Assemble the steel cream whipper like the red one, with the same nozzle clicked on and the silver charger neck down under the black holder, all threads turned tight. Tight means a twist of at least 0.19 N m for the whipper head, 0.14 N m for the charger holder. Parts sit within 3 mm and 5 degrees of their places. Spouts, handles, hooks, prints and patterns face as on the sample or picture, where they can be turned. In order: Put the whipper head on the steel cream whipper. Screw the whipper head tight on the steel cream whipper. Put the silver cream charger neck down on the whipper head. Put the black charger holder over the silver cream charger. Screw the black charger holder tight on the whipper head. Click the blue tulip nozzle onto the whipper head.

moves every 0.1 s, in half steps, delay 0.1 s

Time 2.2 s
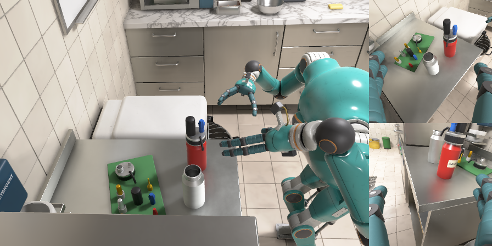C541 R542715514459519411409480537126t500425646i512574647m488574647e610757594 L530649400440557556577523559126t500575645i512426647m488426647e602679350

hold
R501490513
R502474533
R502456556
R501442575
R503436583
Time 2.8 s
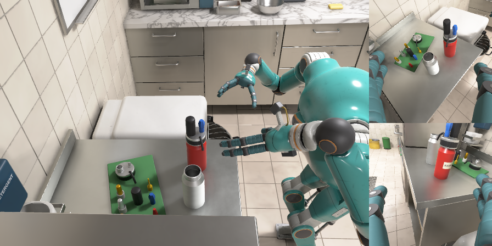C541 R543708522459519411409480537126t500425646i512574647m488574647e609754599 L530649400440557556577523559126t500575645i512426647m488426647e602679350

R504434586e491462535
R504432586
R502432587
R502434585
R503436582
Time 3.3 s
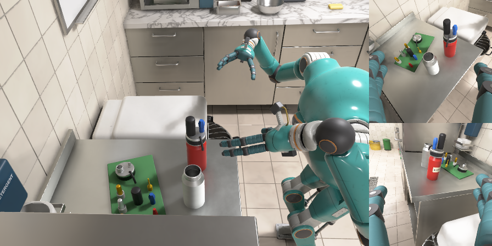C541 R544688548459519411409480537126t500425646i512574647m488574647e606740611 L530649400440557556577523559126t500575645i512426647m488426647e602679350

R502444573
R502450565
R503460552
R501468542
R499480527
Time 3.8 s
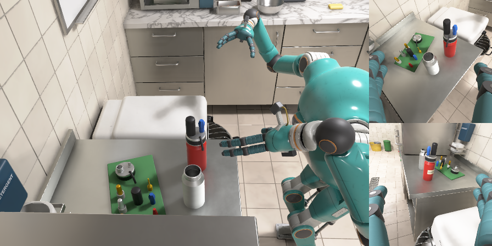C541 R545676565459519411409480537126t500425646i512574647m488574647e605730617 L530649400440557556577523559126t500575645i512426647m488426647e602679350

R499492510
hold
R500500500
hold
R502492501499500502500 L502492501
R504474499e515472506 L506472500499500502500e494484500
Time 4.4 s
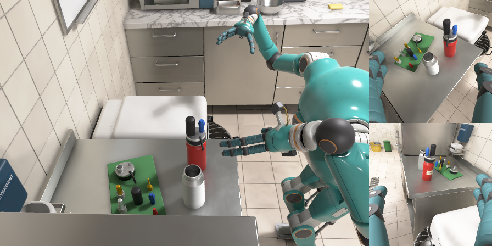C541 R545674566459519411409480537126t500425646i512574647m488574647e604728618 L530649400440557556577523559126t500575645i512426647m488426647e602678350

R504454499499500502500e529446510 L508454500e496468501
R504446499e531434508 L508446500499500502500e504452501
R500458500500500500500e526442503 L500458500500500500500e510454501
R496470501e525452498 L494470500e510460501
R492490500501500498500e521470499 L490490499501500496500e504478501
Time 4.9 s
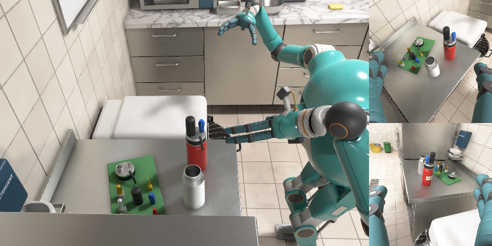C541 R546662566459518411410478537126t500425646i512574647m488574647e611713619 L532636400439555556577524559126t500575645i512426647m488426647e603667350

R492506500499502496500 L490508499e496496501
L492510500e496504501
R500498500500500500500 Le500500500
hold
hold
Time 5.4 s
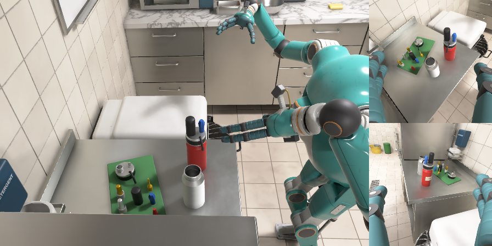C541 R545662566459518411409480537126t500425646i512574647m488574647e612712619 L530637400440556557577523559126t500575645i512426647m488426647e602667351

B500500502
B501499508
B503498516
B504498524
B505497533
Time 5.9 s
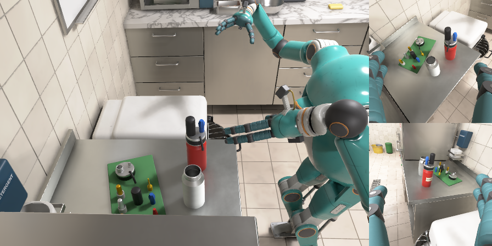C541 R542662563462518409408480534126t500425646i512574647m488574647e606712619 L533636397438556554575523562126t500575645i512426647m488426647e607667350

B506496541
B507495548
B509495554
B510494561
B510494567
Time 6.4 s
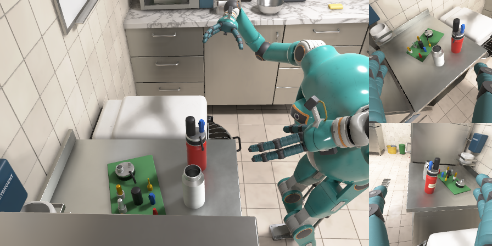C541 R526662548478518404404480518126t500425646i512574647m488574647e577712613 L546636382429556543563523574126t500575645i512426647m488426647e630667349

B511494571
B512493575
R500500500 B512492579
B513493581
B513493582
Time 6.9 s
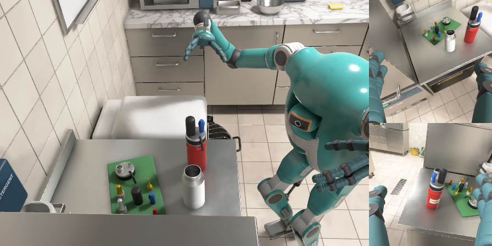C541 R507662518506519402403480490126t500425646i512574647m488574647e538712594 L573636364420556522540523589126t500575645i512426647m488426647e663667356

B513493583
B513492582
B513492581
B512493579
B512493576
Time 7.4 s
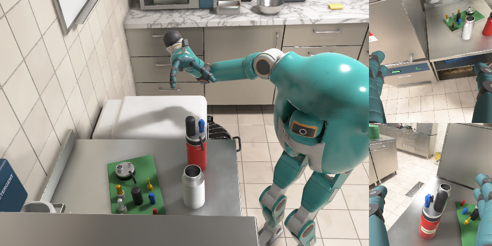C541 R498662483533518407409480463126t500425646i512574647m488574647e509712569 L603636354417556499514523596126t500575645i512426647m488426647e689667369

B511493572
B510494567
B510495562
B509495556
B508495549
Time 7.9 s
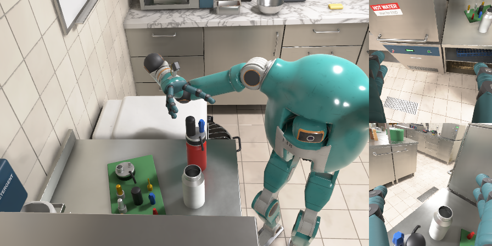C541 R498662450556518419422480441126t500425646i512574647m488574647e486712535 L634636353421556477488523597126t500575645i512426647m488426647e712667390

B506496542
B505497534
B504497526
B503498518
B501499510
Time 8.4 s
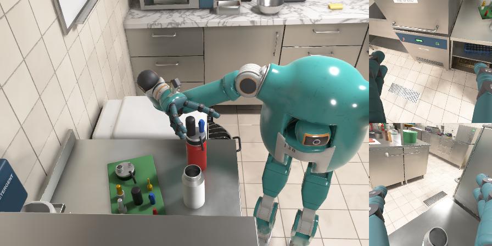C541 R502662430568519429432480429126t500425646i512574647m488574647e477712512 L651636356425556465473523594126t500575645i512426647m488426647e724667405

hold
hold
hold
hold
R482502489495500513500t500504500i500496500m500496500 L475510510510504501500t500496500i500504500m500504500
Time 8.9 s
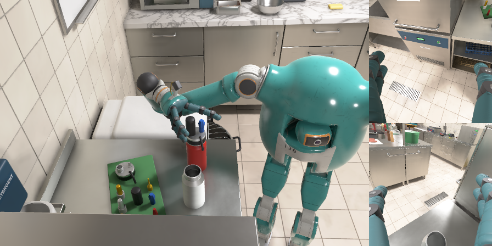C541 R502662429569518430433480429126t500425646i512574647m488574647e477712511 L652636356426556464472523593126t500575645i512426647m488426647e724667406

R466502481489500526500t500512500i500488500m500488500 L451522522520508503500t500488500i500512500m500512500
R456504480488500532500 L428532529526512503500t500488500i500512500m500512500
R447508482488498536500t500510499i500490499m500490499 L413538533532516504500t500490500i500511500m500511500
R441510487491496541500t500507500i500490500m500490500 L408538536531516506500t500493500i500504500m500504500
R437514490495494544500t500506500i500496500m500496500 L410538536531516506500i500504500m500504500
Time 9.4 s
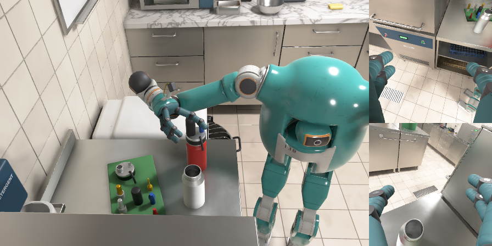C541 R491664425563530429442457431104t500439646i512559647m488559647e473704507 L635644364422561485481501598104t500561646i512440647m488440647e723660406

R436518498499490545500t500506500i500495500m500495500 L408540536529516508500t500498502i500506501m500506501e477492471
R434524507503486544500t500501501i500495500m500495500 L404540535527514509500t500505500i500501500m500501500
R434528514507482543500t500496500i500499500m500499500e485436509 L400542534525516509500t500499500i500502500m500502500
R436528516510480542500t500502500i500499500m500499500e488424524 L400540536523516508500t500482500i500513500m500513500
R439530521510478542500t500511500i500491500m500491500e491420527 L399538538520514509500t500498500i500500499m500500499
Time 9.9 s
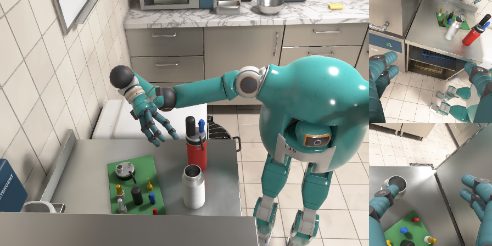C541 R473671426555556438474441424095t500442646i512553647m488553647e470689508 L610655375418556511496475597097t500559647i512444647m488444647e712665393

R440532524510476540500t500502499i500499500m500499500e495424519 L398540535518512509500t500503498i500496499m500496499
R442534524508472539500t500500499i500502500m500502500e498430514 L398540533516512510500t500508498
R443538527508468539500e501436511 L398540533512512509500
R445540527508464539500e503448503 L398538533508510510500
R447542529507462537500e503462497 L398538533508510510500
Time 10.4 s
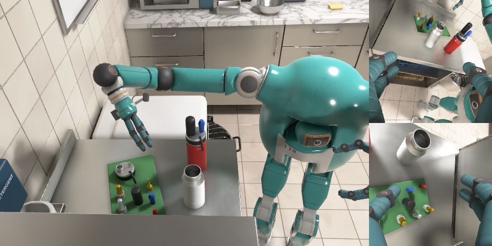C541 R459680433545577455512445417089t500446645i512552647m488552647e469673511 L585665384417547528509462592097t500558645i512444646m488444646e697674381

R449546528507458537500e503468497 L398538533504510509500
R451548529507456537500e502470499 L398540533502508509500
R453554529507452535500e501488496 L398542533499508510500
R455550530503446534500e500498500 L400536536494508509500
R460558527504442532500e498506499 L400542536490508506500
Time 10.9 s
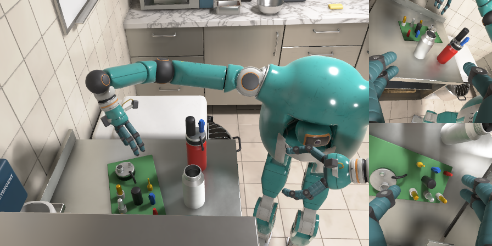C541 R444694442528593479564465432090t500446645i512553647m488553647e470666510 L555676396416538538523461589098t500558645i512443646m488443646e669685373

R462556527504442530500 L400542536488508505500
R466550526503442528500 L402536536482508506500
R469554525504444524500 L403544539477508502500
R474546522505448520500 L407542538473510499500
R479538517504456518500 L414540535470510496500
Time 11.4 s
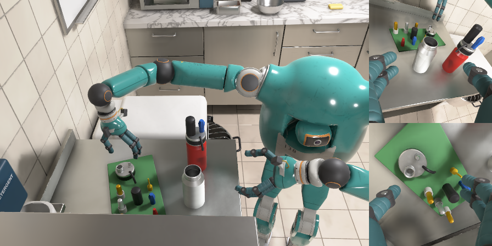C541 R434709450511599494596487475090t500446645i512553647m488553647e470668513 L528688406418542539532476592098t500558645i512443646m488443646e643687374

R484532514505462514500 L428536531470510494500
R487528511503468511500 L443530528472508495500
R489526510504472509500 L457524522476506496500
R490520508504478507500 L467518516483506495500
R495512505503486505500 L481510509490504497500
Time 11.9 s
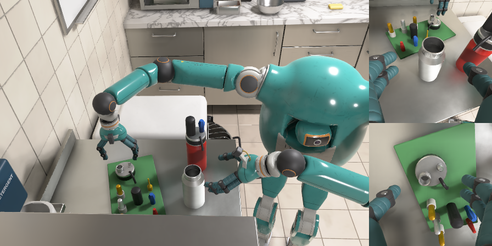C541 R430717453501600500600499507090t500446645i512553647m488553647e470668515 L511696414423554534540498592098t500558645i512443646m488443646e626682378

hold
hold
hold
hold
R502516499 L493526504502500507500
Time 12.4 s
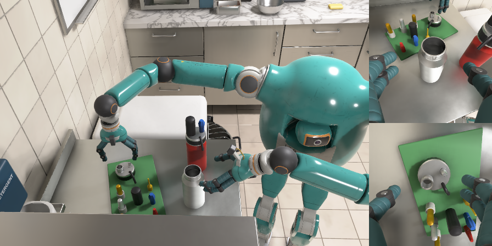C541 R429718454500600500599500511090t500446645i512553647m488553647e470668515 L510697415424555534541500591098t500558645i512443646m488443646e625681378

R507534498 L483556508507500514500
R509542498 L476584512509500519500
R507538498498500499500 L471594515510500523500
R504540499 L471598517510500525500
R502540501 L473590518510500525500
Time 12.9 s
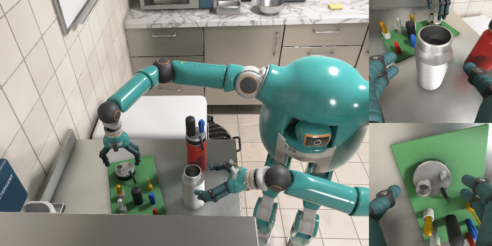C541 R431727453500600500599500511090t500446645i512553647m488553647e470671517 L504715418417540538541500591098t500558645i512443646m488443646e626703384

R500536500 L473576516509498521500
R500530500 L474562514508498519500
R500524500 L476546512507500514500
R500520500 L483534508504500509500
R500512500 L491516504
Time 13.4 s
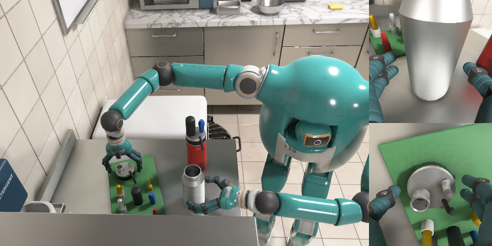C541 R431735453500600500599500511090t500446645i512553647m488553647e470674517 L497731422411522540541500591098t500558645i512443646m488443646e624722396

L498506501501500502500
hold
L500500500500500500500
Rt500505500i500496500m500496500 Lt500493500i500505500m500505500
Rt500506500 Lt500492500i500506500m500506500
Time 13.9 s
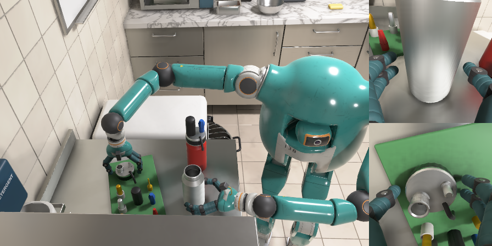C541 R431737453500600500599500511090t500446645i512553647m488553647e470674517 L497733422411521540540500591098t500558645i512443646m488443646e624723397

Ri500496500m500496500 Lt500494500i500506500m500506500
Ri500495500m500495500 Lt500498500i500506500m500506500
Ri500495500m500495500 Li500506500m500506500
Rt500501500i500495500m500495500 Lt500499500i500506500m500506500
Rt500502500i500495500m500495500 Lt500497500i500506500m500506500
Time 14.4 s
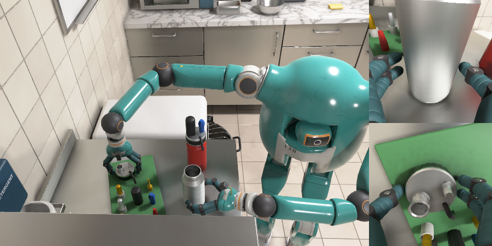C541 R431736453500600500599500511077t500452645i512546647m488546647e470674517 L496733422411521540540500591081t500551645i512453646m488453646e623723397

Rt500503500i500495500m500495500 Lt500496500i500506500m500506500
Rt500503500i500495500m500495500 Lt500496500i500506500m500506500
Rt500504500i500495500m500495500 Lt500496500i500505500m500505500
Rt500505500i500495500m500499500 Lt500496500i500505500m500505500
Rt500505500i500501500m500501500 Lt500501500i500501500m500501500
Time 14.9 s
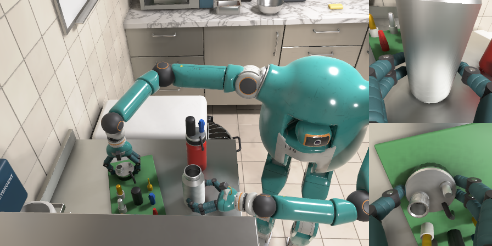C541 R431736453500600500599500511067t500456645i512539647m488540647e470674517 L496733422411521540540500591069t500547645i512460646m488460646e623723397

Rt500507500i500495499m500494499 Lt500485499i500511499m500511499
Rt500523496i500482497m500482497 Lt500469494i500522496m500522496
Rt500536490i500470493m500470493 Lt500458488i500531492m500531492
Rt500540487i500467492m500468492 Li500531492m500531492
R500494500t500541486i500466491m500466491 Lt500458487i500534491m500534491
R500470500
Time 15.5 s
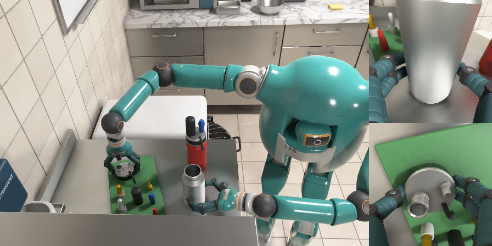C541 R431737453500600500599500511062t500459645i512538646m488539646e470674517 L496733423411521540540500591065t500543645i512461646m488461646e623723397

R505442497e502470501 Lt500459488
R525420484500504500500e502464494
R547414469500508500500
R566420455500512500500
R575430449502514499500
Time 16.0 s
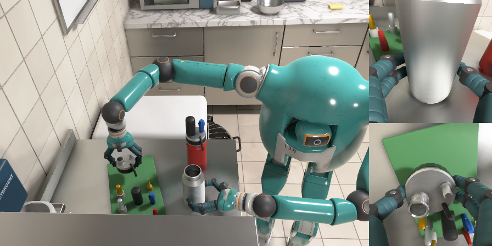C541 R438719449500600500600500507062t500460645i512538646m488539646e470667515 L496733422411521540540500591065t500543645i512461646m488461646e623723397

R581434445501514498500
R583438445501512498500e495500455
R585442446500514500500e498482452
R588446442500516500500e501472449
R589452438498516499500e503472441
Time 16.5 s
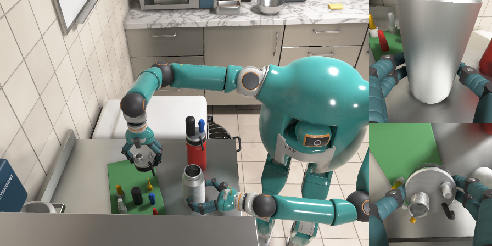C541 R460702434499600500600501493062t500460645i512538646m488539646e469665503 L496733422411521540540500591065t500543645i512461646m488461646e623722397

R590464439501514498500e506472439
R588468440501514498500e509474436
R583472445498514499500e511472441
R570478452498512499500e512478447
R558480461501510498500e512482454
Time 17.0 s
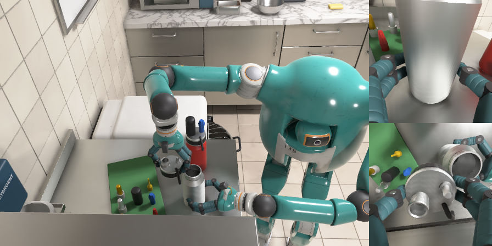C541 R483693418499600500598501480062t500460645i512538646m488539646e472658487 L496733422411521540540500591065t500543645i512461646m488461646e623723396

R543486470501508498500e512482464
R530488479498506499500e509482480
R517494490
R505498497
hold
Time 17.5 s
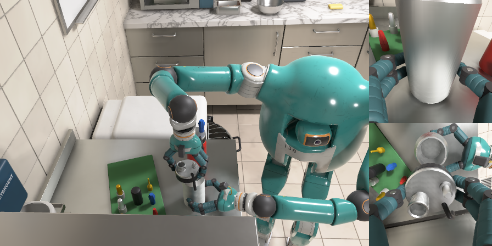C541 R492690412500600500597500475062t500460645i512538646m488539646e473655481 L496733422411521540540500591065t500543645i512461646m488461646e624722397

hold
R506504518
R513512538
R514518549500502500500
R514522547
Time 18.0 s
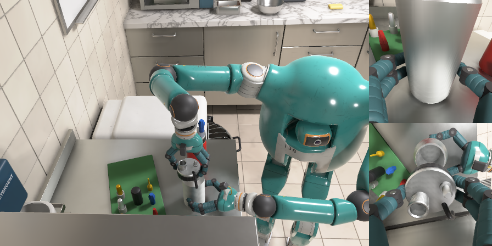C541 R493692417500600500597500475062t500460645i512538646m488539646e472655487 L496733422411521540540500591065t500543645i512461646m488461646e624722397

R509530529
R503534513500500500500
R501530502
R500522500
R500512500
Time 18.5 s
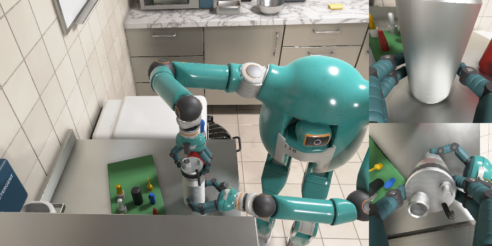C541 R495700422500600500597500474062t500460645i512538646m488539646e471657492 L496733422411521540540500591065t500543645i512461646m488461646e623722397

hold
hold
R500500500500530500500t500539487i500468491m500468492
R500500500500564500500t500536489i500470492m500470493
R500500500499586502500t500533491i500472493m500472494
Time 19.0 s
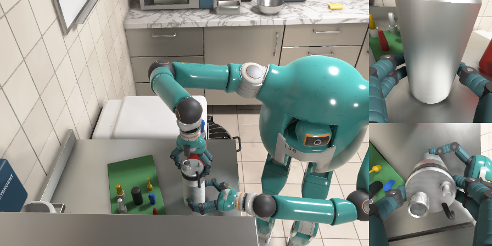C541 R495701422500600500592500460062t500460645i512538646m488539646e471657492 L496733422411521540540500591065t500543645i512461646m488461646e623722397

R498500499499598502500t500532492i500473494m500474495
R498500501500606500500t500531492i500474494e501490502
R498500501500608500500t500530492i500475494m500475495
R500500500502608501500t500529493i500475495
R500500500502606501500i500476495m500476495
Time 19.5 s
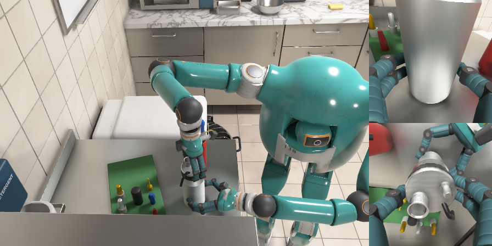C541 R495701423499600499531499405062t500459645i512538646m488539646e471656493 L496733423411521540541500591065t500543645i512461646m488461646e623723396

R500500500502606501500
R500500500500606500500t500528493e502492501
R500500500500608500500
R500500500502608501500
R500500500502606501500
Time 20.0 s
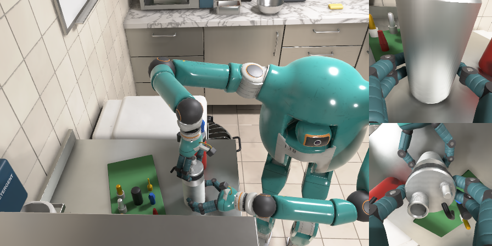C541 R495701422499600500430500429062t500459645i512538646m488539646e472654492 L496733422411521540541500591065t500543645i512461646m488461646e623723396

R500500500500606500500e501490502
R500500500500608500500
R500500500500608500500
R498500501500606500500
R498500501501604498500
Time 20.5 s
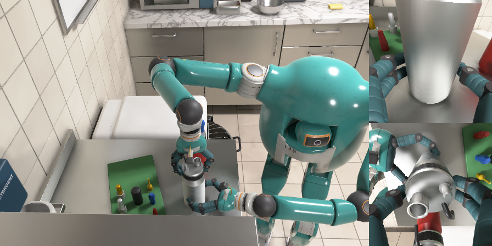C541 R495702422500600501402500520062t500459645i512538646m488539646e472653493 L497733422411521540541500591065t500543645i512461646m488461646e623723396

R500500500501594498500t500528494i500477495m500477496
R500500500500576500500
R500500500500544500500
hold
hold
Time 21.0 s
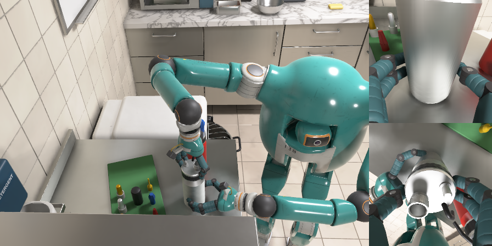C541 R495702422501600500434500575062t500459645i512538646m488539646e472653493 L497733422411521540541500591065t500543645i512461646m488461646e623723396

hold
R500498500500498500500t500515498i500488499m500488499
R500496500500490500500t500501500i500499500m500500501
R500490500500460500500t500499500i500501500m500501500e502492501
R500484500500426500500t500498500i500502500m500502500
R502478501498406499500t500497500i500503500m500503500
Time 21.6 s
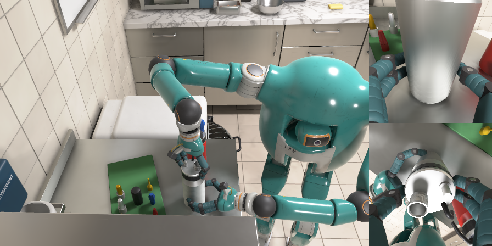C541 R495700422500600501420500560067t500456645i512540647m488540647e472652493 L496733422411521539540500591065t500543645i512461646m488461646e624722397

R501480502498396499500t500493500i500509500m500508500
R499478502500394500500t500494500i500508500
R500478500500392500500t500497500i500505500
R501480498500392500500e501494496
R500480500500392500500
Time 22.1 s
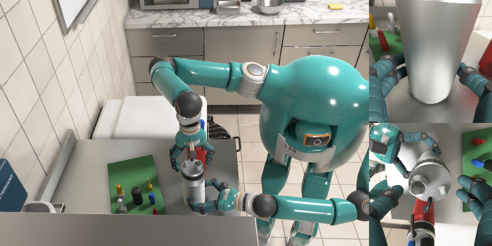C541 R495695423500600501402500478080t500450645i512548647m488548647e472652492 L496733422411521540540500591065t500543645i512461646m488461646e623722397

R500482500500394500500
R500486500500394500500
R500492500500392500500
R499498502500392500500
R500504500500392500500
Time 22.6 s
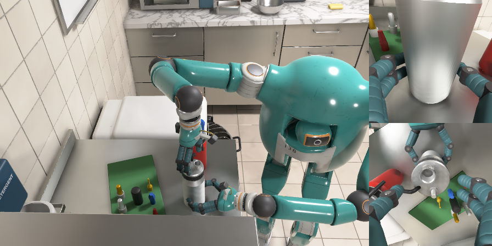C541 R495691423499600500476500403081t500450645i512548647m488548647e472653491 L496733422411521540540500591065t500543645i512461646m488461646e623722397

R500506500500392500500e498506501
R500510500500394500500
R500514500501394498500
R498516499501392498500e498510499
R499520498500392500500e499504502
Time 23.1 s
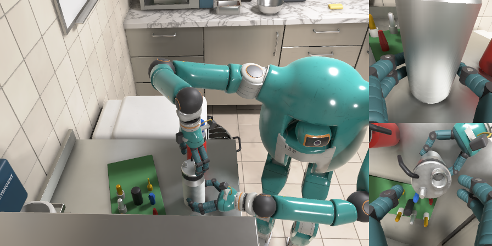C541 R495693423500600500568500427081t500450645i512548647m488548647e471656491 L496733422411521540540500591065t500543645i512461646m488461646e623723396

R501518498500392500500e498510501
R500518500500394500500e498510501
R500520500500394500500
R500514500500396500500
R500516500500408500500
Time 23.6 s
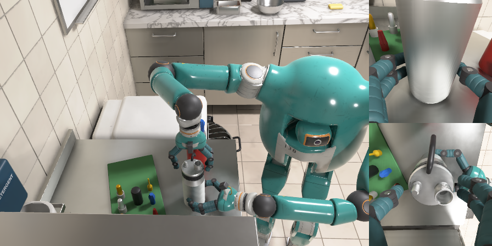C541 R495698422500600500598500517081t500450645i512548647m488548647e471658491 L496733422411521540540500591065t500543645i512461646m488461646e624722397

R500512500500424500500
R500506500500456500500
hold
hold
hold
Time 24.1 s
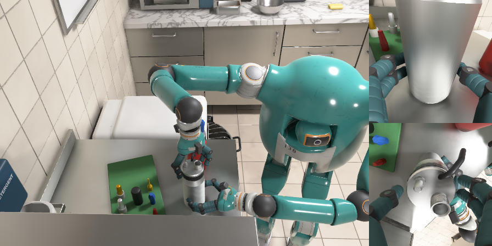C541 R495700422500600500581500559081t500450645i512548647m488548647e471660491 L496733422411521540540500591065t500543645i512461646m488461646e623722397

R500502500t500507500i500496500m500496500
hold
R500504500i500495500m500496500
R500504500t500504500i500495500m500496500
R500504500t500504500i500495500m500495500
R502504501500504500500t500504500i500495500
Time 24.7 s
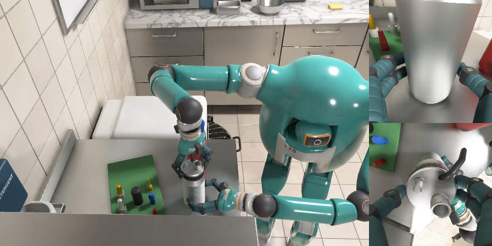C541 R495701422500600500581500559068t500457645i512542647m488543647e471660491 L496733422411521540540500591065t500543645i512461646m488461646e623722397

R502504501500530500500t500499500i500500499m500495500
R500502500500560500500i500501500m500495500
R500502500500584500500t500505500i500497500m500497500
R498500499500600500500t500517498i500488499m500490499e501490504
R498500501500608500500t500526495i500481497m500482497
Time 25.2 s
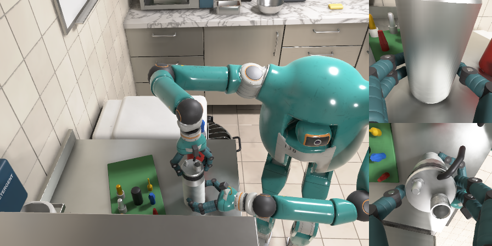C541 R495702422500600500599500514066t500458645i512541647m488540647e471659491 L496733422411521540541500591065t500543645i512461646m488461646e623723397

R500500500500610500500t500528493i500479496m500479496
R502500501500610500500t500528493i500477496m500477496
R502500501500610500500
R500500500500608500500e501490504
R500500500500608500500
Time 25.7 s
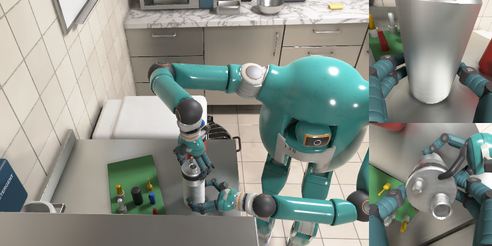C541 R495702423500600500564500423063t500460645i512540646m488539647e471657492 L496733422411521540541500591065t500543645i512461646m488461646e623723396

R500500500500610500500
R500500500500610500500
R500500500500610500500
R500500500500608500500e502492501
R500500500500608500500
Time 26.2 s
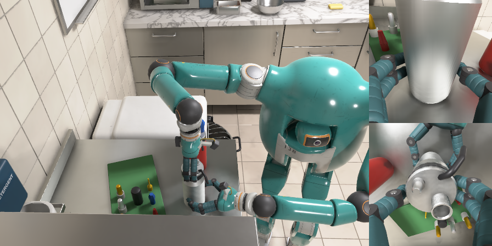C541 R495702423500600500468500405063t500460645i512540646m488539647e471656493 L496733422411521540541500591065t500543645i512461646m488461646e623723396

R500500500500610500500
R500500500500610500500
R500500500502610501500e502490501
R500500500502610501500
R501500498500610500500
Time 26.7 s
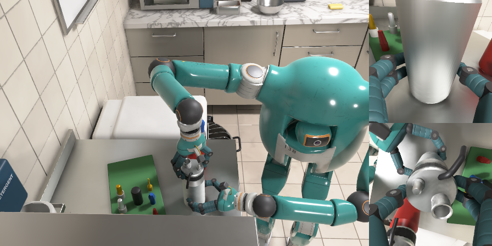C541 R495702423500600500405500468063t500460645i512540646m488539647e471655493 L496733422411521540541500591065t500543645i512461646m488461646e623723396

R500500500500608500500
R498500499500606500500
R498500499500594500500
R500500500500576500500
R500500500500544500500
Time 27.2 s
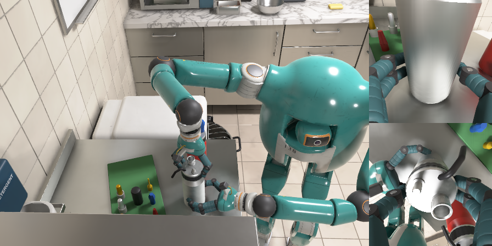C541 R495702422500600500420500560063t500460645i512540646m488539647e472654493 L496733422411521540541500591065t500543645i512461646m488461646e623723396

hold
R500498500500502500500
hold
Rt500521496i500483498m500483498
R499498502500498500500t500507499i500494499m500494499
R499492502500492500500t500499500i500501500m500501500
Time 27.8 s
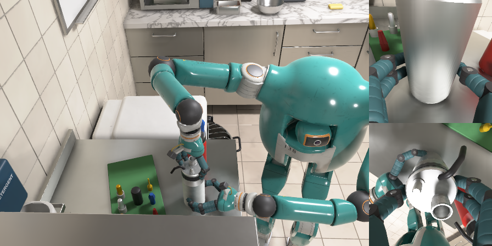C541 R496702422500600500433500574063t500460645i512540647m488540647e472654493 L496733422411521540541500591065t500543645i512461646m488461646e623723396

R500470500500478500500t500498500i500502500m500502500
R500448500500458500500t500498500i500503500m500503500e503482495
R502450501500434500500t500497500i500504500m500505500e506482493
R500464500500416500500t500493500i500506500m500507500
R500480500500404500500t500494500m500505500 L500500500
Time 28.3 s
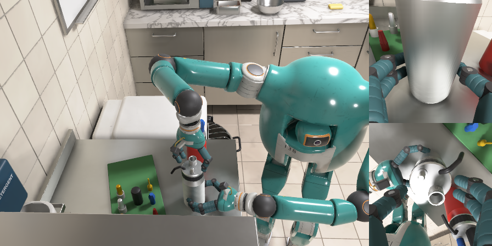C541 R495693423500600500410500543071t500456645i512544647m488544647e473651492 L497733422411521540540500591065t500543645i512461646m488461646e623723396

R500494500500398500500
R500500500500394500500t500499500
R500502500500394500500
R500500500500394500500
R500500500500392500500e500500500
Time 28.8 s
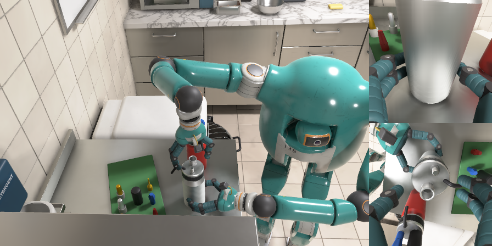C541 R495691423500600500413500450079t500451645i512548647m488547647e472653491 L497733422411521540540500591065t500543645i512461646m488461646e624723396

R500500500500392500500
R500500500500394500500
R500502500501394498500
R499500498501394498500
R498500499500394500500
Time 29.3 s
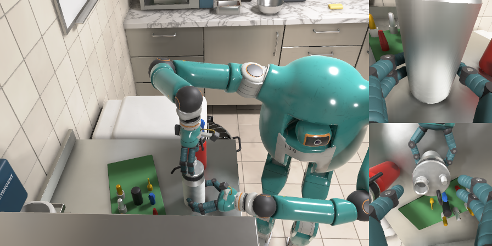C541 R495691423500600500495500400079t500451645i512548647m488547647e472655490 L497733422411521540540500591065t500543645i512461646m488461646e624722397

R500500500498394499500e500500500
R500500500498394499500
R500500500500392500500
R500500500500392500500
R500500500500394500500
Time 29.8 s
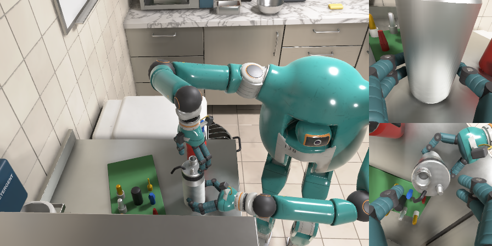C541 R495691422500600500581500441079t500451645i512548647m488547647e471656489 L497733422411521540540500591065t500543645i512461646m488461646e624723396

R500500500500394500500
R500500500500394500500e499498502
R500502500500392500500e502486507
R500506500500392500500
R500516500498394499500
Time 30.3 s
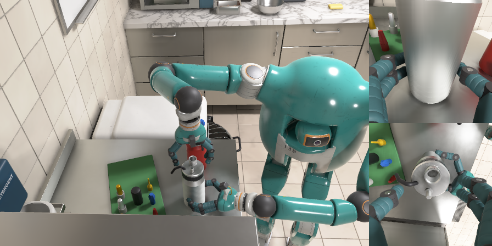C541 R495691423500600500593500536080t500451645i512548647m488547647e472656490 L497733422411521540540500591065t500543645i512461646m488461646e624722397

R500530500500394500500
R500528500500394500500
R501530498500396500500e497510503
R501526498500408500500
R500520500500426500500
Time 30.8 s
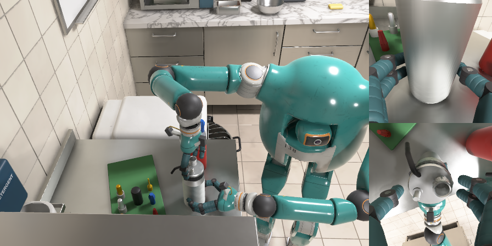C541 R495699422500600500523500597080t500451645i512548647m488547647e471660490 L496733422411521540540500591065t500543645i512461646m488461646e624723396

R500510500498458499500
R500504500500486500500
R500500500500498500500
hold
Rt500505500i500496500m500496500
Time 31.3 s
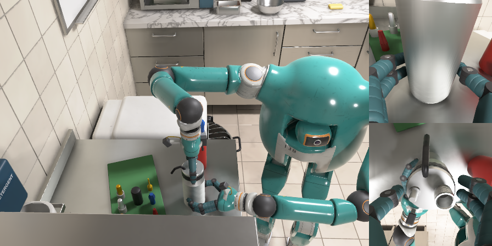C541 R495701422500600500497500600080t500451645i512548647m488547647e470661490 L497733422411521540540500591065t500543645i512461646m488461646e624723396

Ri500495500
R500502500t500505500i500495500m500496500
R500504500i500495500m500495500
R500506500t500504500i500495500m500495500
Rt500505500i500495500m500495500
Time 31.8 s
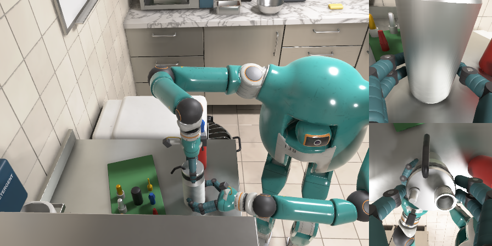C541 R495701422500600500497500600067t500457645i512541647m488541647e470661490 L497733422411521540540500591065t500543645i512461646m488461646e624723396

R500504500500504500500t500501500i500500501m500495500
R500504500500530500500t500505500i500496500
R500504500500560500500t500516498i500488498m500489498
R500502500500584500500t500526495i500480497m500481497
R500500500500596500500t500528494i500479496m500479496
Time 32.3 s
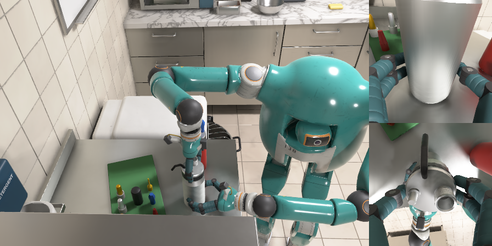C541 R495702422500600500535500594063t500459645i512540647m488539647e470661491 L497733422411521540541500591065t500543645i512461646m488461646e624723396

R500500500500602500500t500529493i500477496m500478496
R500500500500604500500e501490502
R500500500500604500500t500528493
R500500500500604500500
R500500500500604500500
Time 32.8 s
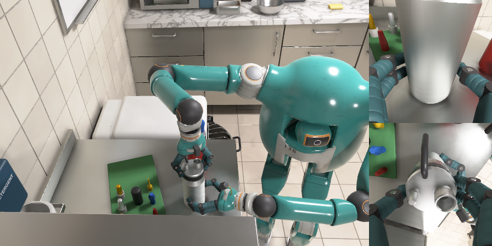C541 R495702422500600500597500525062t500460645i512539647m488539647e471660491 L496733422411521540541500591065t500543645i512461646m488461646e623723396

R499500502500604500500
R499500502500604500500e501492504
R500500500500604500500
R500500500500604500500
R499500502502604501500
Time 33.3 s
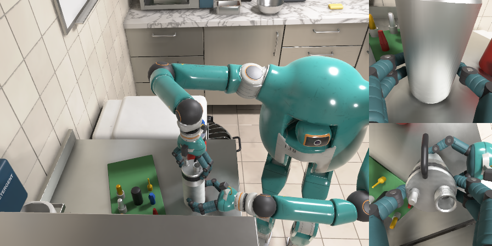C541 R495702422500600500575500434062t500460645i512540647m488539647e471658492 L497733422411521540541500591065t500543645i512461646m488461646e624723396

R500500500500604500500e501490502
R500500500500604500500
R500500500500604500500
R500500500500604500500
R500500500500604500500
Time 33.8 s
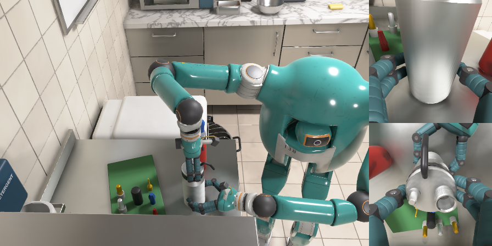C541 R495702423500600500488500401062t500460645i512540647m488539647e471657492 L497733422411521540541500591065t500543645i512461646m488461646e623723396

R500500500500602500500e501492502
R500500500500602500500
R500500500500604500500
R500500500500604500500
R500500500500604500500
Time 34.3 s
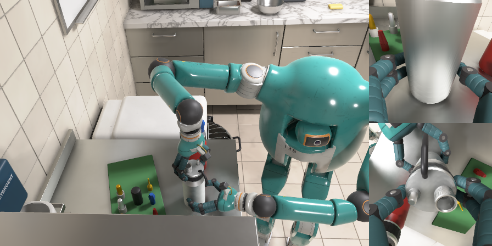C541 R495702422500600500417500445062t500460645i512539647m488539647e471656493 L497733422411521540541500591065t500543645i512461646m488461646e624723396

R500500500500604500500e502490501
R500500500500604500500
R500500500500604500500
R500500500500602500500
R498500499500592500500
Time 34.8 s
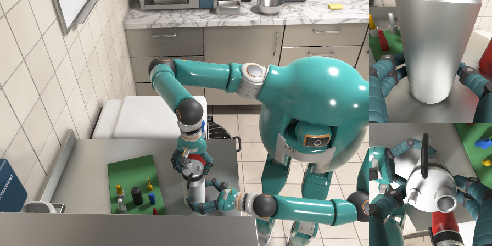C541 R496702422500600500411500545062t500460645i512539647m488539647e472654493 L497733422411521540541500591065t500543645i512461646m488461646e624723396

R500500500500574500500
R500500500500544500500
hold
hold
hold
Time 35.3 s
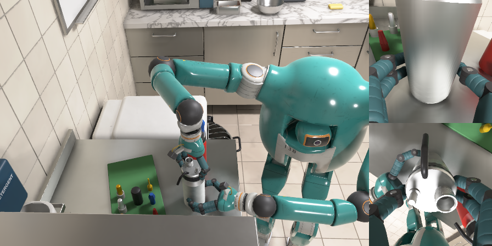C541 R496702422500600500432500574062t500460645i512539647m488539647e472654493 L497733422411521540541500591065t500543645i512461646m488461646e624723396

R500498500500498500500t500514498i500488499m500489499
R500496500500490500500t500499500i500499500m500499500
R499484502500460500500t500499500i500501500m500501500
R499472502500430500500t500498500i500503500m500503500e502490499
R500466500501410498500t500498500i500504500m500504500e503488497
R500464500501400498500t500494500i500507500m500508500
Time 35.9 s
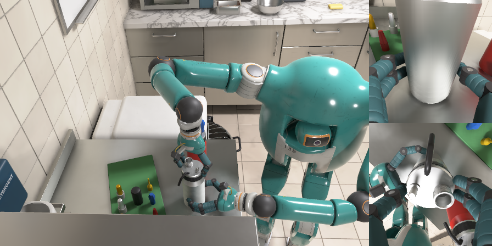C541 R495698422500600500410500544068t500457645i512542647m488541647e472652492 L496733422411521539540500591065t500543645i512461646m488461646e624723396

R500468500500396500500
R500472500498396499500m500504500
R502484501500396500500
R502494501500396500500
R500500500500396500500
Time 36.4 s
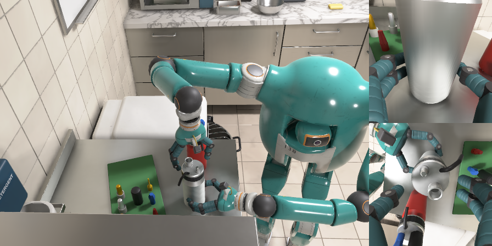C541 R496691423500600500412500452080t500451645i512548647m488548647e472653491 L497733422411521540540500591065t500543645i512461646m488461646e624723396

R498500499500396500500e500500500
R498500499500396500500
R501500498500396500500
R501502498500396500500
R500500500500396500500
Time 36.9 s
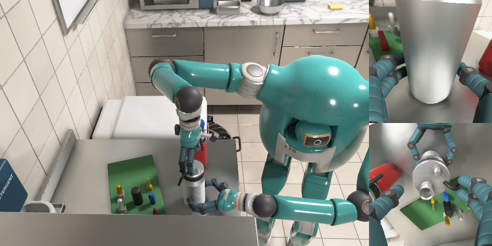C541 R496692422500600500490500400080t500451645i512548647m488548647e472655490 L497733422411521540540500591065t500543645i512461646m488461646e624723396

R500500500500396500500
R500500500501396498500e498506499
R500500500501396498500
R500500500500396500500
R500500500498396499500
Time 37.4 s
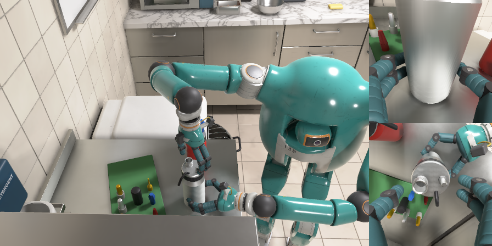C541 R495692422500600500577500436080t500451645i512548647m488548647e471657489 L497733422411521540540500591065t500543645i512461646m488461646e624723396

R500500500500396500500e500500500
R500500500500396500500
R500500500500396500500e501492502
R498502499500396500500
R500498500498396499500
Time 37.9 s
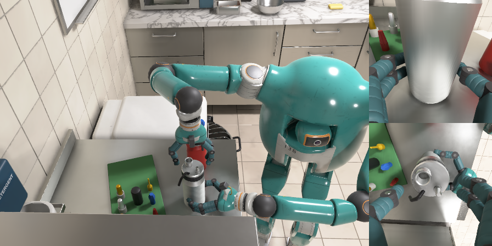C541 R495692422500600500596500527080t500451645i512548647m488548647e472656489 L497733422411521540540500591065t500543645i512461646m488461646e624722396

R500502500500396500500
R500502500500396500500e499506498
R501516498500400500500
R500532500500404500500
R500542500500418500500
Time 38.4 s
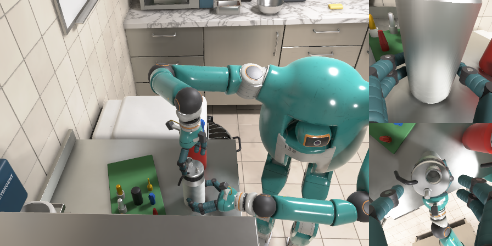C541 R495694422500600500534500594080t500451645i512548647m488548647e471660489 L497733422411521540540500591065t500543645i512461646m488461646e624723396

R500544500500438500500e497510510
R500528500498466499500e500502508
R500508500498488499500
hold
hold
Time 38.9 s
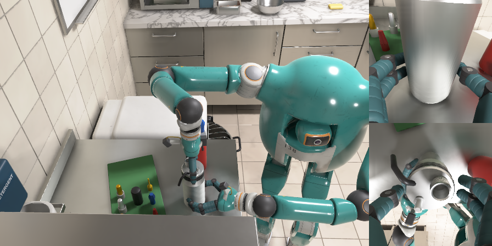C541 R495701422500600500496500600080t500451645i512548647m488548647e470661491 L497733422410521539540500591065t500543645i512461646m488461646e624722397

R500502500t500506500i500496500m500496500
R500502500i500495500
R499504498m500495500
R499504498t500504500i500495500m500495500
R500504500t500504500i500495500m500495500
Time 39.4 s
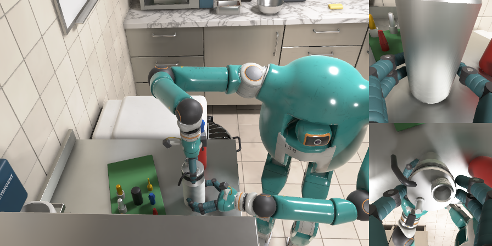C541 R495702422500600500496500600069t500457645i512543647m488543647e470662490 L497733422411521540540500591065t500543645i512461646m488461646e624722397

R500504500500504500500t500504500i500495500m500495500
R500504500500530500500t500501500i500499500m500499500
R500504500502560501500t500514498i500490499m500490499
R500504500502584501500t500527494i500480497m500480497
R500504500500598500500t500536489i500472494m500472494
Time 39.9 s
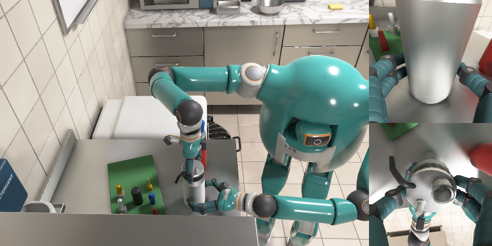C541 R495702422500600500535500594063t500460645i512540647m488540647e470662490 L497733422411521540541500591065t500543645i512461646m488461646e624722397

R500502500500602500500
R500502500500604500500t500536488i500470493m500471493
R500502500500604500500t500536489e501488504
R500502500500604500500
R500502500500606500500
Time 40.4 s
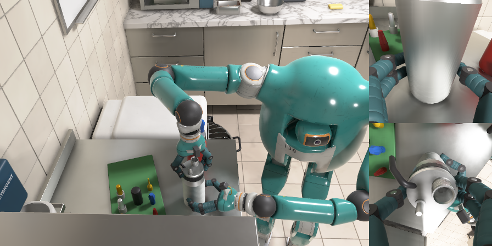C541 R495703422500600500597500525062t500461645i512540646m488540646e471660491 L497733423411521540541500591065t500543645i512461646m488461646e623723396

R500502500500606500500
R500502500500604500500
R500502500500604500500
R501502498500606500500e502492501
R501502498500606500500
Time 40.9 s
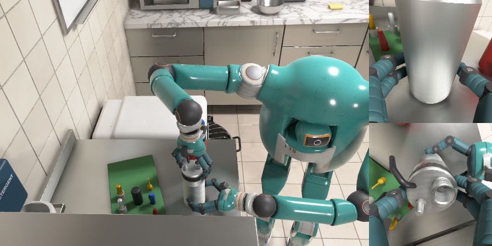C541 R495703422500600500575500434062t500461645i512540646m488540646e471659492 L497733422411521540541500591065t500543645i512461646m488461646e624723396

R500502500500604500500
R500502500500604500500
R501502498500606500500
R499502498502606501500e502488501
R499502498500604500500
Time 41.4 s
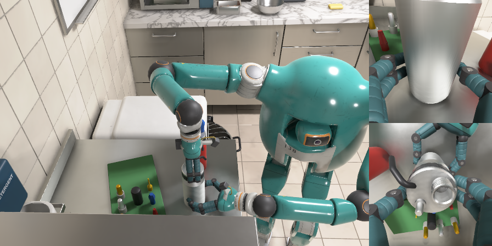C541 R495703422500600500487500401062t500461645i512540646m488539646e471657492 L497733422411521540540500591065t500543645i512461646m488461646e624723397

R498502499500604500500
R500502500500606500500 Lt500459489i500535490m500535490
R499502498500606500500
R499502498500604500500
R498502499500602500500
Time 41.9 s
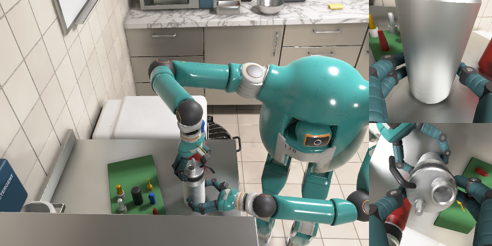C541 R496703422500600500411500455062t500461645i512540646m488539646e471656492 L497733422411521540541500591065t500543645i512461646m488461646e623722396

R498502499500590500500
R498502499500574500500
R498502499502556501500
R498502499502540501500
R500502500500528500500e501492502
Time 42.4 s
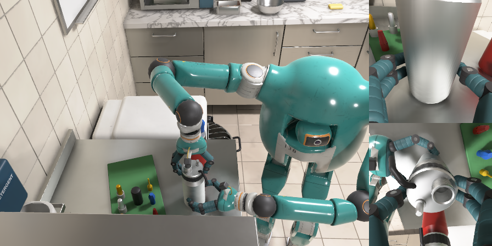C541 R496703422500600500401500513062t500461645i512540646m488539646e471656492 L497733422411521540541500591065t500543645i512461646m488461646e623722396

R498502499500522500500
R498502499500518500500
R498502499500516500500
R498502499500512500500
R498502499500510500500
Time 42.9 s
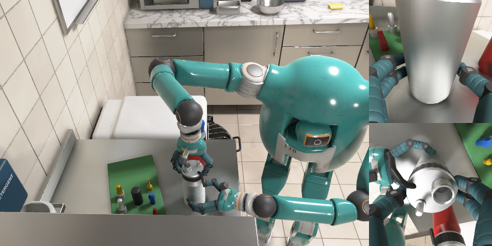C541 R496703422500600500405500531062t500461645i512540646m488540646e472655493 L497733422411521540541500591065t500543645i512461646m488461646e623722397

R498502499500508500500
R498502499500506500500
R498502499500506500500
R498502499500508500500
R498502499500508500500
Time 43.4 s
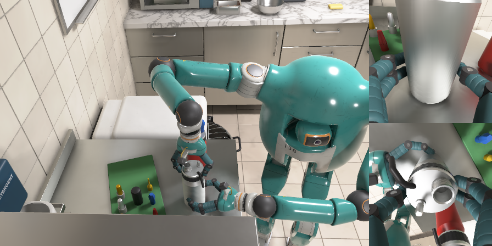C541 R496703422500600500407500537062t500461645i512540646m488540646e472655493 L497733422411521540541500591065t500543645i512461646m488461646e623723397

R498502499500506500500
R498502499500506500500
R498502499500508500500
R498502499500508500500
R498502499500508500500
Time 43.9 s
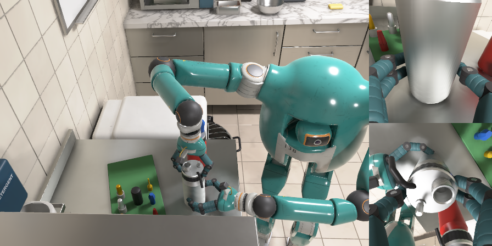C541 R496703422500600500409500542062t500461645i512540646m488540646e472654493 L497733423411521540541500591065t500543645i512461646m488461646e623723397

R498502499500506500500
R498502499500506500500
R498502499500508500500
R498502499500508500500
R498502499500508500500
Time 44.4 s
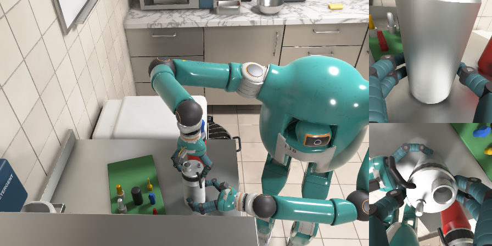C541 R496703422500600500411500546062t500461645i512540646m488540646e472654493 L497733423411521540541500591065t500543645i512461646m488461646e623723397

R498502499500508500500
R498502499500508500500
R498502499500508500500
R498502499499508502500
R498502499499506502500
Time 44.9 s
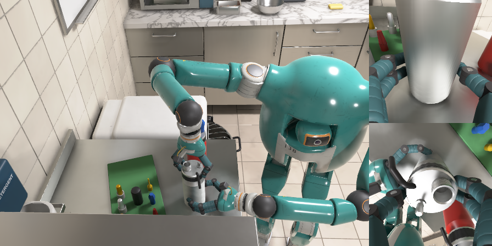C541 R496703422500600500414500551062t500461645i512540646m488540646e472654493 L497733423411521541541500591065t500543645i512461646m488461646e623723397

R498502499500506500500
R498502499500508500500
R500500500500498500500 L500500500500500500500
hold
hold
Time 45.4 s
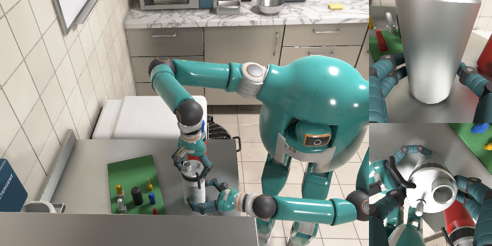C541 R496703422500600500414500551062t500461645i512540646m488540646e472654493 L497733423411521541542499591065t500543645i512461646m488461646e623723397

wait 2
Rt500519497i500485498m500485498
R498498499t500501500i500499500m500499500
R498496499t500499500i500501500m500501500
R500494500t500498500i500503500m500503500
R500482500t500497500i500504500m500503500
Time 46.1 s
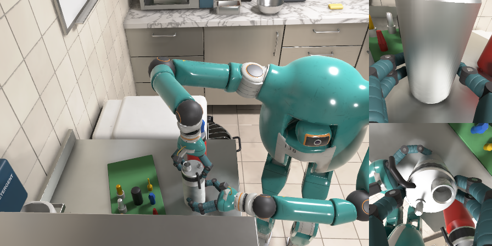C541 R495703422500600500414500551066t500458645i512542647m488541646e472654493 L497733423411521541542499591065t500543645i512461646m488461646e623723397

R499466498t500493500i500507500m500507500
R487448486493498502500t500493500i500505500m500505500
R472442474488496505500t500496500
R448458455480494507500
R428484444473492509500
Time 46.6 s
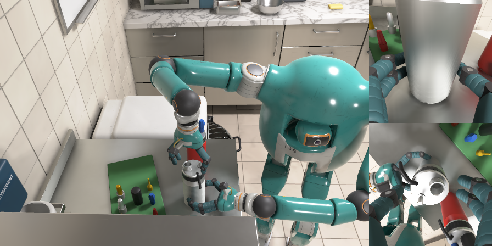C541 R491691418498600493413501550079t500451645i512548647m488547647e472652491 L497733423411521541542500591065t500543645i512461646m488461646e623723397

R413508452468490512500
R407524469465488514500
R403538491465490514500
R403546508467490514500
R405550516467490516500
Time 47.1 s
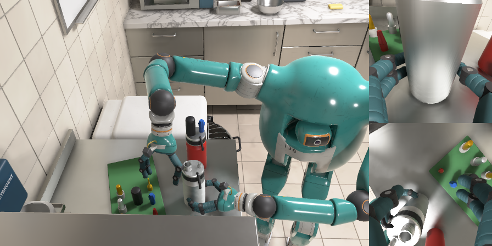C541 R469695409490594467409505542079t500451645i512548647m488547646e471654501 L497733423411521541541500591065t500543645i512461646m488461646e623723397

R407550517469492517500
R413546516471492515500
R422540515474494514500
R433534511478496513500
R446528509481496509500
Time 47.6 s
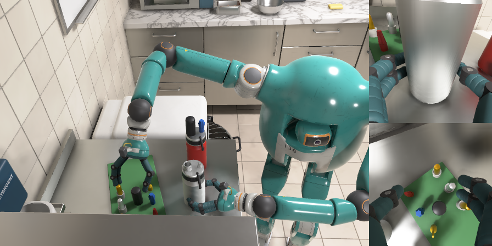C541 R443708412481578441406502533079t500451645i512548647m488547646e474653520 L497733423411521541541500591065t500543645i512461646m488461646e623723397

R459522508485496509500
R470516504490498506500
R483508502495498503500
R496504501498500501500
hold
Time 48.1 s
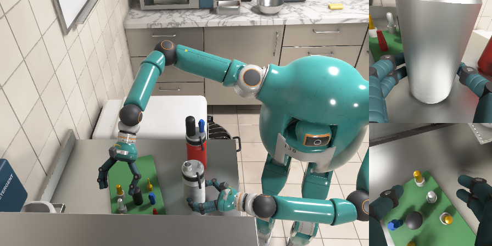C541 R435712414479571433405500530079t500451645i512548647m488547646e474654521 L497733423411521541541500591065t500543645i512461646m488461646e623723397

hold
R501526498t500506500i500496500m500496500
R501552496t500514500i500488500m500488500
R503564497i500488500m500488500
R502558499t500512500i500488500m500488500
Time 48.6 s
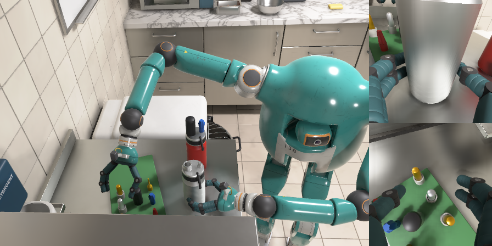C541 R435719413478571433405500530064t500460645i512541647m488541647e473656519 L497733423411521541541500591065t500543645i512461646m488461646e623723397

R500548500t500511500i500488500m500488500
R500534500t500511500i500488500m500488500
R500516500t500504499i500497499m500497499
R500506500t500515496i500489497m500489497
Rt500503500i500497500m500497500
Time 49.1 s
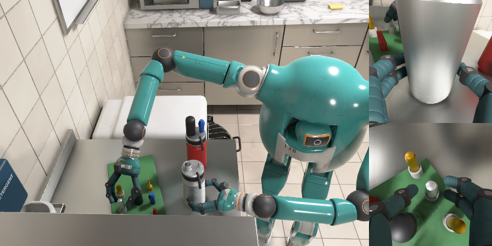C541 R435729413478571433405500530036t500474645i512527646m488527646e472659518 L497733423411521541541500591065t500543645i512461646m488461646e623723397

Rt500513497i500489498m500489498
R500498500502498499500t500497502i500500501m500500501
R499498498514498495500t500502500i500498500m500498500
R499496496522500493500t500494503i500502502m500503502e494504474
R501496498518500494500t500496501
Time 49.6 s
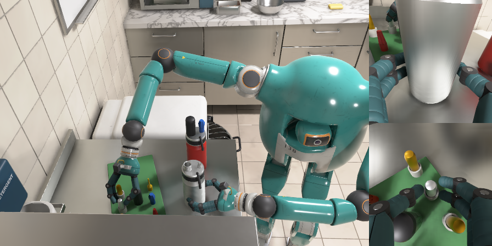C541 R435729413481576437404500530022t500481644i512520646m488520645e472659515 L497733423411521541541500591065t500543645i512461646m488461646e623723397

hold
R499500502
hold
Rt500504501i500495500m500495500
Ri500494500m500494500
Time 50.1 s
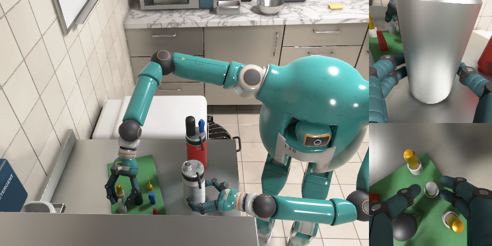C541 R435728413482579442404500530026t500478645i512521647m488521647e471659514 L497733423411521541541500591065t500543645i512461646m488461646e623723397

Rt500505500i500494500m500494500
Rt500506500i500494500m500494500
Rt500506500i500494500m500494500
Rt500506500i500494500m500494500
Rt500500499i500499499m500497499
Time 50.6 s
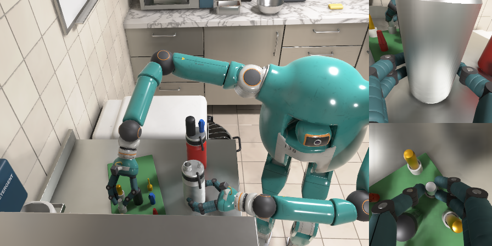C541 R435728413482579442404500530012t500484647i512514648m488513647e471659514 L497733423411521541541500591065t500543645i512461646m488461646e623723397

Rt500507497i500494497m500495498
Rt500514494i500489495m500491496
Rt500519492i500487495m500489495
R500496500t500517492i500487495m500488495
R500480500
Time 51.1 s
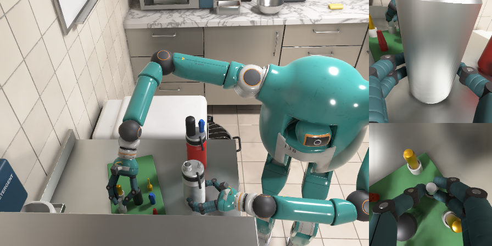C541 R435728413482579442404500530009t500486645i512513647m488512647e471659514 L497733423411521541541500591065t500543645i512461646m488461646e623723397

R501464498i500486495
R501460498
R500464500
R500478500
hold
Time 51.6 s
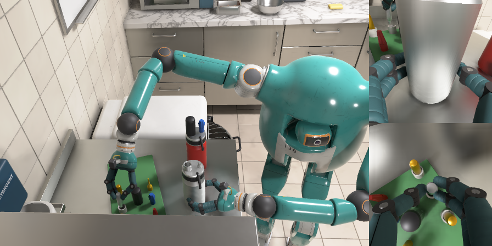C541 R435720413482579442404500530008t500487645i512512647m488512647e472657516 L497733423411521541541500591065t500543645i512461646m488461646e623723397

R500500500
hold
R502496501
R510476503500502500500
R524454504
R546436506502504499500
R566430509503506497500
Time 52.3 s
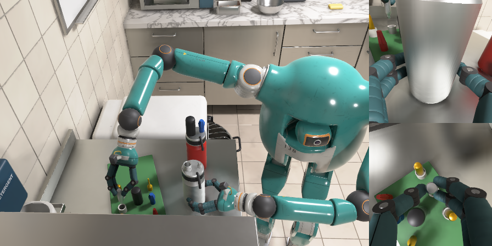C541 R439713414481579442405500531008t500487645i512512647m488512647e474654519 L497733423411521541541500591065t500543645i512461646m488461646e623723397

R576426512503508497500
R579426513505508497500
R581426513505506497500
R586430512505506497500
R590438513505508497500
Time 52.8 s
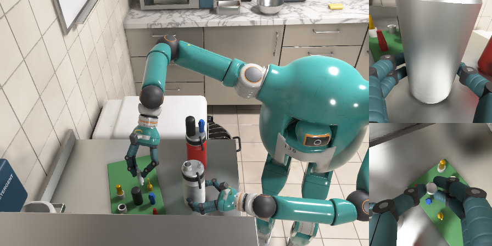C541 R460693417479582446407501537008t500487645i512512647m488512647e477649523 L497733423411521541541500591065t500543645i512461646m488461646e623723397

R592446514505508497500
R590454513505508497500
R584462512503508497500
R572468511502506499500
R560474509502506499500
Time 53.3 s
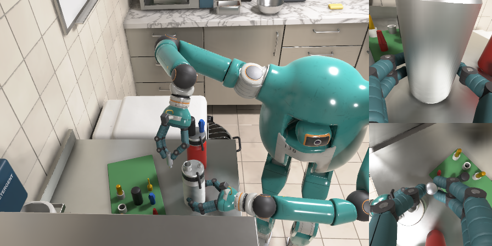C541 R483680421476584451411501545008t500487645i512512647m488512647e475648518 L497733423411521541541500591065t500543645i512461646m488461646e623723397

R546480506502504499500e496494474
R532486502502502499500
R516492502
R506500502
hold
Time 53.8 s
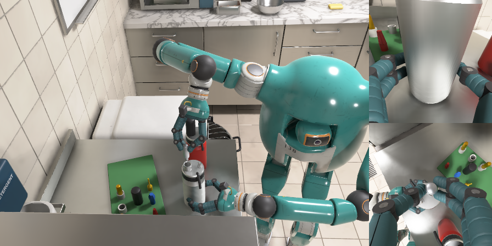C541 R492676422475585453412500547008t500487645i512512647m488512647e475647514 L497733423411521541541500591065t500543645i512461646m488461646e623723397

hold
R500520500498500501500
R500538500
R500546500498500501500
R500544500
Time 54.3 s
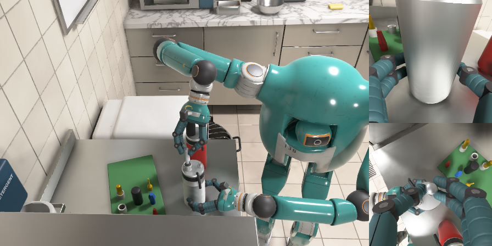C541 R492682422474584452412500547008t500487645i512512647m488512647e475648516 L497733423411521541541500591065t500543645i512461646m488461646e623723397

R500536500
R500524500
R500512500
R502508501500500500500t500515494i500486494m500487495
hold
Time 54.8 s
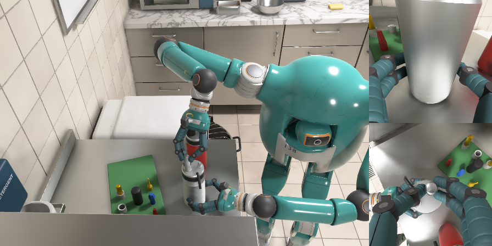C541 R492687422474583451412500547008t500487645i512512647m488512647e475648518 L497733423411521541541500591065t500543645i512461646m488461646e623723397

L498500499
R499506498
R499502498
R500500500500500500500
hold
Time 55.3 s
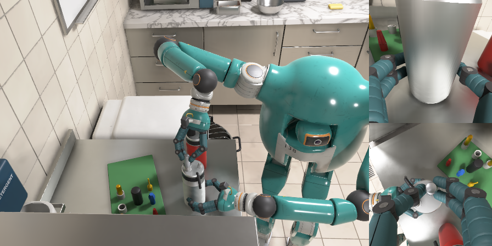C541 R492687422474583451412500547008t500486645i512512647m488512647e475648518 L497733423411521541541500591065t500543645i512461646m488461646e623723397

hold
R501500498
hold
Rt500511495i500490495m500491496
Rt500504499i500496499m500497499
R500502500t500499500i500501500m500501500
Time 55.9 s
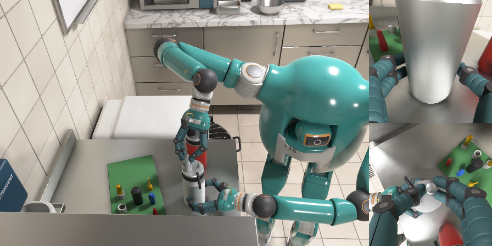C541 R492687422474583451412500547009t500486645i512512647m488512646e475648518 L497733423411521541541500591065t500543645i512461646m488461646e623723397

Rt500498500i500502500m500502500
R500496500t500497500i500503500m500503500
R500478500t500496500i500504500m500504500
R496460499502496501500t500488500i500513500m500513500
R476450498516474510500t500484500i500518500m500518500
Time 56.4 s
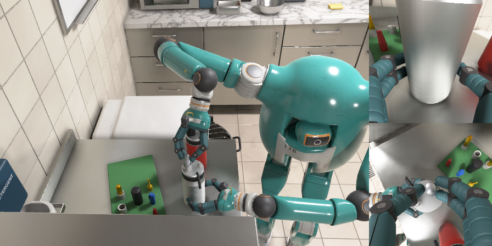C541 R492684422474583451412500547018t500481646i512516647m488516647e475648517 L497733423411521541541500591065t500543645i512461646m488461646e623723397

R455450497530448520500i500514499
R441462497537430524500m500508500
R435478497539420525500
R431492496538414522500i500501500
R431502496536412520500
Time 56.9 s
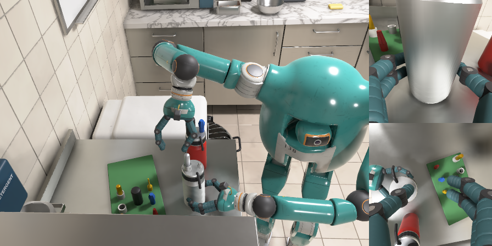C541 R479674422482592464403477490048t500467646i512532646m488532647e473649510 L497733423411521541541500591065t500543645i512461646m488461646e623723397

R433526495535412517500
R435556495533412515500e494514467
R437582496530416510500e494518476
R439594496525420507500
R445596498522426504500
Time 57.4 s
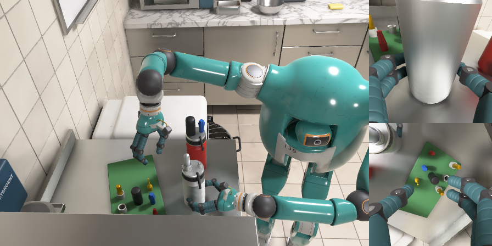C541 R461688422492598484445482418049t500466646i512532646m488532647e471654501 L497733423411521541541500591065t500543645i512461646m488461646e623722397

R449588499520430501500
R457576497517438498500
R464566497513448497500
R471552499509460498500
R478538498507470498500
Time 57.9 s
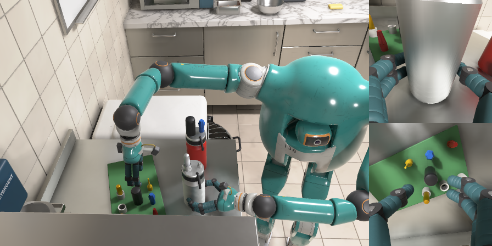C541 R449709421499600498498498400049t500466646i512532646m488532647e470662494 L497733423411521541541500591065t500543645i512461646m488461646e623723397

R488522499504482499500
hold
hold
hold
R496526499
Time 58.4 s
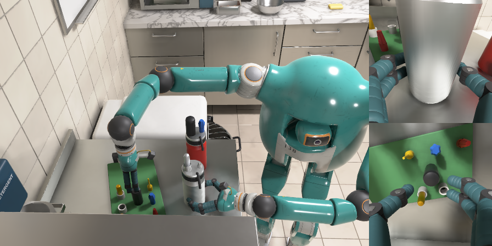C541 R447713421500600500509500400049t500466646i512532646m488532647e470663492 L497733423411521541541500591065t500543645i512461646m488461646e623723397

R494550498
R496560499
R498556499e499510504
R500546500
R500530500
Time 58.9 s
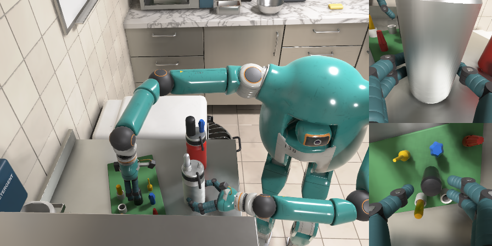C541 R446725421500600500509500400049t500466646i512532646m488532647e470667492 L497733423411521541541500591065t500543645i512461646m488461646e623723397

R500518500
hold
hold
hold
Rt500506500i500495500m500495500
hold
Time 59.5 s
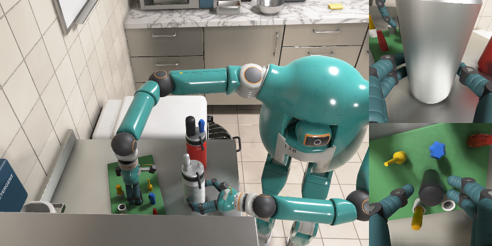C541 R446729421500600500509500400047t500467646i512532647m488531647e469668492 L497733423411521541541500591065t500543645i512461646m488461646e623723397

Rt500506500i500495500m500495500
Rt500506500i500495500m500495500
Rt500506500i500495500m500495500
Rt500506500i500495500m500495500
Rt500506500i500495500m500495500
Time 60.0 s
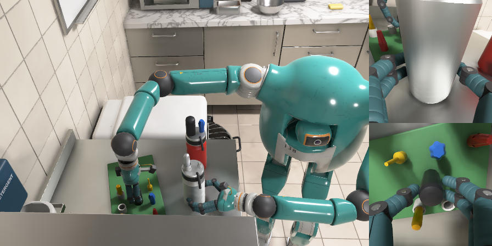C541 R446729421500600500509500400029t500477646i512524647m488523647e469668492 L497733423411521541541500591065t500543645i512461646m488461646e623723397

Rt500503500i500495500m500495500
Rt500505498i500497499m500497499
Rt500512495i500492497m500492497
Rt500519492i500487495m500487495
Rt500520492i500485495m500485495
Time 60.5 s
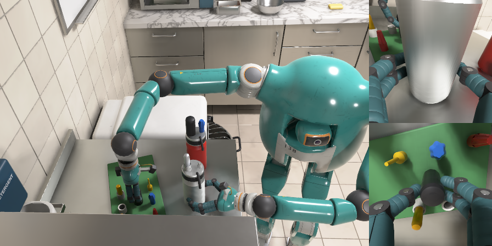C541 R446729421500600500509500400025t500480645i512522646m488521646e469668492 L497733423411521541541500591065t500543645i512461646m488461646e623723397

R500484500
R502456501500498500500
R511428497500482500500m500485495
R527408491500456500500
R546402483500430500500
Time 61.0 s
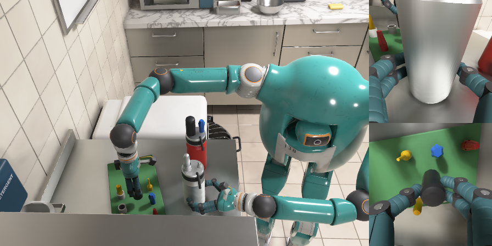C541 R449716420500600500524500403024t500480645i512522646m488521646e470664492 L497733423411521541541500591065t500543645i512461646m488461646e623723397

R558406478501410498500
R564412477502400499500
R564414476502396499500e511474466
R564414476501394498500e514466464
R564414477501396498500e519448468
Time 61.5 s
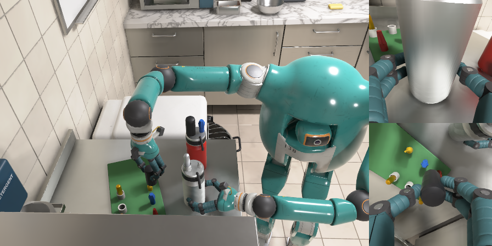C541 R465691414500600501592500460024t500480645i512522646m488521646e472656484 L497733423411521541541500591065t500543645i512461646m488461646e623723397

R566416478501396498500e524436471
R565416480501396498500e528430472
R563426488501396498500e529432485
R564442500501396498500e523444498 Le500500500
R562462516499400498500e513462514
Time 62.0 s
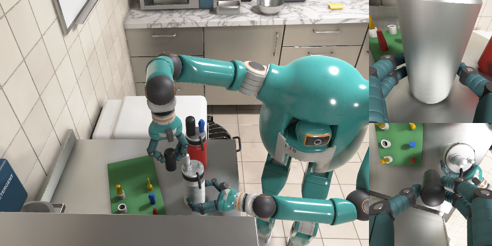C541 R483670410500600502584499554024t500480645i512522646m488521646e479639479 L497733422411521541541500591065t500543645i512461646m488461646e623722397

R558488530501406496500e499490518
R551488534499416496500e496496524
R543500532501428498500
R536500528501442498500
R527500522501458498500
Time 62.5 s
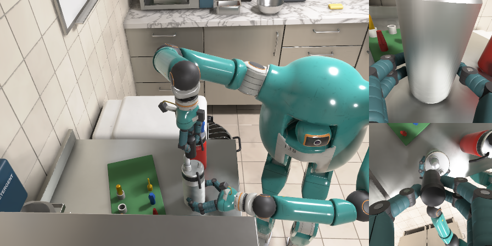C541 R496668419500600502526498596024t500480645i512522646m488521646e479638485 L497733423411521541542500591065t500543645i512461646m488461646e623723397

R515502512501474498500
hold
R502500501
hold
hold
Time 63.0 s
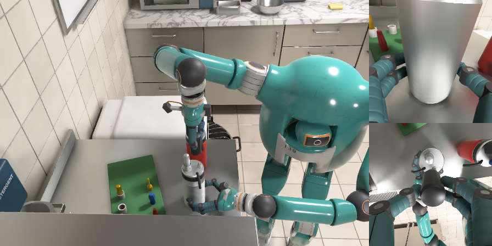C541 R498668420500600502515497599024t500480645i512522646m488521646e478638485 L497733423411521541541500591065t500543645i512461646m488461646e623723397

R475506502499500502500
R453516504
R460538504
R479556501499500502500
R494564498
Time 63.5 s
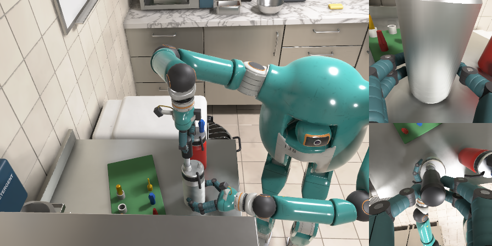C541 R491676421499600502515498599024t500480645i512522646m488521646e476642489 L497733423411521541541500591065t500543645i512461646m488461646e623723397

R500558500e493514513
R502546501e496508509
R500532500e498502506
R500518500e498502506
hold
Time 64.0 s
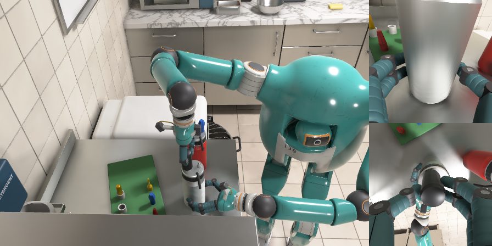C541 R491686421499600502515498599024t500480645i512522646m488521646e475644491 L497733423411521541541500591065t500543645i512461646m488461646e623723397

hold
hold
R496504499500530500500t500521491i500482494m500482494
R494504498502562501500t500523490i500480493m500481493
R494506498502584501500m500480493
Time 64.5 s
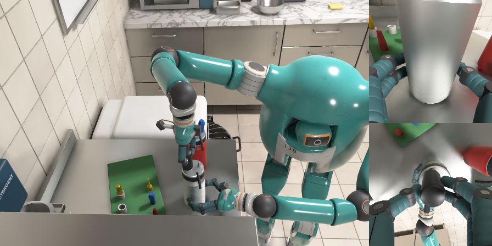C541 R491686421499600502536498593024t500481645i512522646m488521646e475644491 L497733423411521541541500591065t500543645i512461646m488462646e623723397

R496506499500598500500
R496504501500604500500e502492507
R495504503501604498500
R498506501500604500500
R498506501502604501500
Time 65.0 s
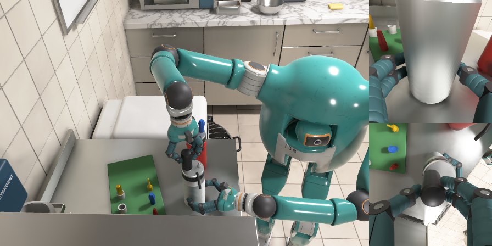C541 R490686421502600501596498528024t500481645i512522646m488521646e475643492 L497733423411521541541499591065t500543645i512461646m488462646e623723397

R498504501502604501500
R497504503500604500500e501494511
R497504503500604500500
R499504502500604500500
R499506502501606498500
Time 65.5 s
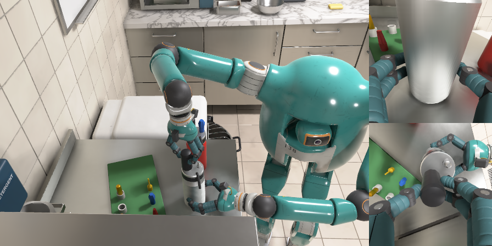C541 R490686422502600499578498438024t500481645i512522646m488521646e475642495 L497733423411521541541499591065t500543645i512461646m488462646e623722397

R499504502501606498500e502494509
R499504502502604501500
R501506502502604501500
R502506501500604500500
R500504500500604500500e503492503
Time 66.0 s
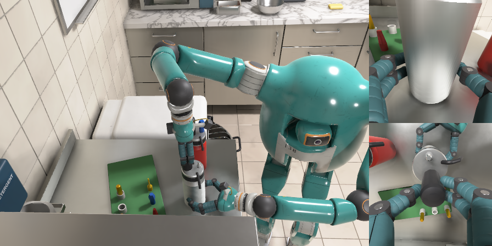C541 R491686422501600497494497400024t500481645i512522646m488521646e476641496 L497733423411521541541499591065t500543645i512461646m488461646e623722397

R500504500501604498500
R502504499501604498500
R501504498502606501500
R501504498502604501500e504490499
R501504498500604500500
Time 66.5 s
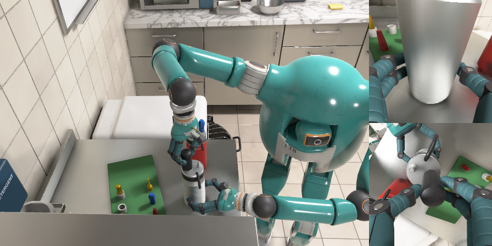C541 R492686422499600498415498448024t500481645i512522646m488521646e477639496 L497733423411521541542500591065t500543645i512461646m488462646e623722397

R501504498500604500500
R499504498502604501500
R499504496502604501500
R499504496500606500500e505490495
R499504498500604500500
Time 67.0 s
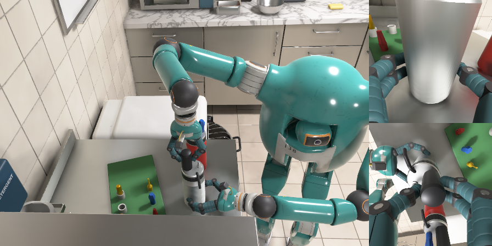C541 R492687421497600499408498540024t500481645i512522646m488521646e477637495 L497733423411521541542500591065t500543645i512461646m488462646e623723397

R499504498502592501500
R497504497502576501500
R498504499500546500500
R498504499
hold
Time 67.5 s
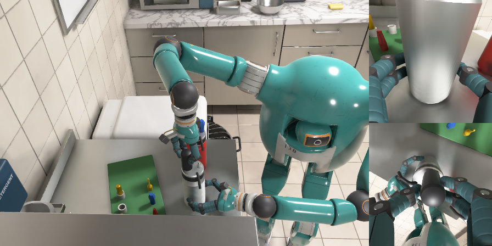C541 R492687421497600501442498581024t500481645i512522646m488521646e478636494 L497733423411521541542500591065t500543645i512461646m488462646e623723397

hold
R500504500500498500500t500518493i500485495m500485495
R500502500500492500500t500506498i500495499m500495499
R499502502500468500500t500499500i500501500m500501500
R499502502500440500500t500498500i500502500m500502500
R499502502500416500500t500497500i500503500m500503500e498502506
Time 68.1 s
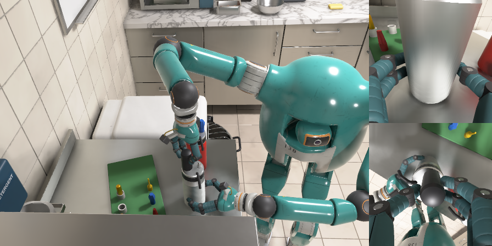C541 R492687421497600500429498571027t500479645i512523646m488522646e477637494 L497733423411521541541500591065t500543645i512461646m488462646e623723397

R499500504500404500500t500497500i500504500m500504500
R499498504500400500500t500494500i500504500m500505500
R499500504499398502500i500502500m500503500
R499500502499396502500e498502506
R498500501500398500500t500499500
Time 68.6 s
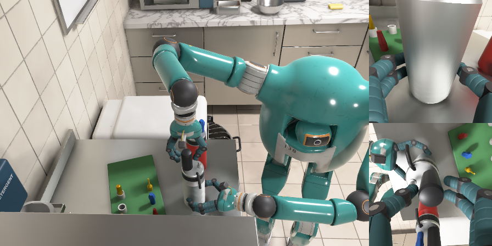C541 R492687422497600498401497489038t500472645i512527646m488527646e477639496 L497733423411521541541500591065t500543645i512461646m488462646e623722397

R498498501500398500500
R497500503499398502500
R498500501498398501500
R498500501500398500500e499502504
R496500499500398500500
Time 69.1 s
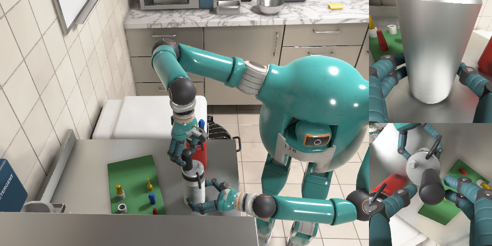C541 R491686423499600496452496412039t500471645i512527646m488527646e476640497 L497733423411521541541500591065t500543645i512461646m488462646e623722397

R496500499499398502500
R498500499499398502500
R498498499499398502500
R499500498499398502500e502498494
R499500498499398502500
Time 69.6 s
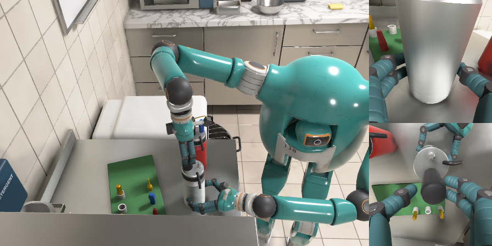C541 R490686422501600497543497410039t500471645i512527646m488527646e476641497 L497733423411521541541500591065t500543645i512461646m488462646e623722397

R499498498499398502500
R499500498499398502500
R499500496499398502500
R501500496501398502500e500502494
R502500499501398504500
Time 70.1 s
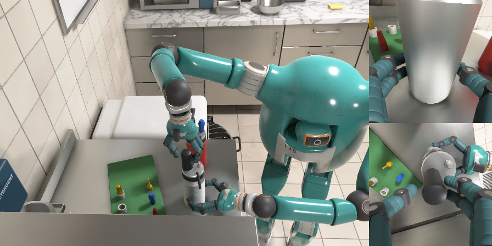C541 R490686422502600499599498483039t500471645i512527646m488527646e475643494 L497733423411521541541500591065t500543645i512461646m488462646e623722397

R502500499499400504500
R501500498499410502500
R501500498500426500500e502498494
R502500499500456500500
hold
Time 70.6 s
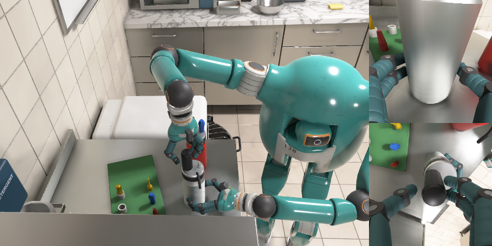C541 R490686421500600500581500559039t500471645i512527646m488527646e475643493 L497733423411521541541500591065t500543645i512461646m488462646e623722397

R500500500
hold
Rt500504500i500496500m500496500
R501502502t500505500m500495500
Rt500505500i500495500
R501502502t500505500i500495500m500495500
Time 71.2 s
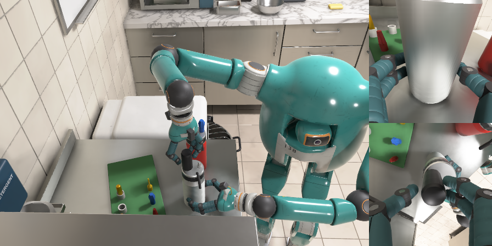C541 R491686421500600500579500561032t500475645i512524646m488524646e475643493 L497733423411521541541500591065t500543645i512461646m488461646e623722397

R502504501t500505500i500495500m500501500
R500504500t500501500i500495500m500501500
R500506500500504500500t500509497i500494498m500493498
R500506500502530501500t500518492i500487495m500485495
R498504499502560501500t500525488i500481492m500480493
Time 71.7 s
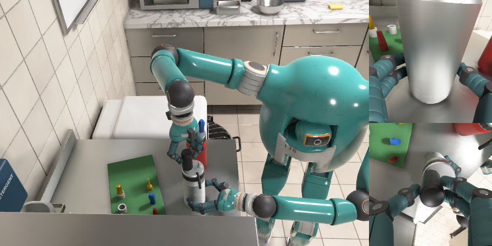C541 R491686422500600500582500558026t500479645i512521646m488522646e475643494 L497733423411521541541500591065t500543645i512461646m488462646e623722397

R498502501500582500500t500524489
R499502502500596500500
R499502502500602500500e503492505
R499502502502604501500
R499502502502604501500
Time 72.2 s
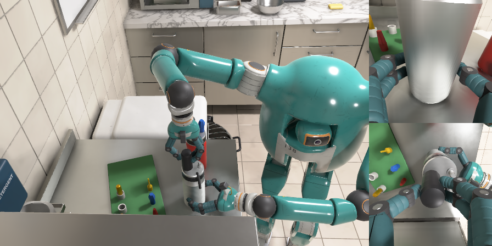C541 R491687422500600500598500479024t500480644i512520646m488521646e475642494 L497733423411521541542500591065t500543645i512461646m488462646e623722397

R499502502500604500500
R499502502500604500500e503492505
R500502500502604501500
R502502501502604501500
R502502501500602500500
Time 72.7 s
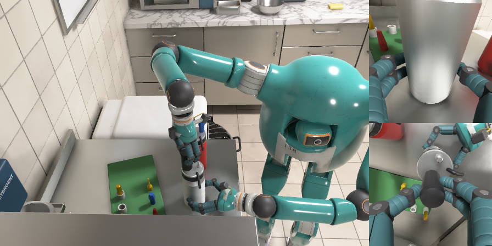C541 R491687422500600500538500408024t500480644i512520646m488521646e476641495 L497733423411521541542500591065t500543645i512461646m488462646e623722397

R500502500500602500500
R500502500502604501500e503492503
R500502500502604501500
R502502501502604501500
R500502500500604500500
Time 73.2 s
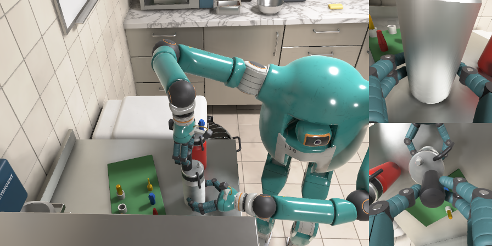C541 R491687422500600500446500416024t500480644i512520646m488521646e476640495 L497733423411521541542500591065t500543645i512461646m488462646e623722397

R501502498500602500500e503492503
R501502498501602498500
R501502498501604498500
R500502500502604501500
R500502500502604501500e504490499
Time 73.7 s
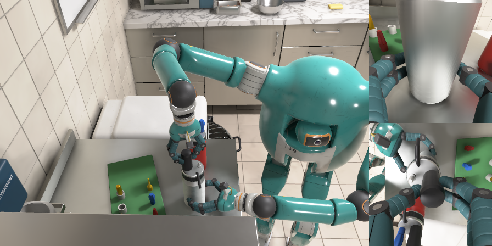C541 R492687422500600500400500496024t500480644i512520646m488521646e477638495 L497733423411521541542500591065t500543645i512461646m488461646e623723397

R499502498500604500500
R498502499500602500500
R498502499501590498500
R498502499501574498500
R500502500500544500500
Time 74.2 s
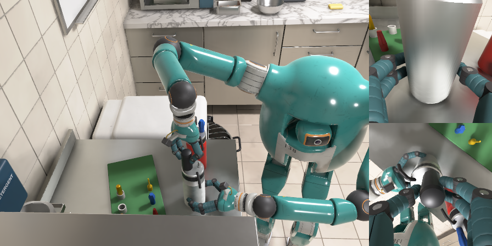C541 R492687421500600500434500575024t500480644i512520646m488521646e477637495 L497733423411521541542500591065t500543645i512461646m488461646e623722397

hold
R499502502500502500500
hold
Rt500518493i500486495m500486495
R500500500500496500500t500506498i500495499m500495499
R500498500500490500500t500499500i500501500m500501500
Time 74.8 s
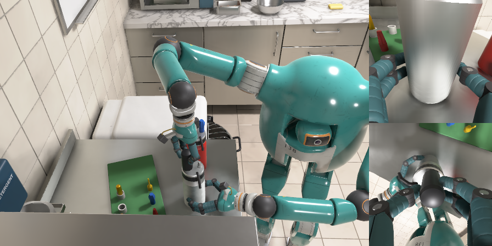C541 R492687421500600500445500583024t500480645i512520646m488521646e478637495 L497733423411521541542500591065t500543645i512461646m488461646e623722397

R499498502500466500500t500498500i500502500m500502500e502496501
R499498502500440500500t500498500i500503500m500504500
R501498502498416499500t500497500i500504500m500504500
R501500502498404499500i500503500m500502500
R499500502500398500500m500501500e499502502
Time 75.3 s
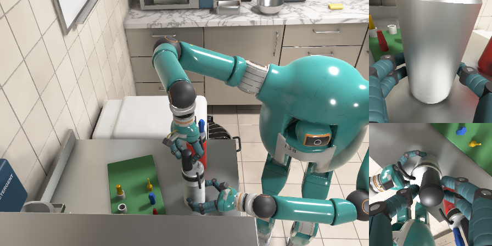C541 R492687422500600500411500546033t500475645i512524646m488525646e477638495 L497733423411521541541500591065t500543645i512461646m488462646e623722397

R499500502500396500500t500498500i500501500m500501500
R500498500500396500500t500498500i500502500
R500498500500398500500m500501500
R500500500500398500500t500499500
R499500502498398499500m500501500e499500502
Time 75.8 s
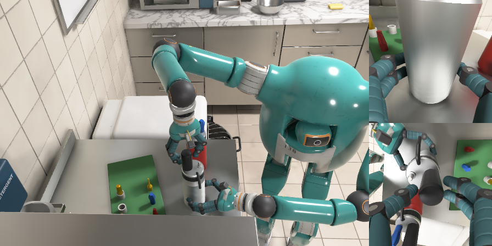C541 R492686422500600500411500454037t500473645i512527646m488526646e477639495 L497733423411521541541500591065t500543645i512461646m488462646e623723396

R499500502498398499500t500499500
R499498502500396500500m500501501
R498502501500396500500
R498500499500398500500
R498500499500398500500e501500498
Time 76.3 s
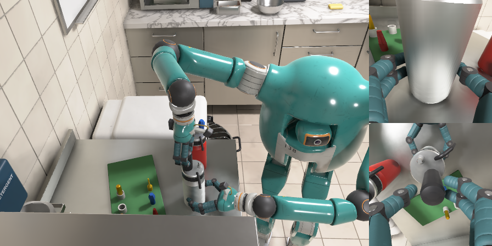C541 R491686423500600500487500401039t500472645i512527646m488528647e476641495 L497733423411521541541500591065t500543645i512461646m488462646e623722397

R498500499500396500500
R498498499498396499500
R498500499500398500500
R499500498500398500500
R501500498500396500500e500500500
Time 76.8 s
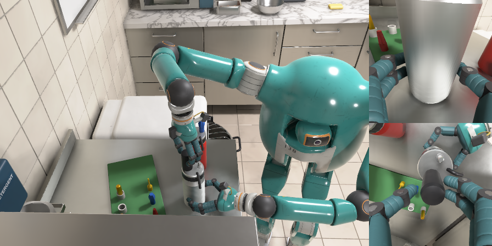C541 R491686422500600500574500432039t500472645i512527646m488528647e475642494 L497733423411521541541500591065t500543645i512461646m488462646e623723397

R501500498500396500500
R501498498498398499500
R501500498498398499500
R500500500499400502500
R500500500499408502500e501500498
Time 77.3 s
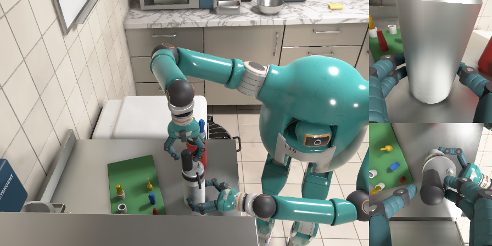C541 R491686422500600500598500521039t500472645i512527646m488528647e475643494 L497733423411521541541500591065t500543645i512461646m488462646e623723397

R501500498500426500500
R500500500500458500500
R500500500500484500500
hold
hold
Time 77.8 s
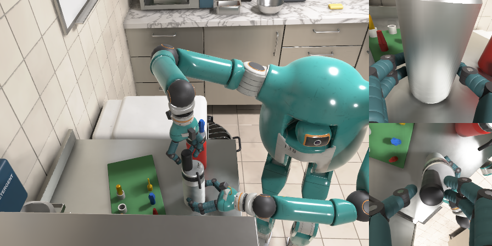C541 R491686422500600500578500562039t500472645i512527646m488528647e475643493 L497733423411521541541500591065t500543645i512461646m488462646e623723397

R502502499t500503501i500497501m500495500 Li500535489m500535489
Rt500504501i500496501m500494500
R501504498t500505500i500496500m500494499
Rt500506500i500494500m500494500
R500504500t500506500i500494500m500495500
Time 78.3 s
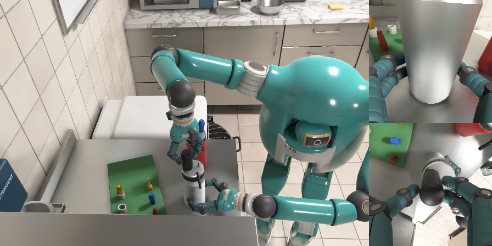C541 R491686421500600500579500562029t500477646i512523647m488522647e475643493 L497733423411521541541500591065t500544645i512462646m488462646e623723397

R500504500500506500500t500503500m500501500
R500504500500530500500t500509497i500494498m500493498
R498504501500558500500t500518492i500487495m500485495
R498504501500584500500t500526488i500480492m500479492
R499502502500598500500e504490501
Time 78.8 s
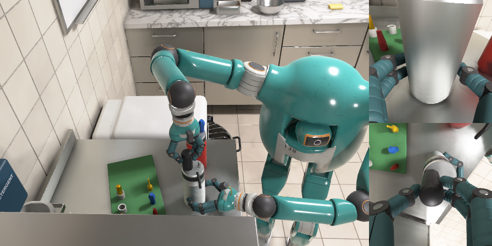C541 R491687422500600500596500527024t500480645i512521646m488520647e475643494 L497733423411521541542500591065t500544645i512462646m488462646e623723397

R499502502500602500500m500479492
R499502502500604500500i500480493
R499502502502604499500
R501502502502604499500
R501502502500602500500e503492505
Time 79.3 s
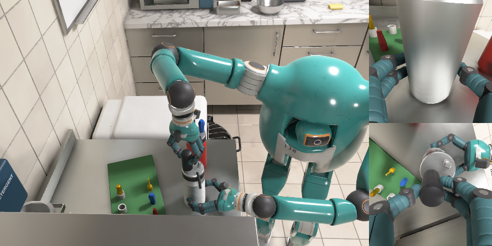C541 R491687422500600500583500444024t500480645i512521646m488520646e475642494 L497733423411521541542500591065t500544645i512462646m488462646e623723397

R502502501500602500500
R502502501500604500500
R502502501502604501500
R502502501502604501500e504492501
R502502499500604500500
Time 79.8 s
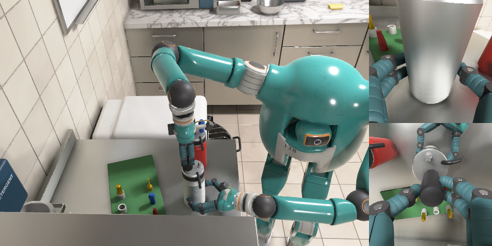C541 R491687422500600500492500400024t500480645i512520646m488520646e476640495 L497733423411521541542500591065t500544645i512462646m488462646e623723397

R502500499500604500500
R502502499500602500500
R502502499500602500500e504490501
R502502499500604500500
R502502499501604498500
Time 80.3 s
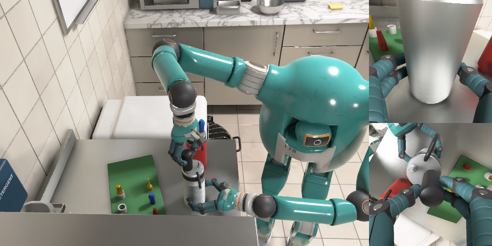C541 R492687422500600500414499449024t500480645i512520646m488520646e477639495 L497733423411521541542500591065t500544645i512462646m488462646e623722397

R501502498502604499500
R501502498502604501500
R501500496500602500500e505490497
R501500498500602500500
R499502498500602500500
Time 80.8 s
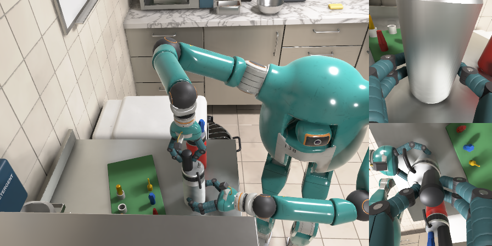C541 R492687422500600500409500541024t500480645i512520646m488520646e477637495 L497733423411521541542500591065t500544645i512462646m488462646e623722397

R499502498500592500500
R499500498500574500500
R499500498500544500500
hold
R500500500
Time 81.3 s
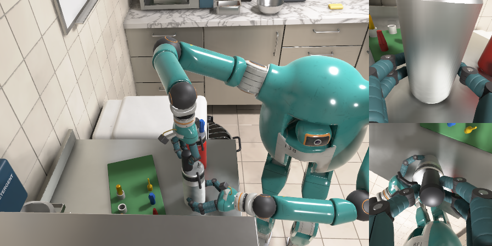C541 R492687421500600500444499583024t500480645i512520646m488520646e478637494 L497733423411521541541500591065t500544645i512462646m488462646e623722397

hold
Rt500519493i500485495m500484495
R500500500498498499500t500507498i500495499m500495499
R500498500498492499500t500499500i500501500m500501500
R500498500500468500500t500498500i500502500m500502500e502496501
R500500500500440500500t500497500i500503500m500503500
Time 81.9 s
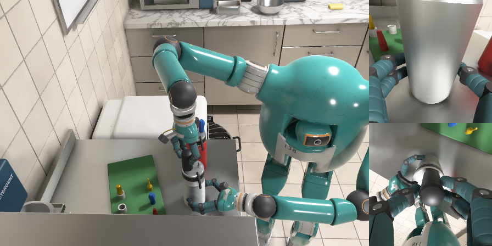C541 R492687422500600500435500576028t500477646i512523647m488522647e478637495 L497733423411521541541500591065t500544645i512462646m488462646e623722397

R502500501500416500500t500496500i500504500m500504500
R501500502500402500500t500495500i500504500m500505500
R499498502500396500500e501500498
R499500502500394500500
R499498502500394500500
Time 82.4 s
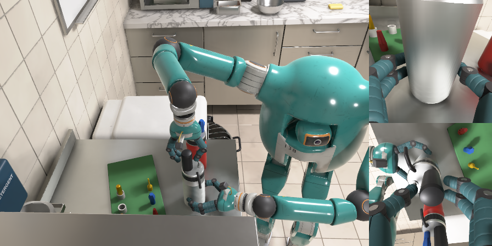C541 R492687422500600500400500498038t500472646i512527647m488527647e477638495 L497733423411521541541500591065t500544645i512462646m488462646e623722397

R499500502500396500500
R499500502500396500500
R499500502500394500500e499502502
R499500502500394500500
R500498500500396500500
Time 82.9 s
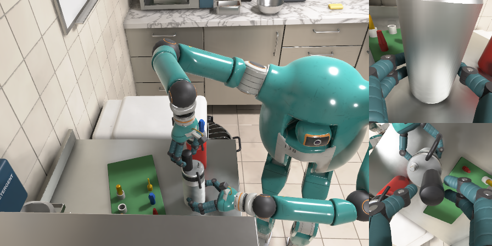C541 R492687422500600500446500416039t500472646i512527647m488528647e476639495 L497733423411521541541500591065t500544645i512462646m488462646e623723396

R498498499500396500500
R498500499500394500500
R498500499500394500500e499500502
R498500499500396500500
R499498498500396500500
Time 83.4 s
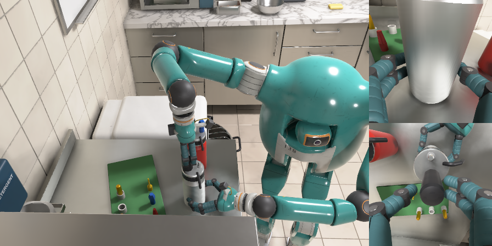C541 R491686422500600500540500408039t500472646i512527647m488528647e476640495 L497733423411521541541500591065t500544645i512462646m488462646e623722397

R499502498500394500500
R498500499500394500500
R498500499500396500500e500500500
R501498498500396500500
R501498498500394500500
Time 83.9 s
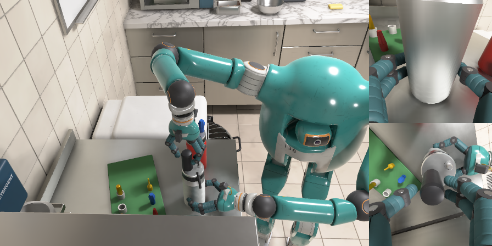C541 R491686422500600500598500482039t500472646i512527647m488528647e475642494 L497733423411521541541500591065t500544645i512462646m488462646e623722397

R501500498500394500500
R501500498498398499500
R501500498500410500500e500500500
R500500500500426500500
R502498499500456500500
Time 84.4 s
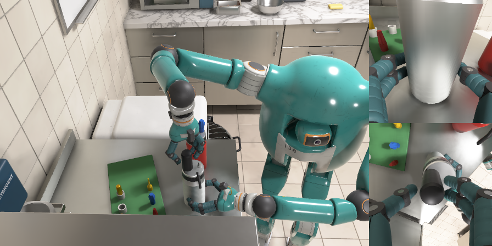C541 R491686421500600500577500563039t500472646i512527647m488528647e475643493 L497733423411521541541500591065t500544645i512462646m488462646e623722397

hold
R500500500500498500500
hold
hold
R499500502t500504500i500495500m500495500
R498502501t500505500i500494500m500494500
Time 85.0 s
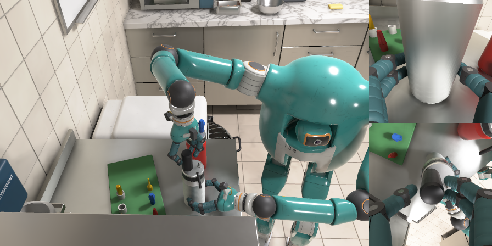C541 R491686422500600500573500568037t500472646i512527647m488527647e475643493 L497733423411521541541500591065t500544645i512462646m488462646e623722397

R498504501t500505500i500494500
Rt500505500i500494500m500494500
R500504500t500505500i500494500m500499500
R500504500500504500500t500501499i500498499m500498499
R500506500500530500500t500513495i500490496m500489496
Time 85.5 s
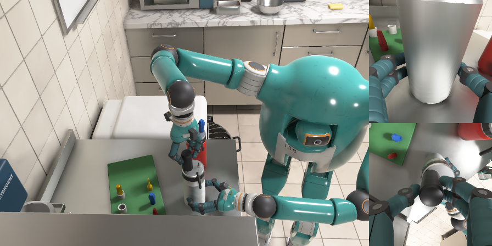C541 R491687422500600500574500568027t500478646i512521647m488522647e475643493 L497733423411521541541500591065t500544645i512462646m488462646e623722397

R498506499500560500500t500525488i500481492m500479492
R498506501500582500500t500532483i500475489m500474489
R498504501500596500500
R499504502502604501500e503492503
R499504502502606501500t500530485
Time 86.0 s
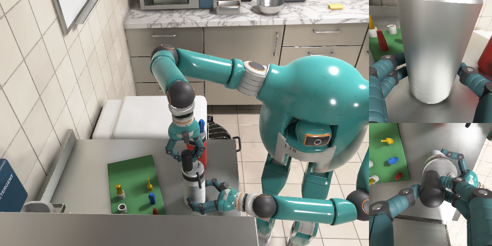C541 R491687422500600500600500499023t500480644i512519646m488521646e475643494 L497733423411521541542500591065t500544645i512462646m488462646e623722397

R499504502500604500500
R498504501500604500500
R498504499502604501500e504490501
R500504500502604501500
R500504500500604500500
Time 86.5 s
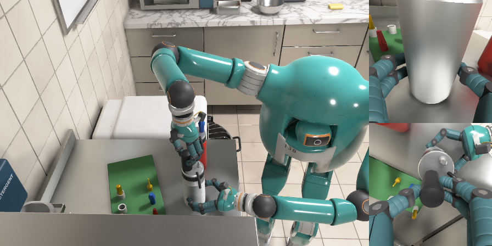C541 R491687422500600500565500424023t500480644i512519646m488521646e475642495 L497733423411521541542500591065t500544645i512462646m488462646e623722397

R499504502500606500500
R499504502502604501500
R500504500502604501500
R500504500502604501500e504490499
R500504500502604499500
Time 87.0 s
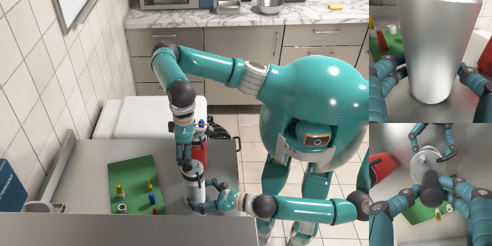C541 R491687422500600500465500406023t500480644i512519646m488521646e476640495 L497733423411521541542500591065t500544645i512462646m488462646e623722397

R500504500502604499500
R500504500502602501500
R500504500502590501500
R500504500500574500500e504492501
R500504500500556500500
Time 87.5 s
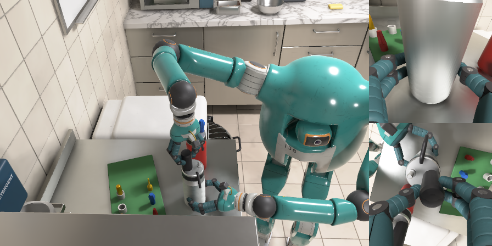C541 R492687422500600500409500459023t500480644i512519646m488521646e476640495 L497733423411521541542500591065t500544645i512462646m488462646e623722397

R500504500501540498500
R500504500502528499500
R500504500502522501500
R499504502500518500500
R499504502501518498500
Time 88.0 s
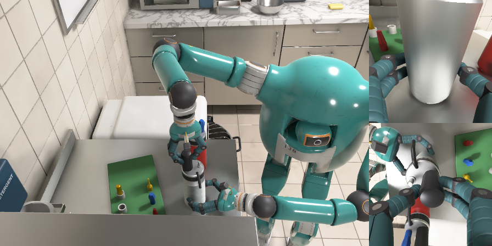C541 R492687422499600500400499491023t500480644i512519646m488521646e477638495 L497733423411521541542500591065t500544645i512462646m488462646e623723397

R499504502501518498500
R500504500502518501500
R500504500502518501500
R500504500501516498500
R498504501501512498500
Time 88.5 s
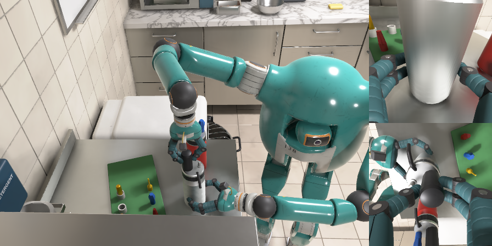C541 R492687422500600500400500506023t500480644i512519646m488521646e477638495 L497733423411521541542500591065t500544645i512462646m488462646e623723397

R498504501500510500500
R499504502500508500500
R499504502501506498500
R500504500501506498500
R500504500502508501500
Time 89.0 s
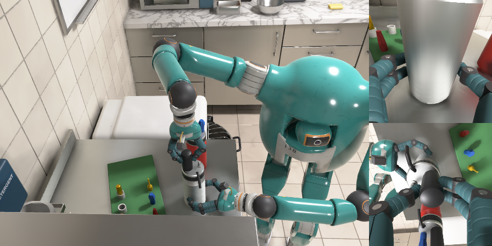C541 R492687422500600500401500512023t500480644i512519646m488521646e477638495 L497733423411521541542500591065t500544645i512462646m488462646e623723397

R500504500502508501500
R499504502500506500500
R498504501501506498500
R498504501501508498500
hold
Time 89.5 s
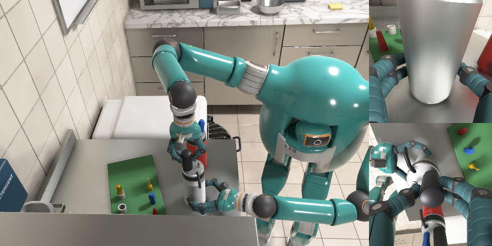C541 R492687422500600500402500518023t500480644i512519646m488521646e477638495 L497733423411521541542500591065t500544645i512462646m488462646e623723397

R500504500500506500500
R500504500500508500500
R499504502500508500500
R499504502501508498500
R500504500501508498500
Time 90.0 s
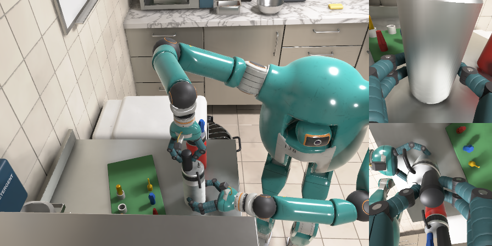C541 R492687422500600499403500524023t500480644i512519646m488521646e477638495 L497733423411521541542500591065t500544645i512462646m488462646e623723397

R500500500500498500500 L500500500500500500500
hold
hold
R500500500500502500500
hold
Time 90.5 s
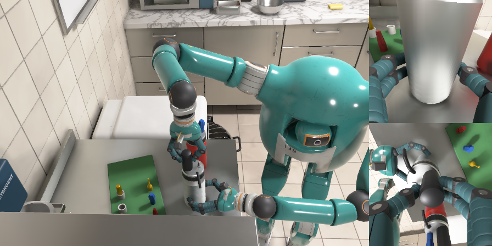C541 R492687422499600500403500523023t500480644i512519646m488521646e477638495 L497733423411521542542500591065t500544645i512462646m488462646e623723397

Rt500524489i500480492m500479492
Rt500510497i500492498m500492498
R500498500t500499500i500501500m500501500
Rt500498500i500502500m500502500
R500496500t500498500i500503500m500503500
R500480500t500497500i500504500m500504500
R499464498t500495500i500506500m500504500
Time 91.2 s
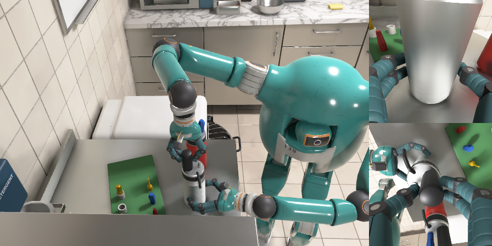C541 R492686422499600500403500523030t500476645i512522646m488523646e477638495 L497733423411521541542500591065t500544645i512462646m488462646e623723397

R482462475t500495500
R464472449500498500500m500502500
R446512445500496500500
R434556460500496500500
R430584490500496500500
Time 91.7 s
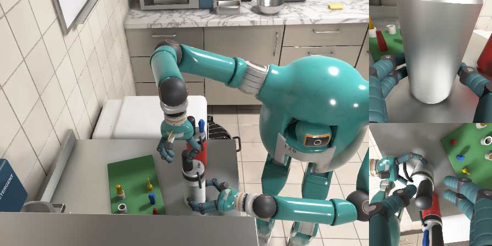C541 R483683412500600500402500521040t500471645i512528646m488527646e478639486 L497733423411521541542500591065t500544645i512462646m488462646e623723397

R434594514m500501500e484528521
R440592525499498502500
R445586527499496502500
R452576525
R459562520500498500500
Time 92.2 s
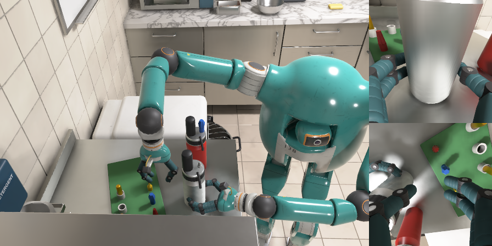C541 R466707417500600500402500518040t500471645i512528646m488528646e474646492 L497733423411521541542500591065t500544645i512462646m488462646e623723397

R470546513
R479534509
R488518505
R495506503
hold
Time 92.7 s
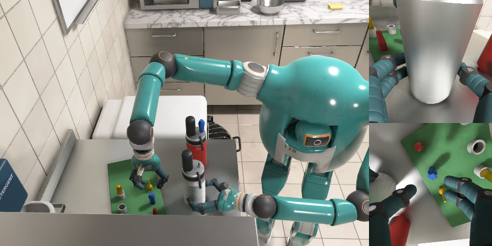C541 R460717419500600500402500518040t500471645i512528646m488528646e473649493 L497733423411521541542500591065t500544645i512462646m488462646e623723397

hold
R500526500500498500500t500501500i500499500m500499500
R498552499t500508499i500493499m500494499
R498562499t500502500i500498500m500498500
R501558498t500510497i500492498m500492498e498510491
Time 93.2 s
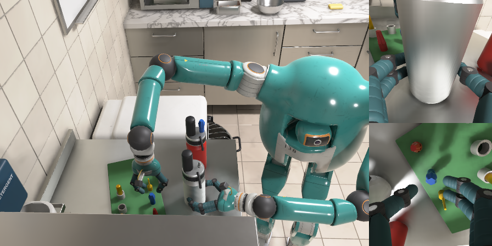C541 R460725419500600500401500517032t500475645i512524646m488525646e472652492 L497733423411521541542500591065t500544645i512462646m488462646e623723397

R502548499t500497501i500503501m500502501
R502532499i500503501
R499516502m500504501
hold
R500500500
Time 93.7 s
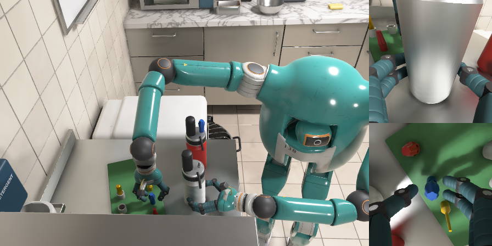C541 R460733419500600500401500517037t500472645i512526647m488526646e472653490 L497733423411521541542500591065t500544645i512462646m488462646e623723397

hold
Rt500504500i500496500m500496500
Rt500505500i500495500m500495500
Rt500505500i500495500
Rt500505500i500495500m500495500
Rt500505500i500495500m500495500
Rt500505500i500495500m500495500
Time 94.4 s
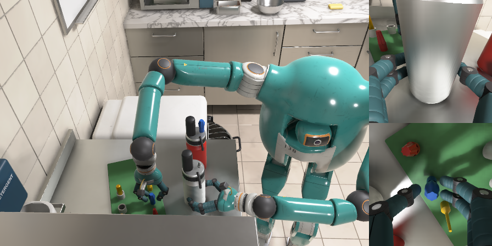C541 R460733419500600500401500517026t500478645i512521647m488521646e472653490 L497733423411521541542500591065t500544645i512462646m488462646e623723397

Rt500505500i500495500m500495500
Rt500505500i500495500m500495500
Rt500499500i500497500m500495500
Rt500507497i500494498m500495498
Rt500522489i500484492m500485493
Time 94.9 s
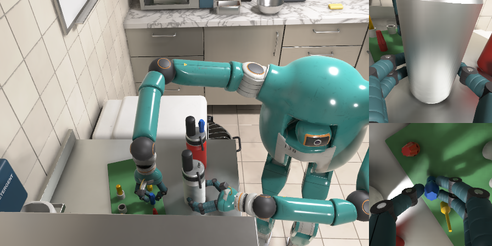C541 R460733419500600500401500517016t500482646i512515647m488515647e472653490 L497733423411521541542500591065t500544645i512462646m488462646e623723397

Rt500534480i500475487m500476488
R500496500t500535478i500473486m500473486
R500478500i500473486
R502454501
R506428508498490499500
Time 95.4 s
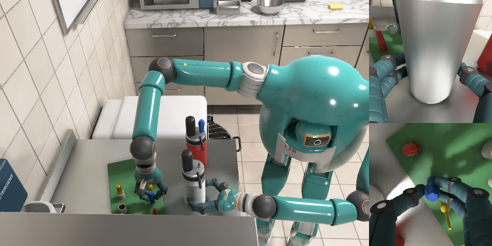C541 R460730419500600500401500517011t500486644i512514646m488514646e472652491 L497733423411521541542500591065t500544645i512462646m488462646e623723397

R514410516498478499500
R527404530500458500500
R539404541500440500500
R545406551498428499500
R546410553498424499500
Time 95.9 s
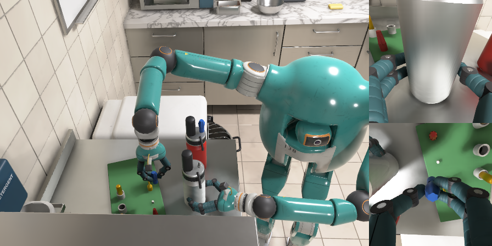C541 R467705427500600498402500481011t500486644i512514646m488514646e474647504 L497733423411521541542500591065t500544645i512462646m488462646e623723397

R546412553498424499500
R546410551498424499500
R548410552498424499500
R550414546498420501500
R558430522497412503500
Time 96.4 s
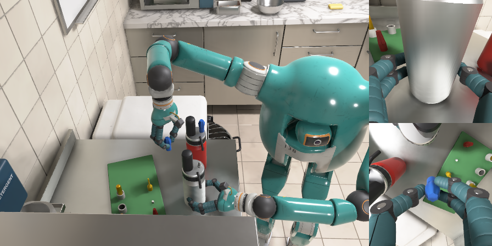C541 R479681441501600496439497421011t500486644i512514646m488514646e476645515 L497733423411521541542500591065t500544645i512462646m488462646e623723397

R568454493497408503500e505478481
R565490459498416501500
R556516436498432501500
R546530434498446501500
R538526444498458501500
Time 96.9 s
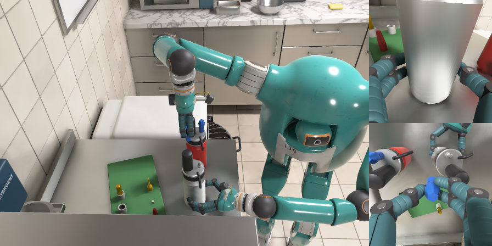C541 R495676433501600494509494401011t500486644i512514646m488514646e476640504 L497733423411521541542500591065t500544645i512462646m488462646e623723397

R527520460498470501500
R520514472498478501500
R510508484498488499500
hold
hold
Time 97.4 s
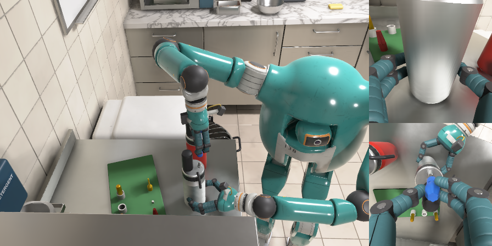C541 R501680425502600493531493405011t500486644i512514646m488514646e476639498 L497733423411521541542500591065t500544645i512462646m488462646e623723397

hold
R500514500503500505500
R502530501504500509500t500532480m500472485
R502538501504500509500
R500534500e501500498
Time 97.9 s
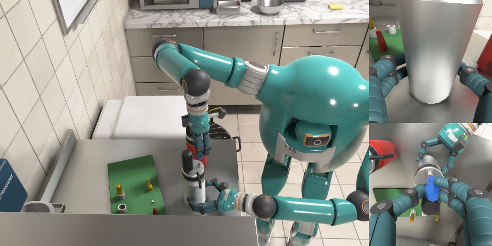C541 R501683425499600495531495405011t500486644i512514646m488514646e476640497 L497733423411521541542500591065t500544645i512462646m488462646e623723397

R500528500
R500518500
R500510500
hold
hold
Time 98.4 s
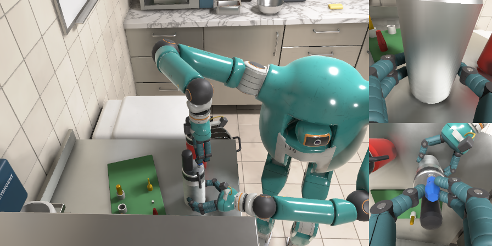C541 R501689425497600495531497405011t500486644i512514646m488514646e476640497 L497733423411521541542500591065t500544645i512462646m488462646e623723397

R500508500
R498514499
R498518499
R500520500
R500522500
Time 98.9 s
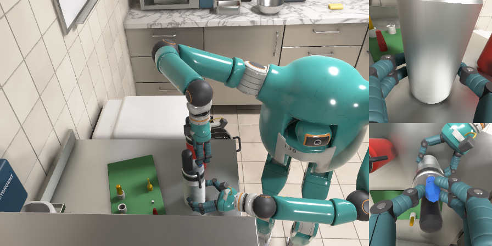C541 R501690425497600495531496405010t500486643i512514646m488514646e476641497 L497733423411521541542500591065t500544645i512462646m488462646e623723397

R498524499502500501500
R498528499t500532480m500473486
R498524499
hold
hold
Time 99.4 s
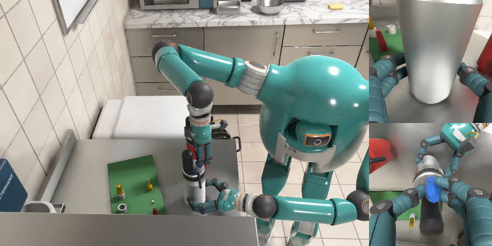C541 R501692425497600495531496405010t500487643i512514645m488514645e476641497 L497733423411521541542500591065t500544645i512462646m488462646e623723397

R498516499
R498508499
R498502499
R500496500
R500496500
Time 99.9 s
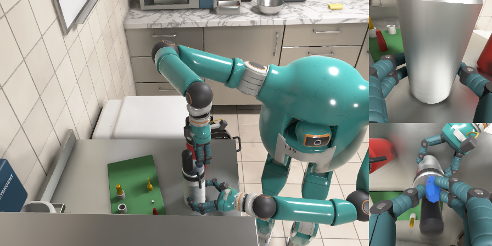C541 R501692425497600496531497405011t500487643i512514646m488514646e476641497 L497733423411521541542500591065t500544645i512462646m488462646e623723397

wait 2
R500496500t500518492i500485494m500486494 Lt500478497i500518496m500518496
Rt500499500i500499500m500499500 Lt500500499i500501500m500501500
R502494501t500499500i500501500m500501500 Lt500501500i500499500m500499500
R502492501t500498500i500502500m500502500 L502500499t500502500i500498500m500498500
R500482500t500498499i500503499m500503499 L504500499t500502500i500496500m500496500
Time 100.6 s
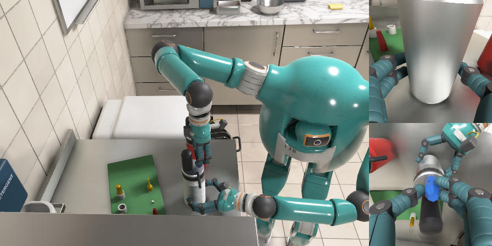C541 R501691425497600496531497405016t500483644i512516646m488517647e476641497 L497733423411521541542500591069t500547645i512460646m488461646e623723397

R500468500t500492500i500509500m500508500 L507500498t500506500i500490500m500490500
R500448500t500487501i500513500m500512500 L517492492497500495500t500515500i500483500m500483500
R501434502t500490501i500512500m500510500 L528478487495500488500i500483500m500483500
R510432515493500504500t500494501i500506500m500505500 L542462480492500483500t500508500
R519440530485500510500i500501500 L556454475491500479500i500495500
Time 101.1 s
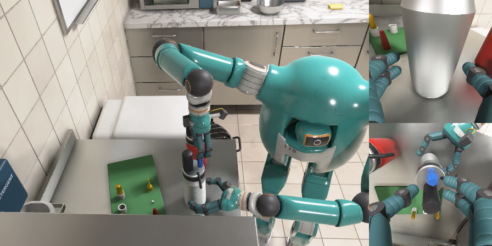C541 R501678425496600495531496405040t500472645i512529646m488528646e477638497 L502729420413527541542500591101t500561645i512443646m488443646e628714388

R525454540480500513500 L563446473490500477500m500498500
R525470540478500513500 L560446475490500477500
R522482535480500511500 L554452475492500477500
R516486525485500509500 L547460479493502480500
R509492513493500504500 L539468483494502484500
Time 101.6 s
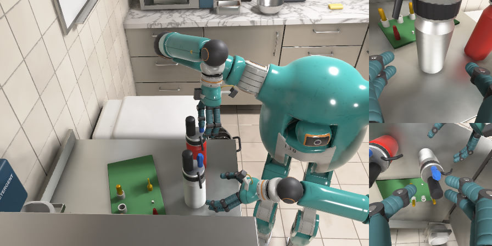C541 R507668434485596477532483407041t500471645i512529646m488529646e477637507 L517717413420548536542500591105t500562645i512440646m488440646e638695377

R503498505 L530474487495500488500
L517486492
hold
hold
Rt500499500
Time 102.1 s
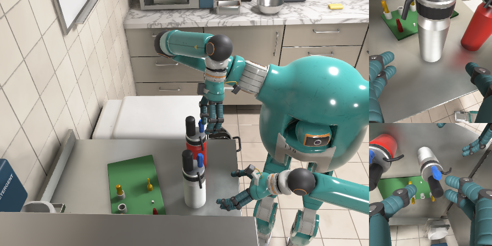C541 R508668435484595475532481407041t500471645i512529646m488529646e478638508 L523713411424554535542500591105t500562645i512440646m488440646e640690375

hold
hold
hold
hold
hold
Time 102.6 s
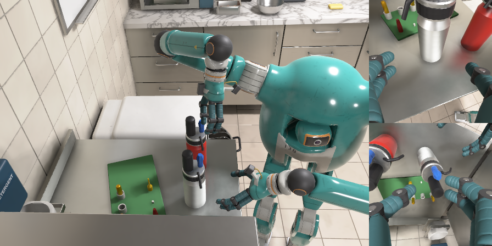C541 R508668435484595475532481407042t500470645i512529646m488529646e477637508 L523713411424554535542500591105t500562645i512440646m488440646e640690375

hold
hold
hold
hold
hold
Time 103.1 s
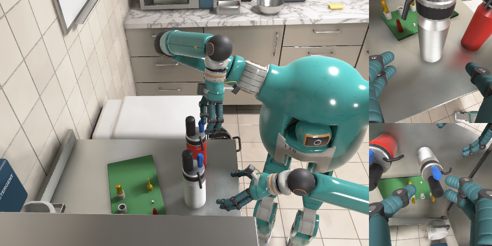C541 R508668435484595475532481407042t500470645i512529646m488529646e477637508 L523713411424554535542500591105t500562645i512440646m488440646e640690375

hold
hold
hold
hold
hold
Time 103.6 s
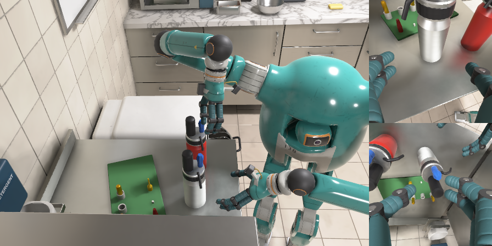C541 R508668435484595475532481407042t500470645i512529646m488529646e477637508 L523713411424554535542500591105t500562645i512440646m488440646e640690375

done
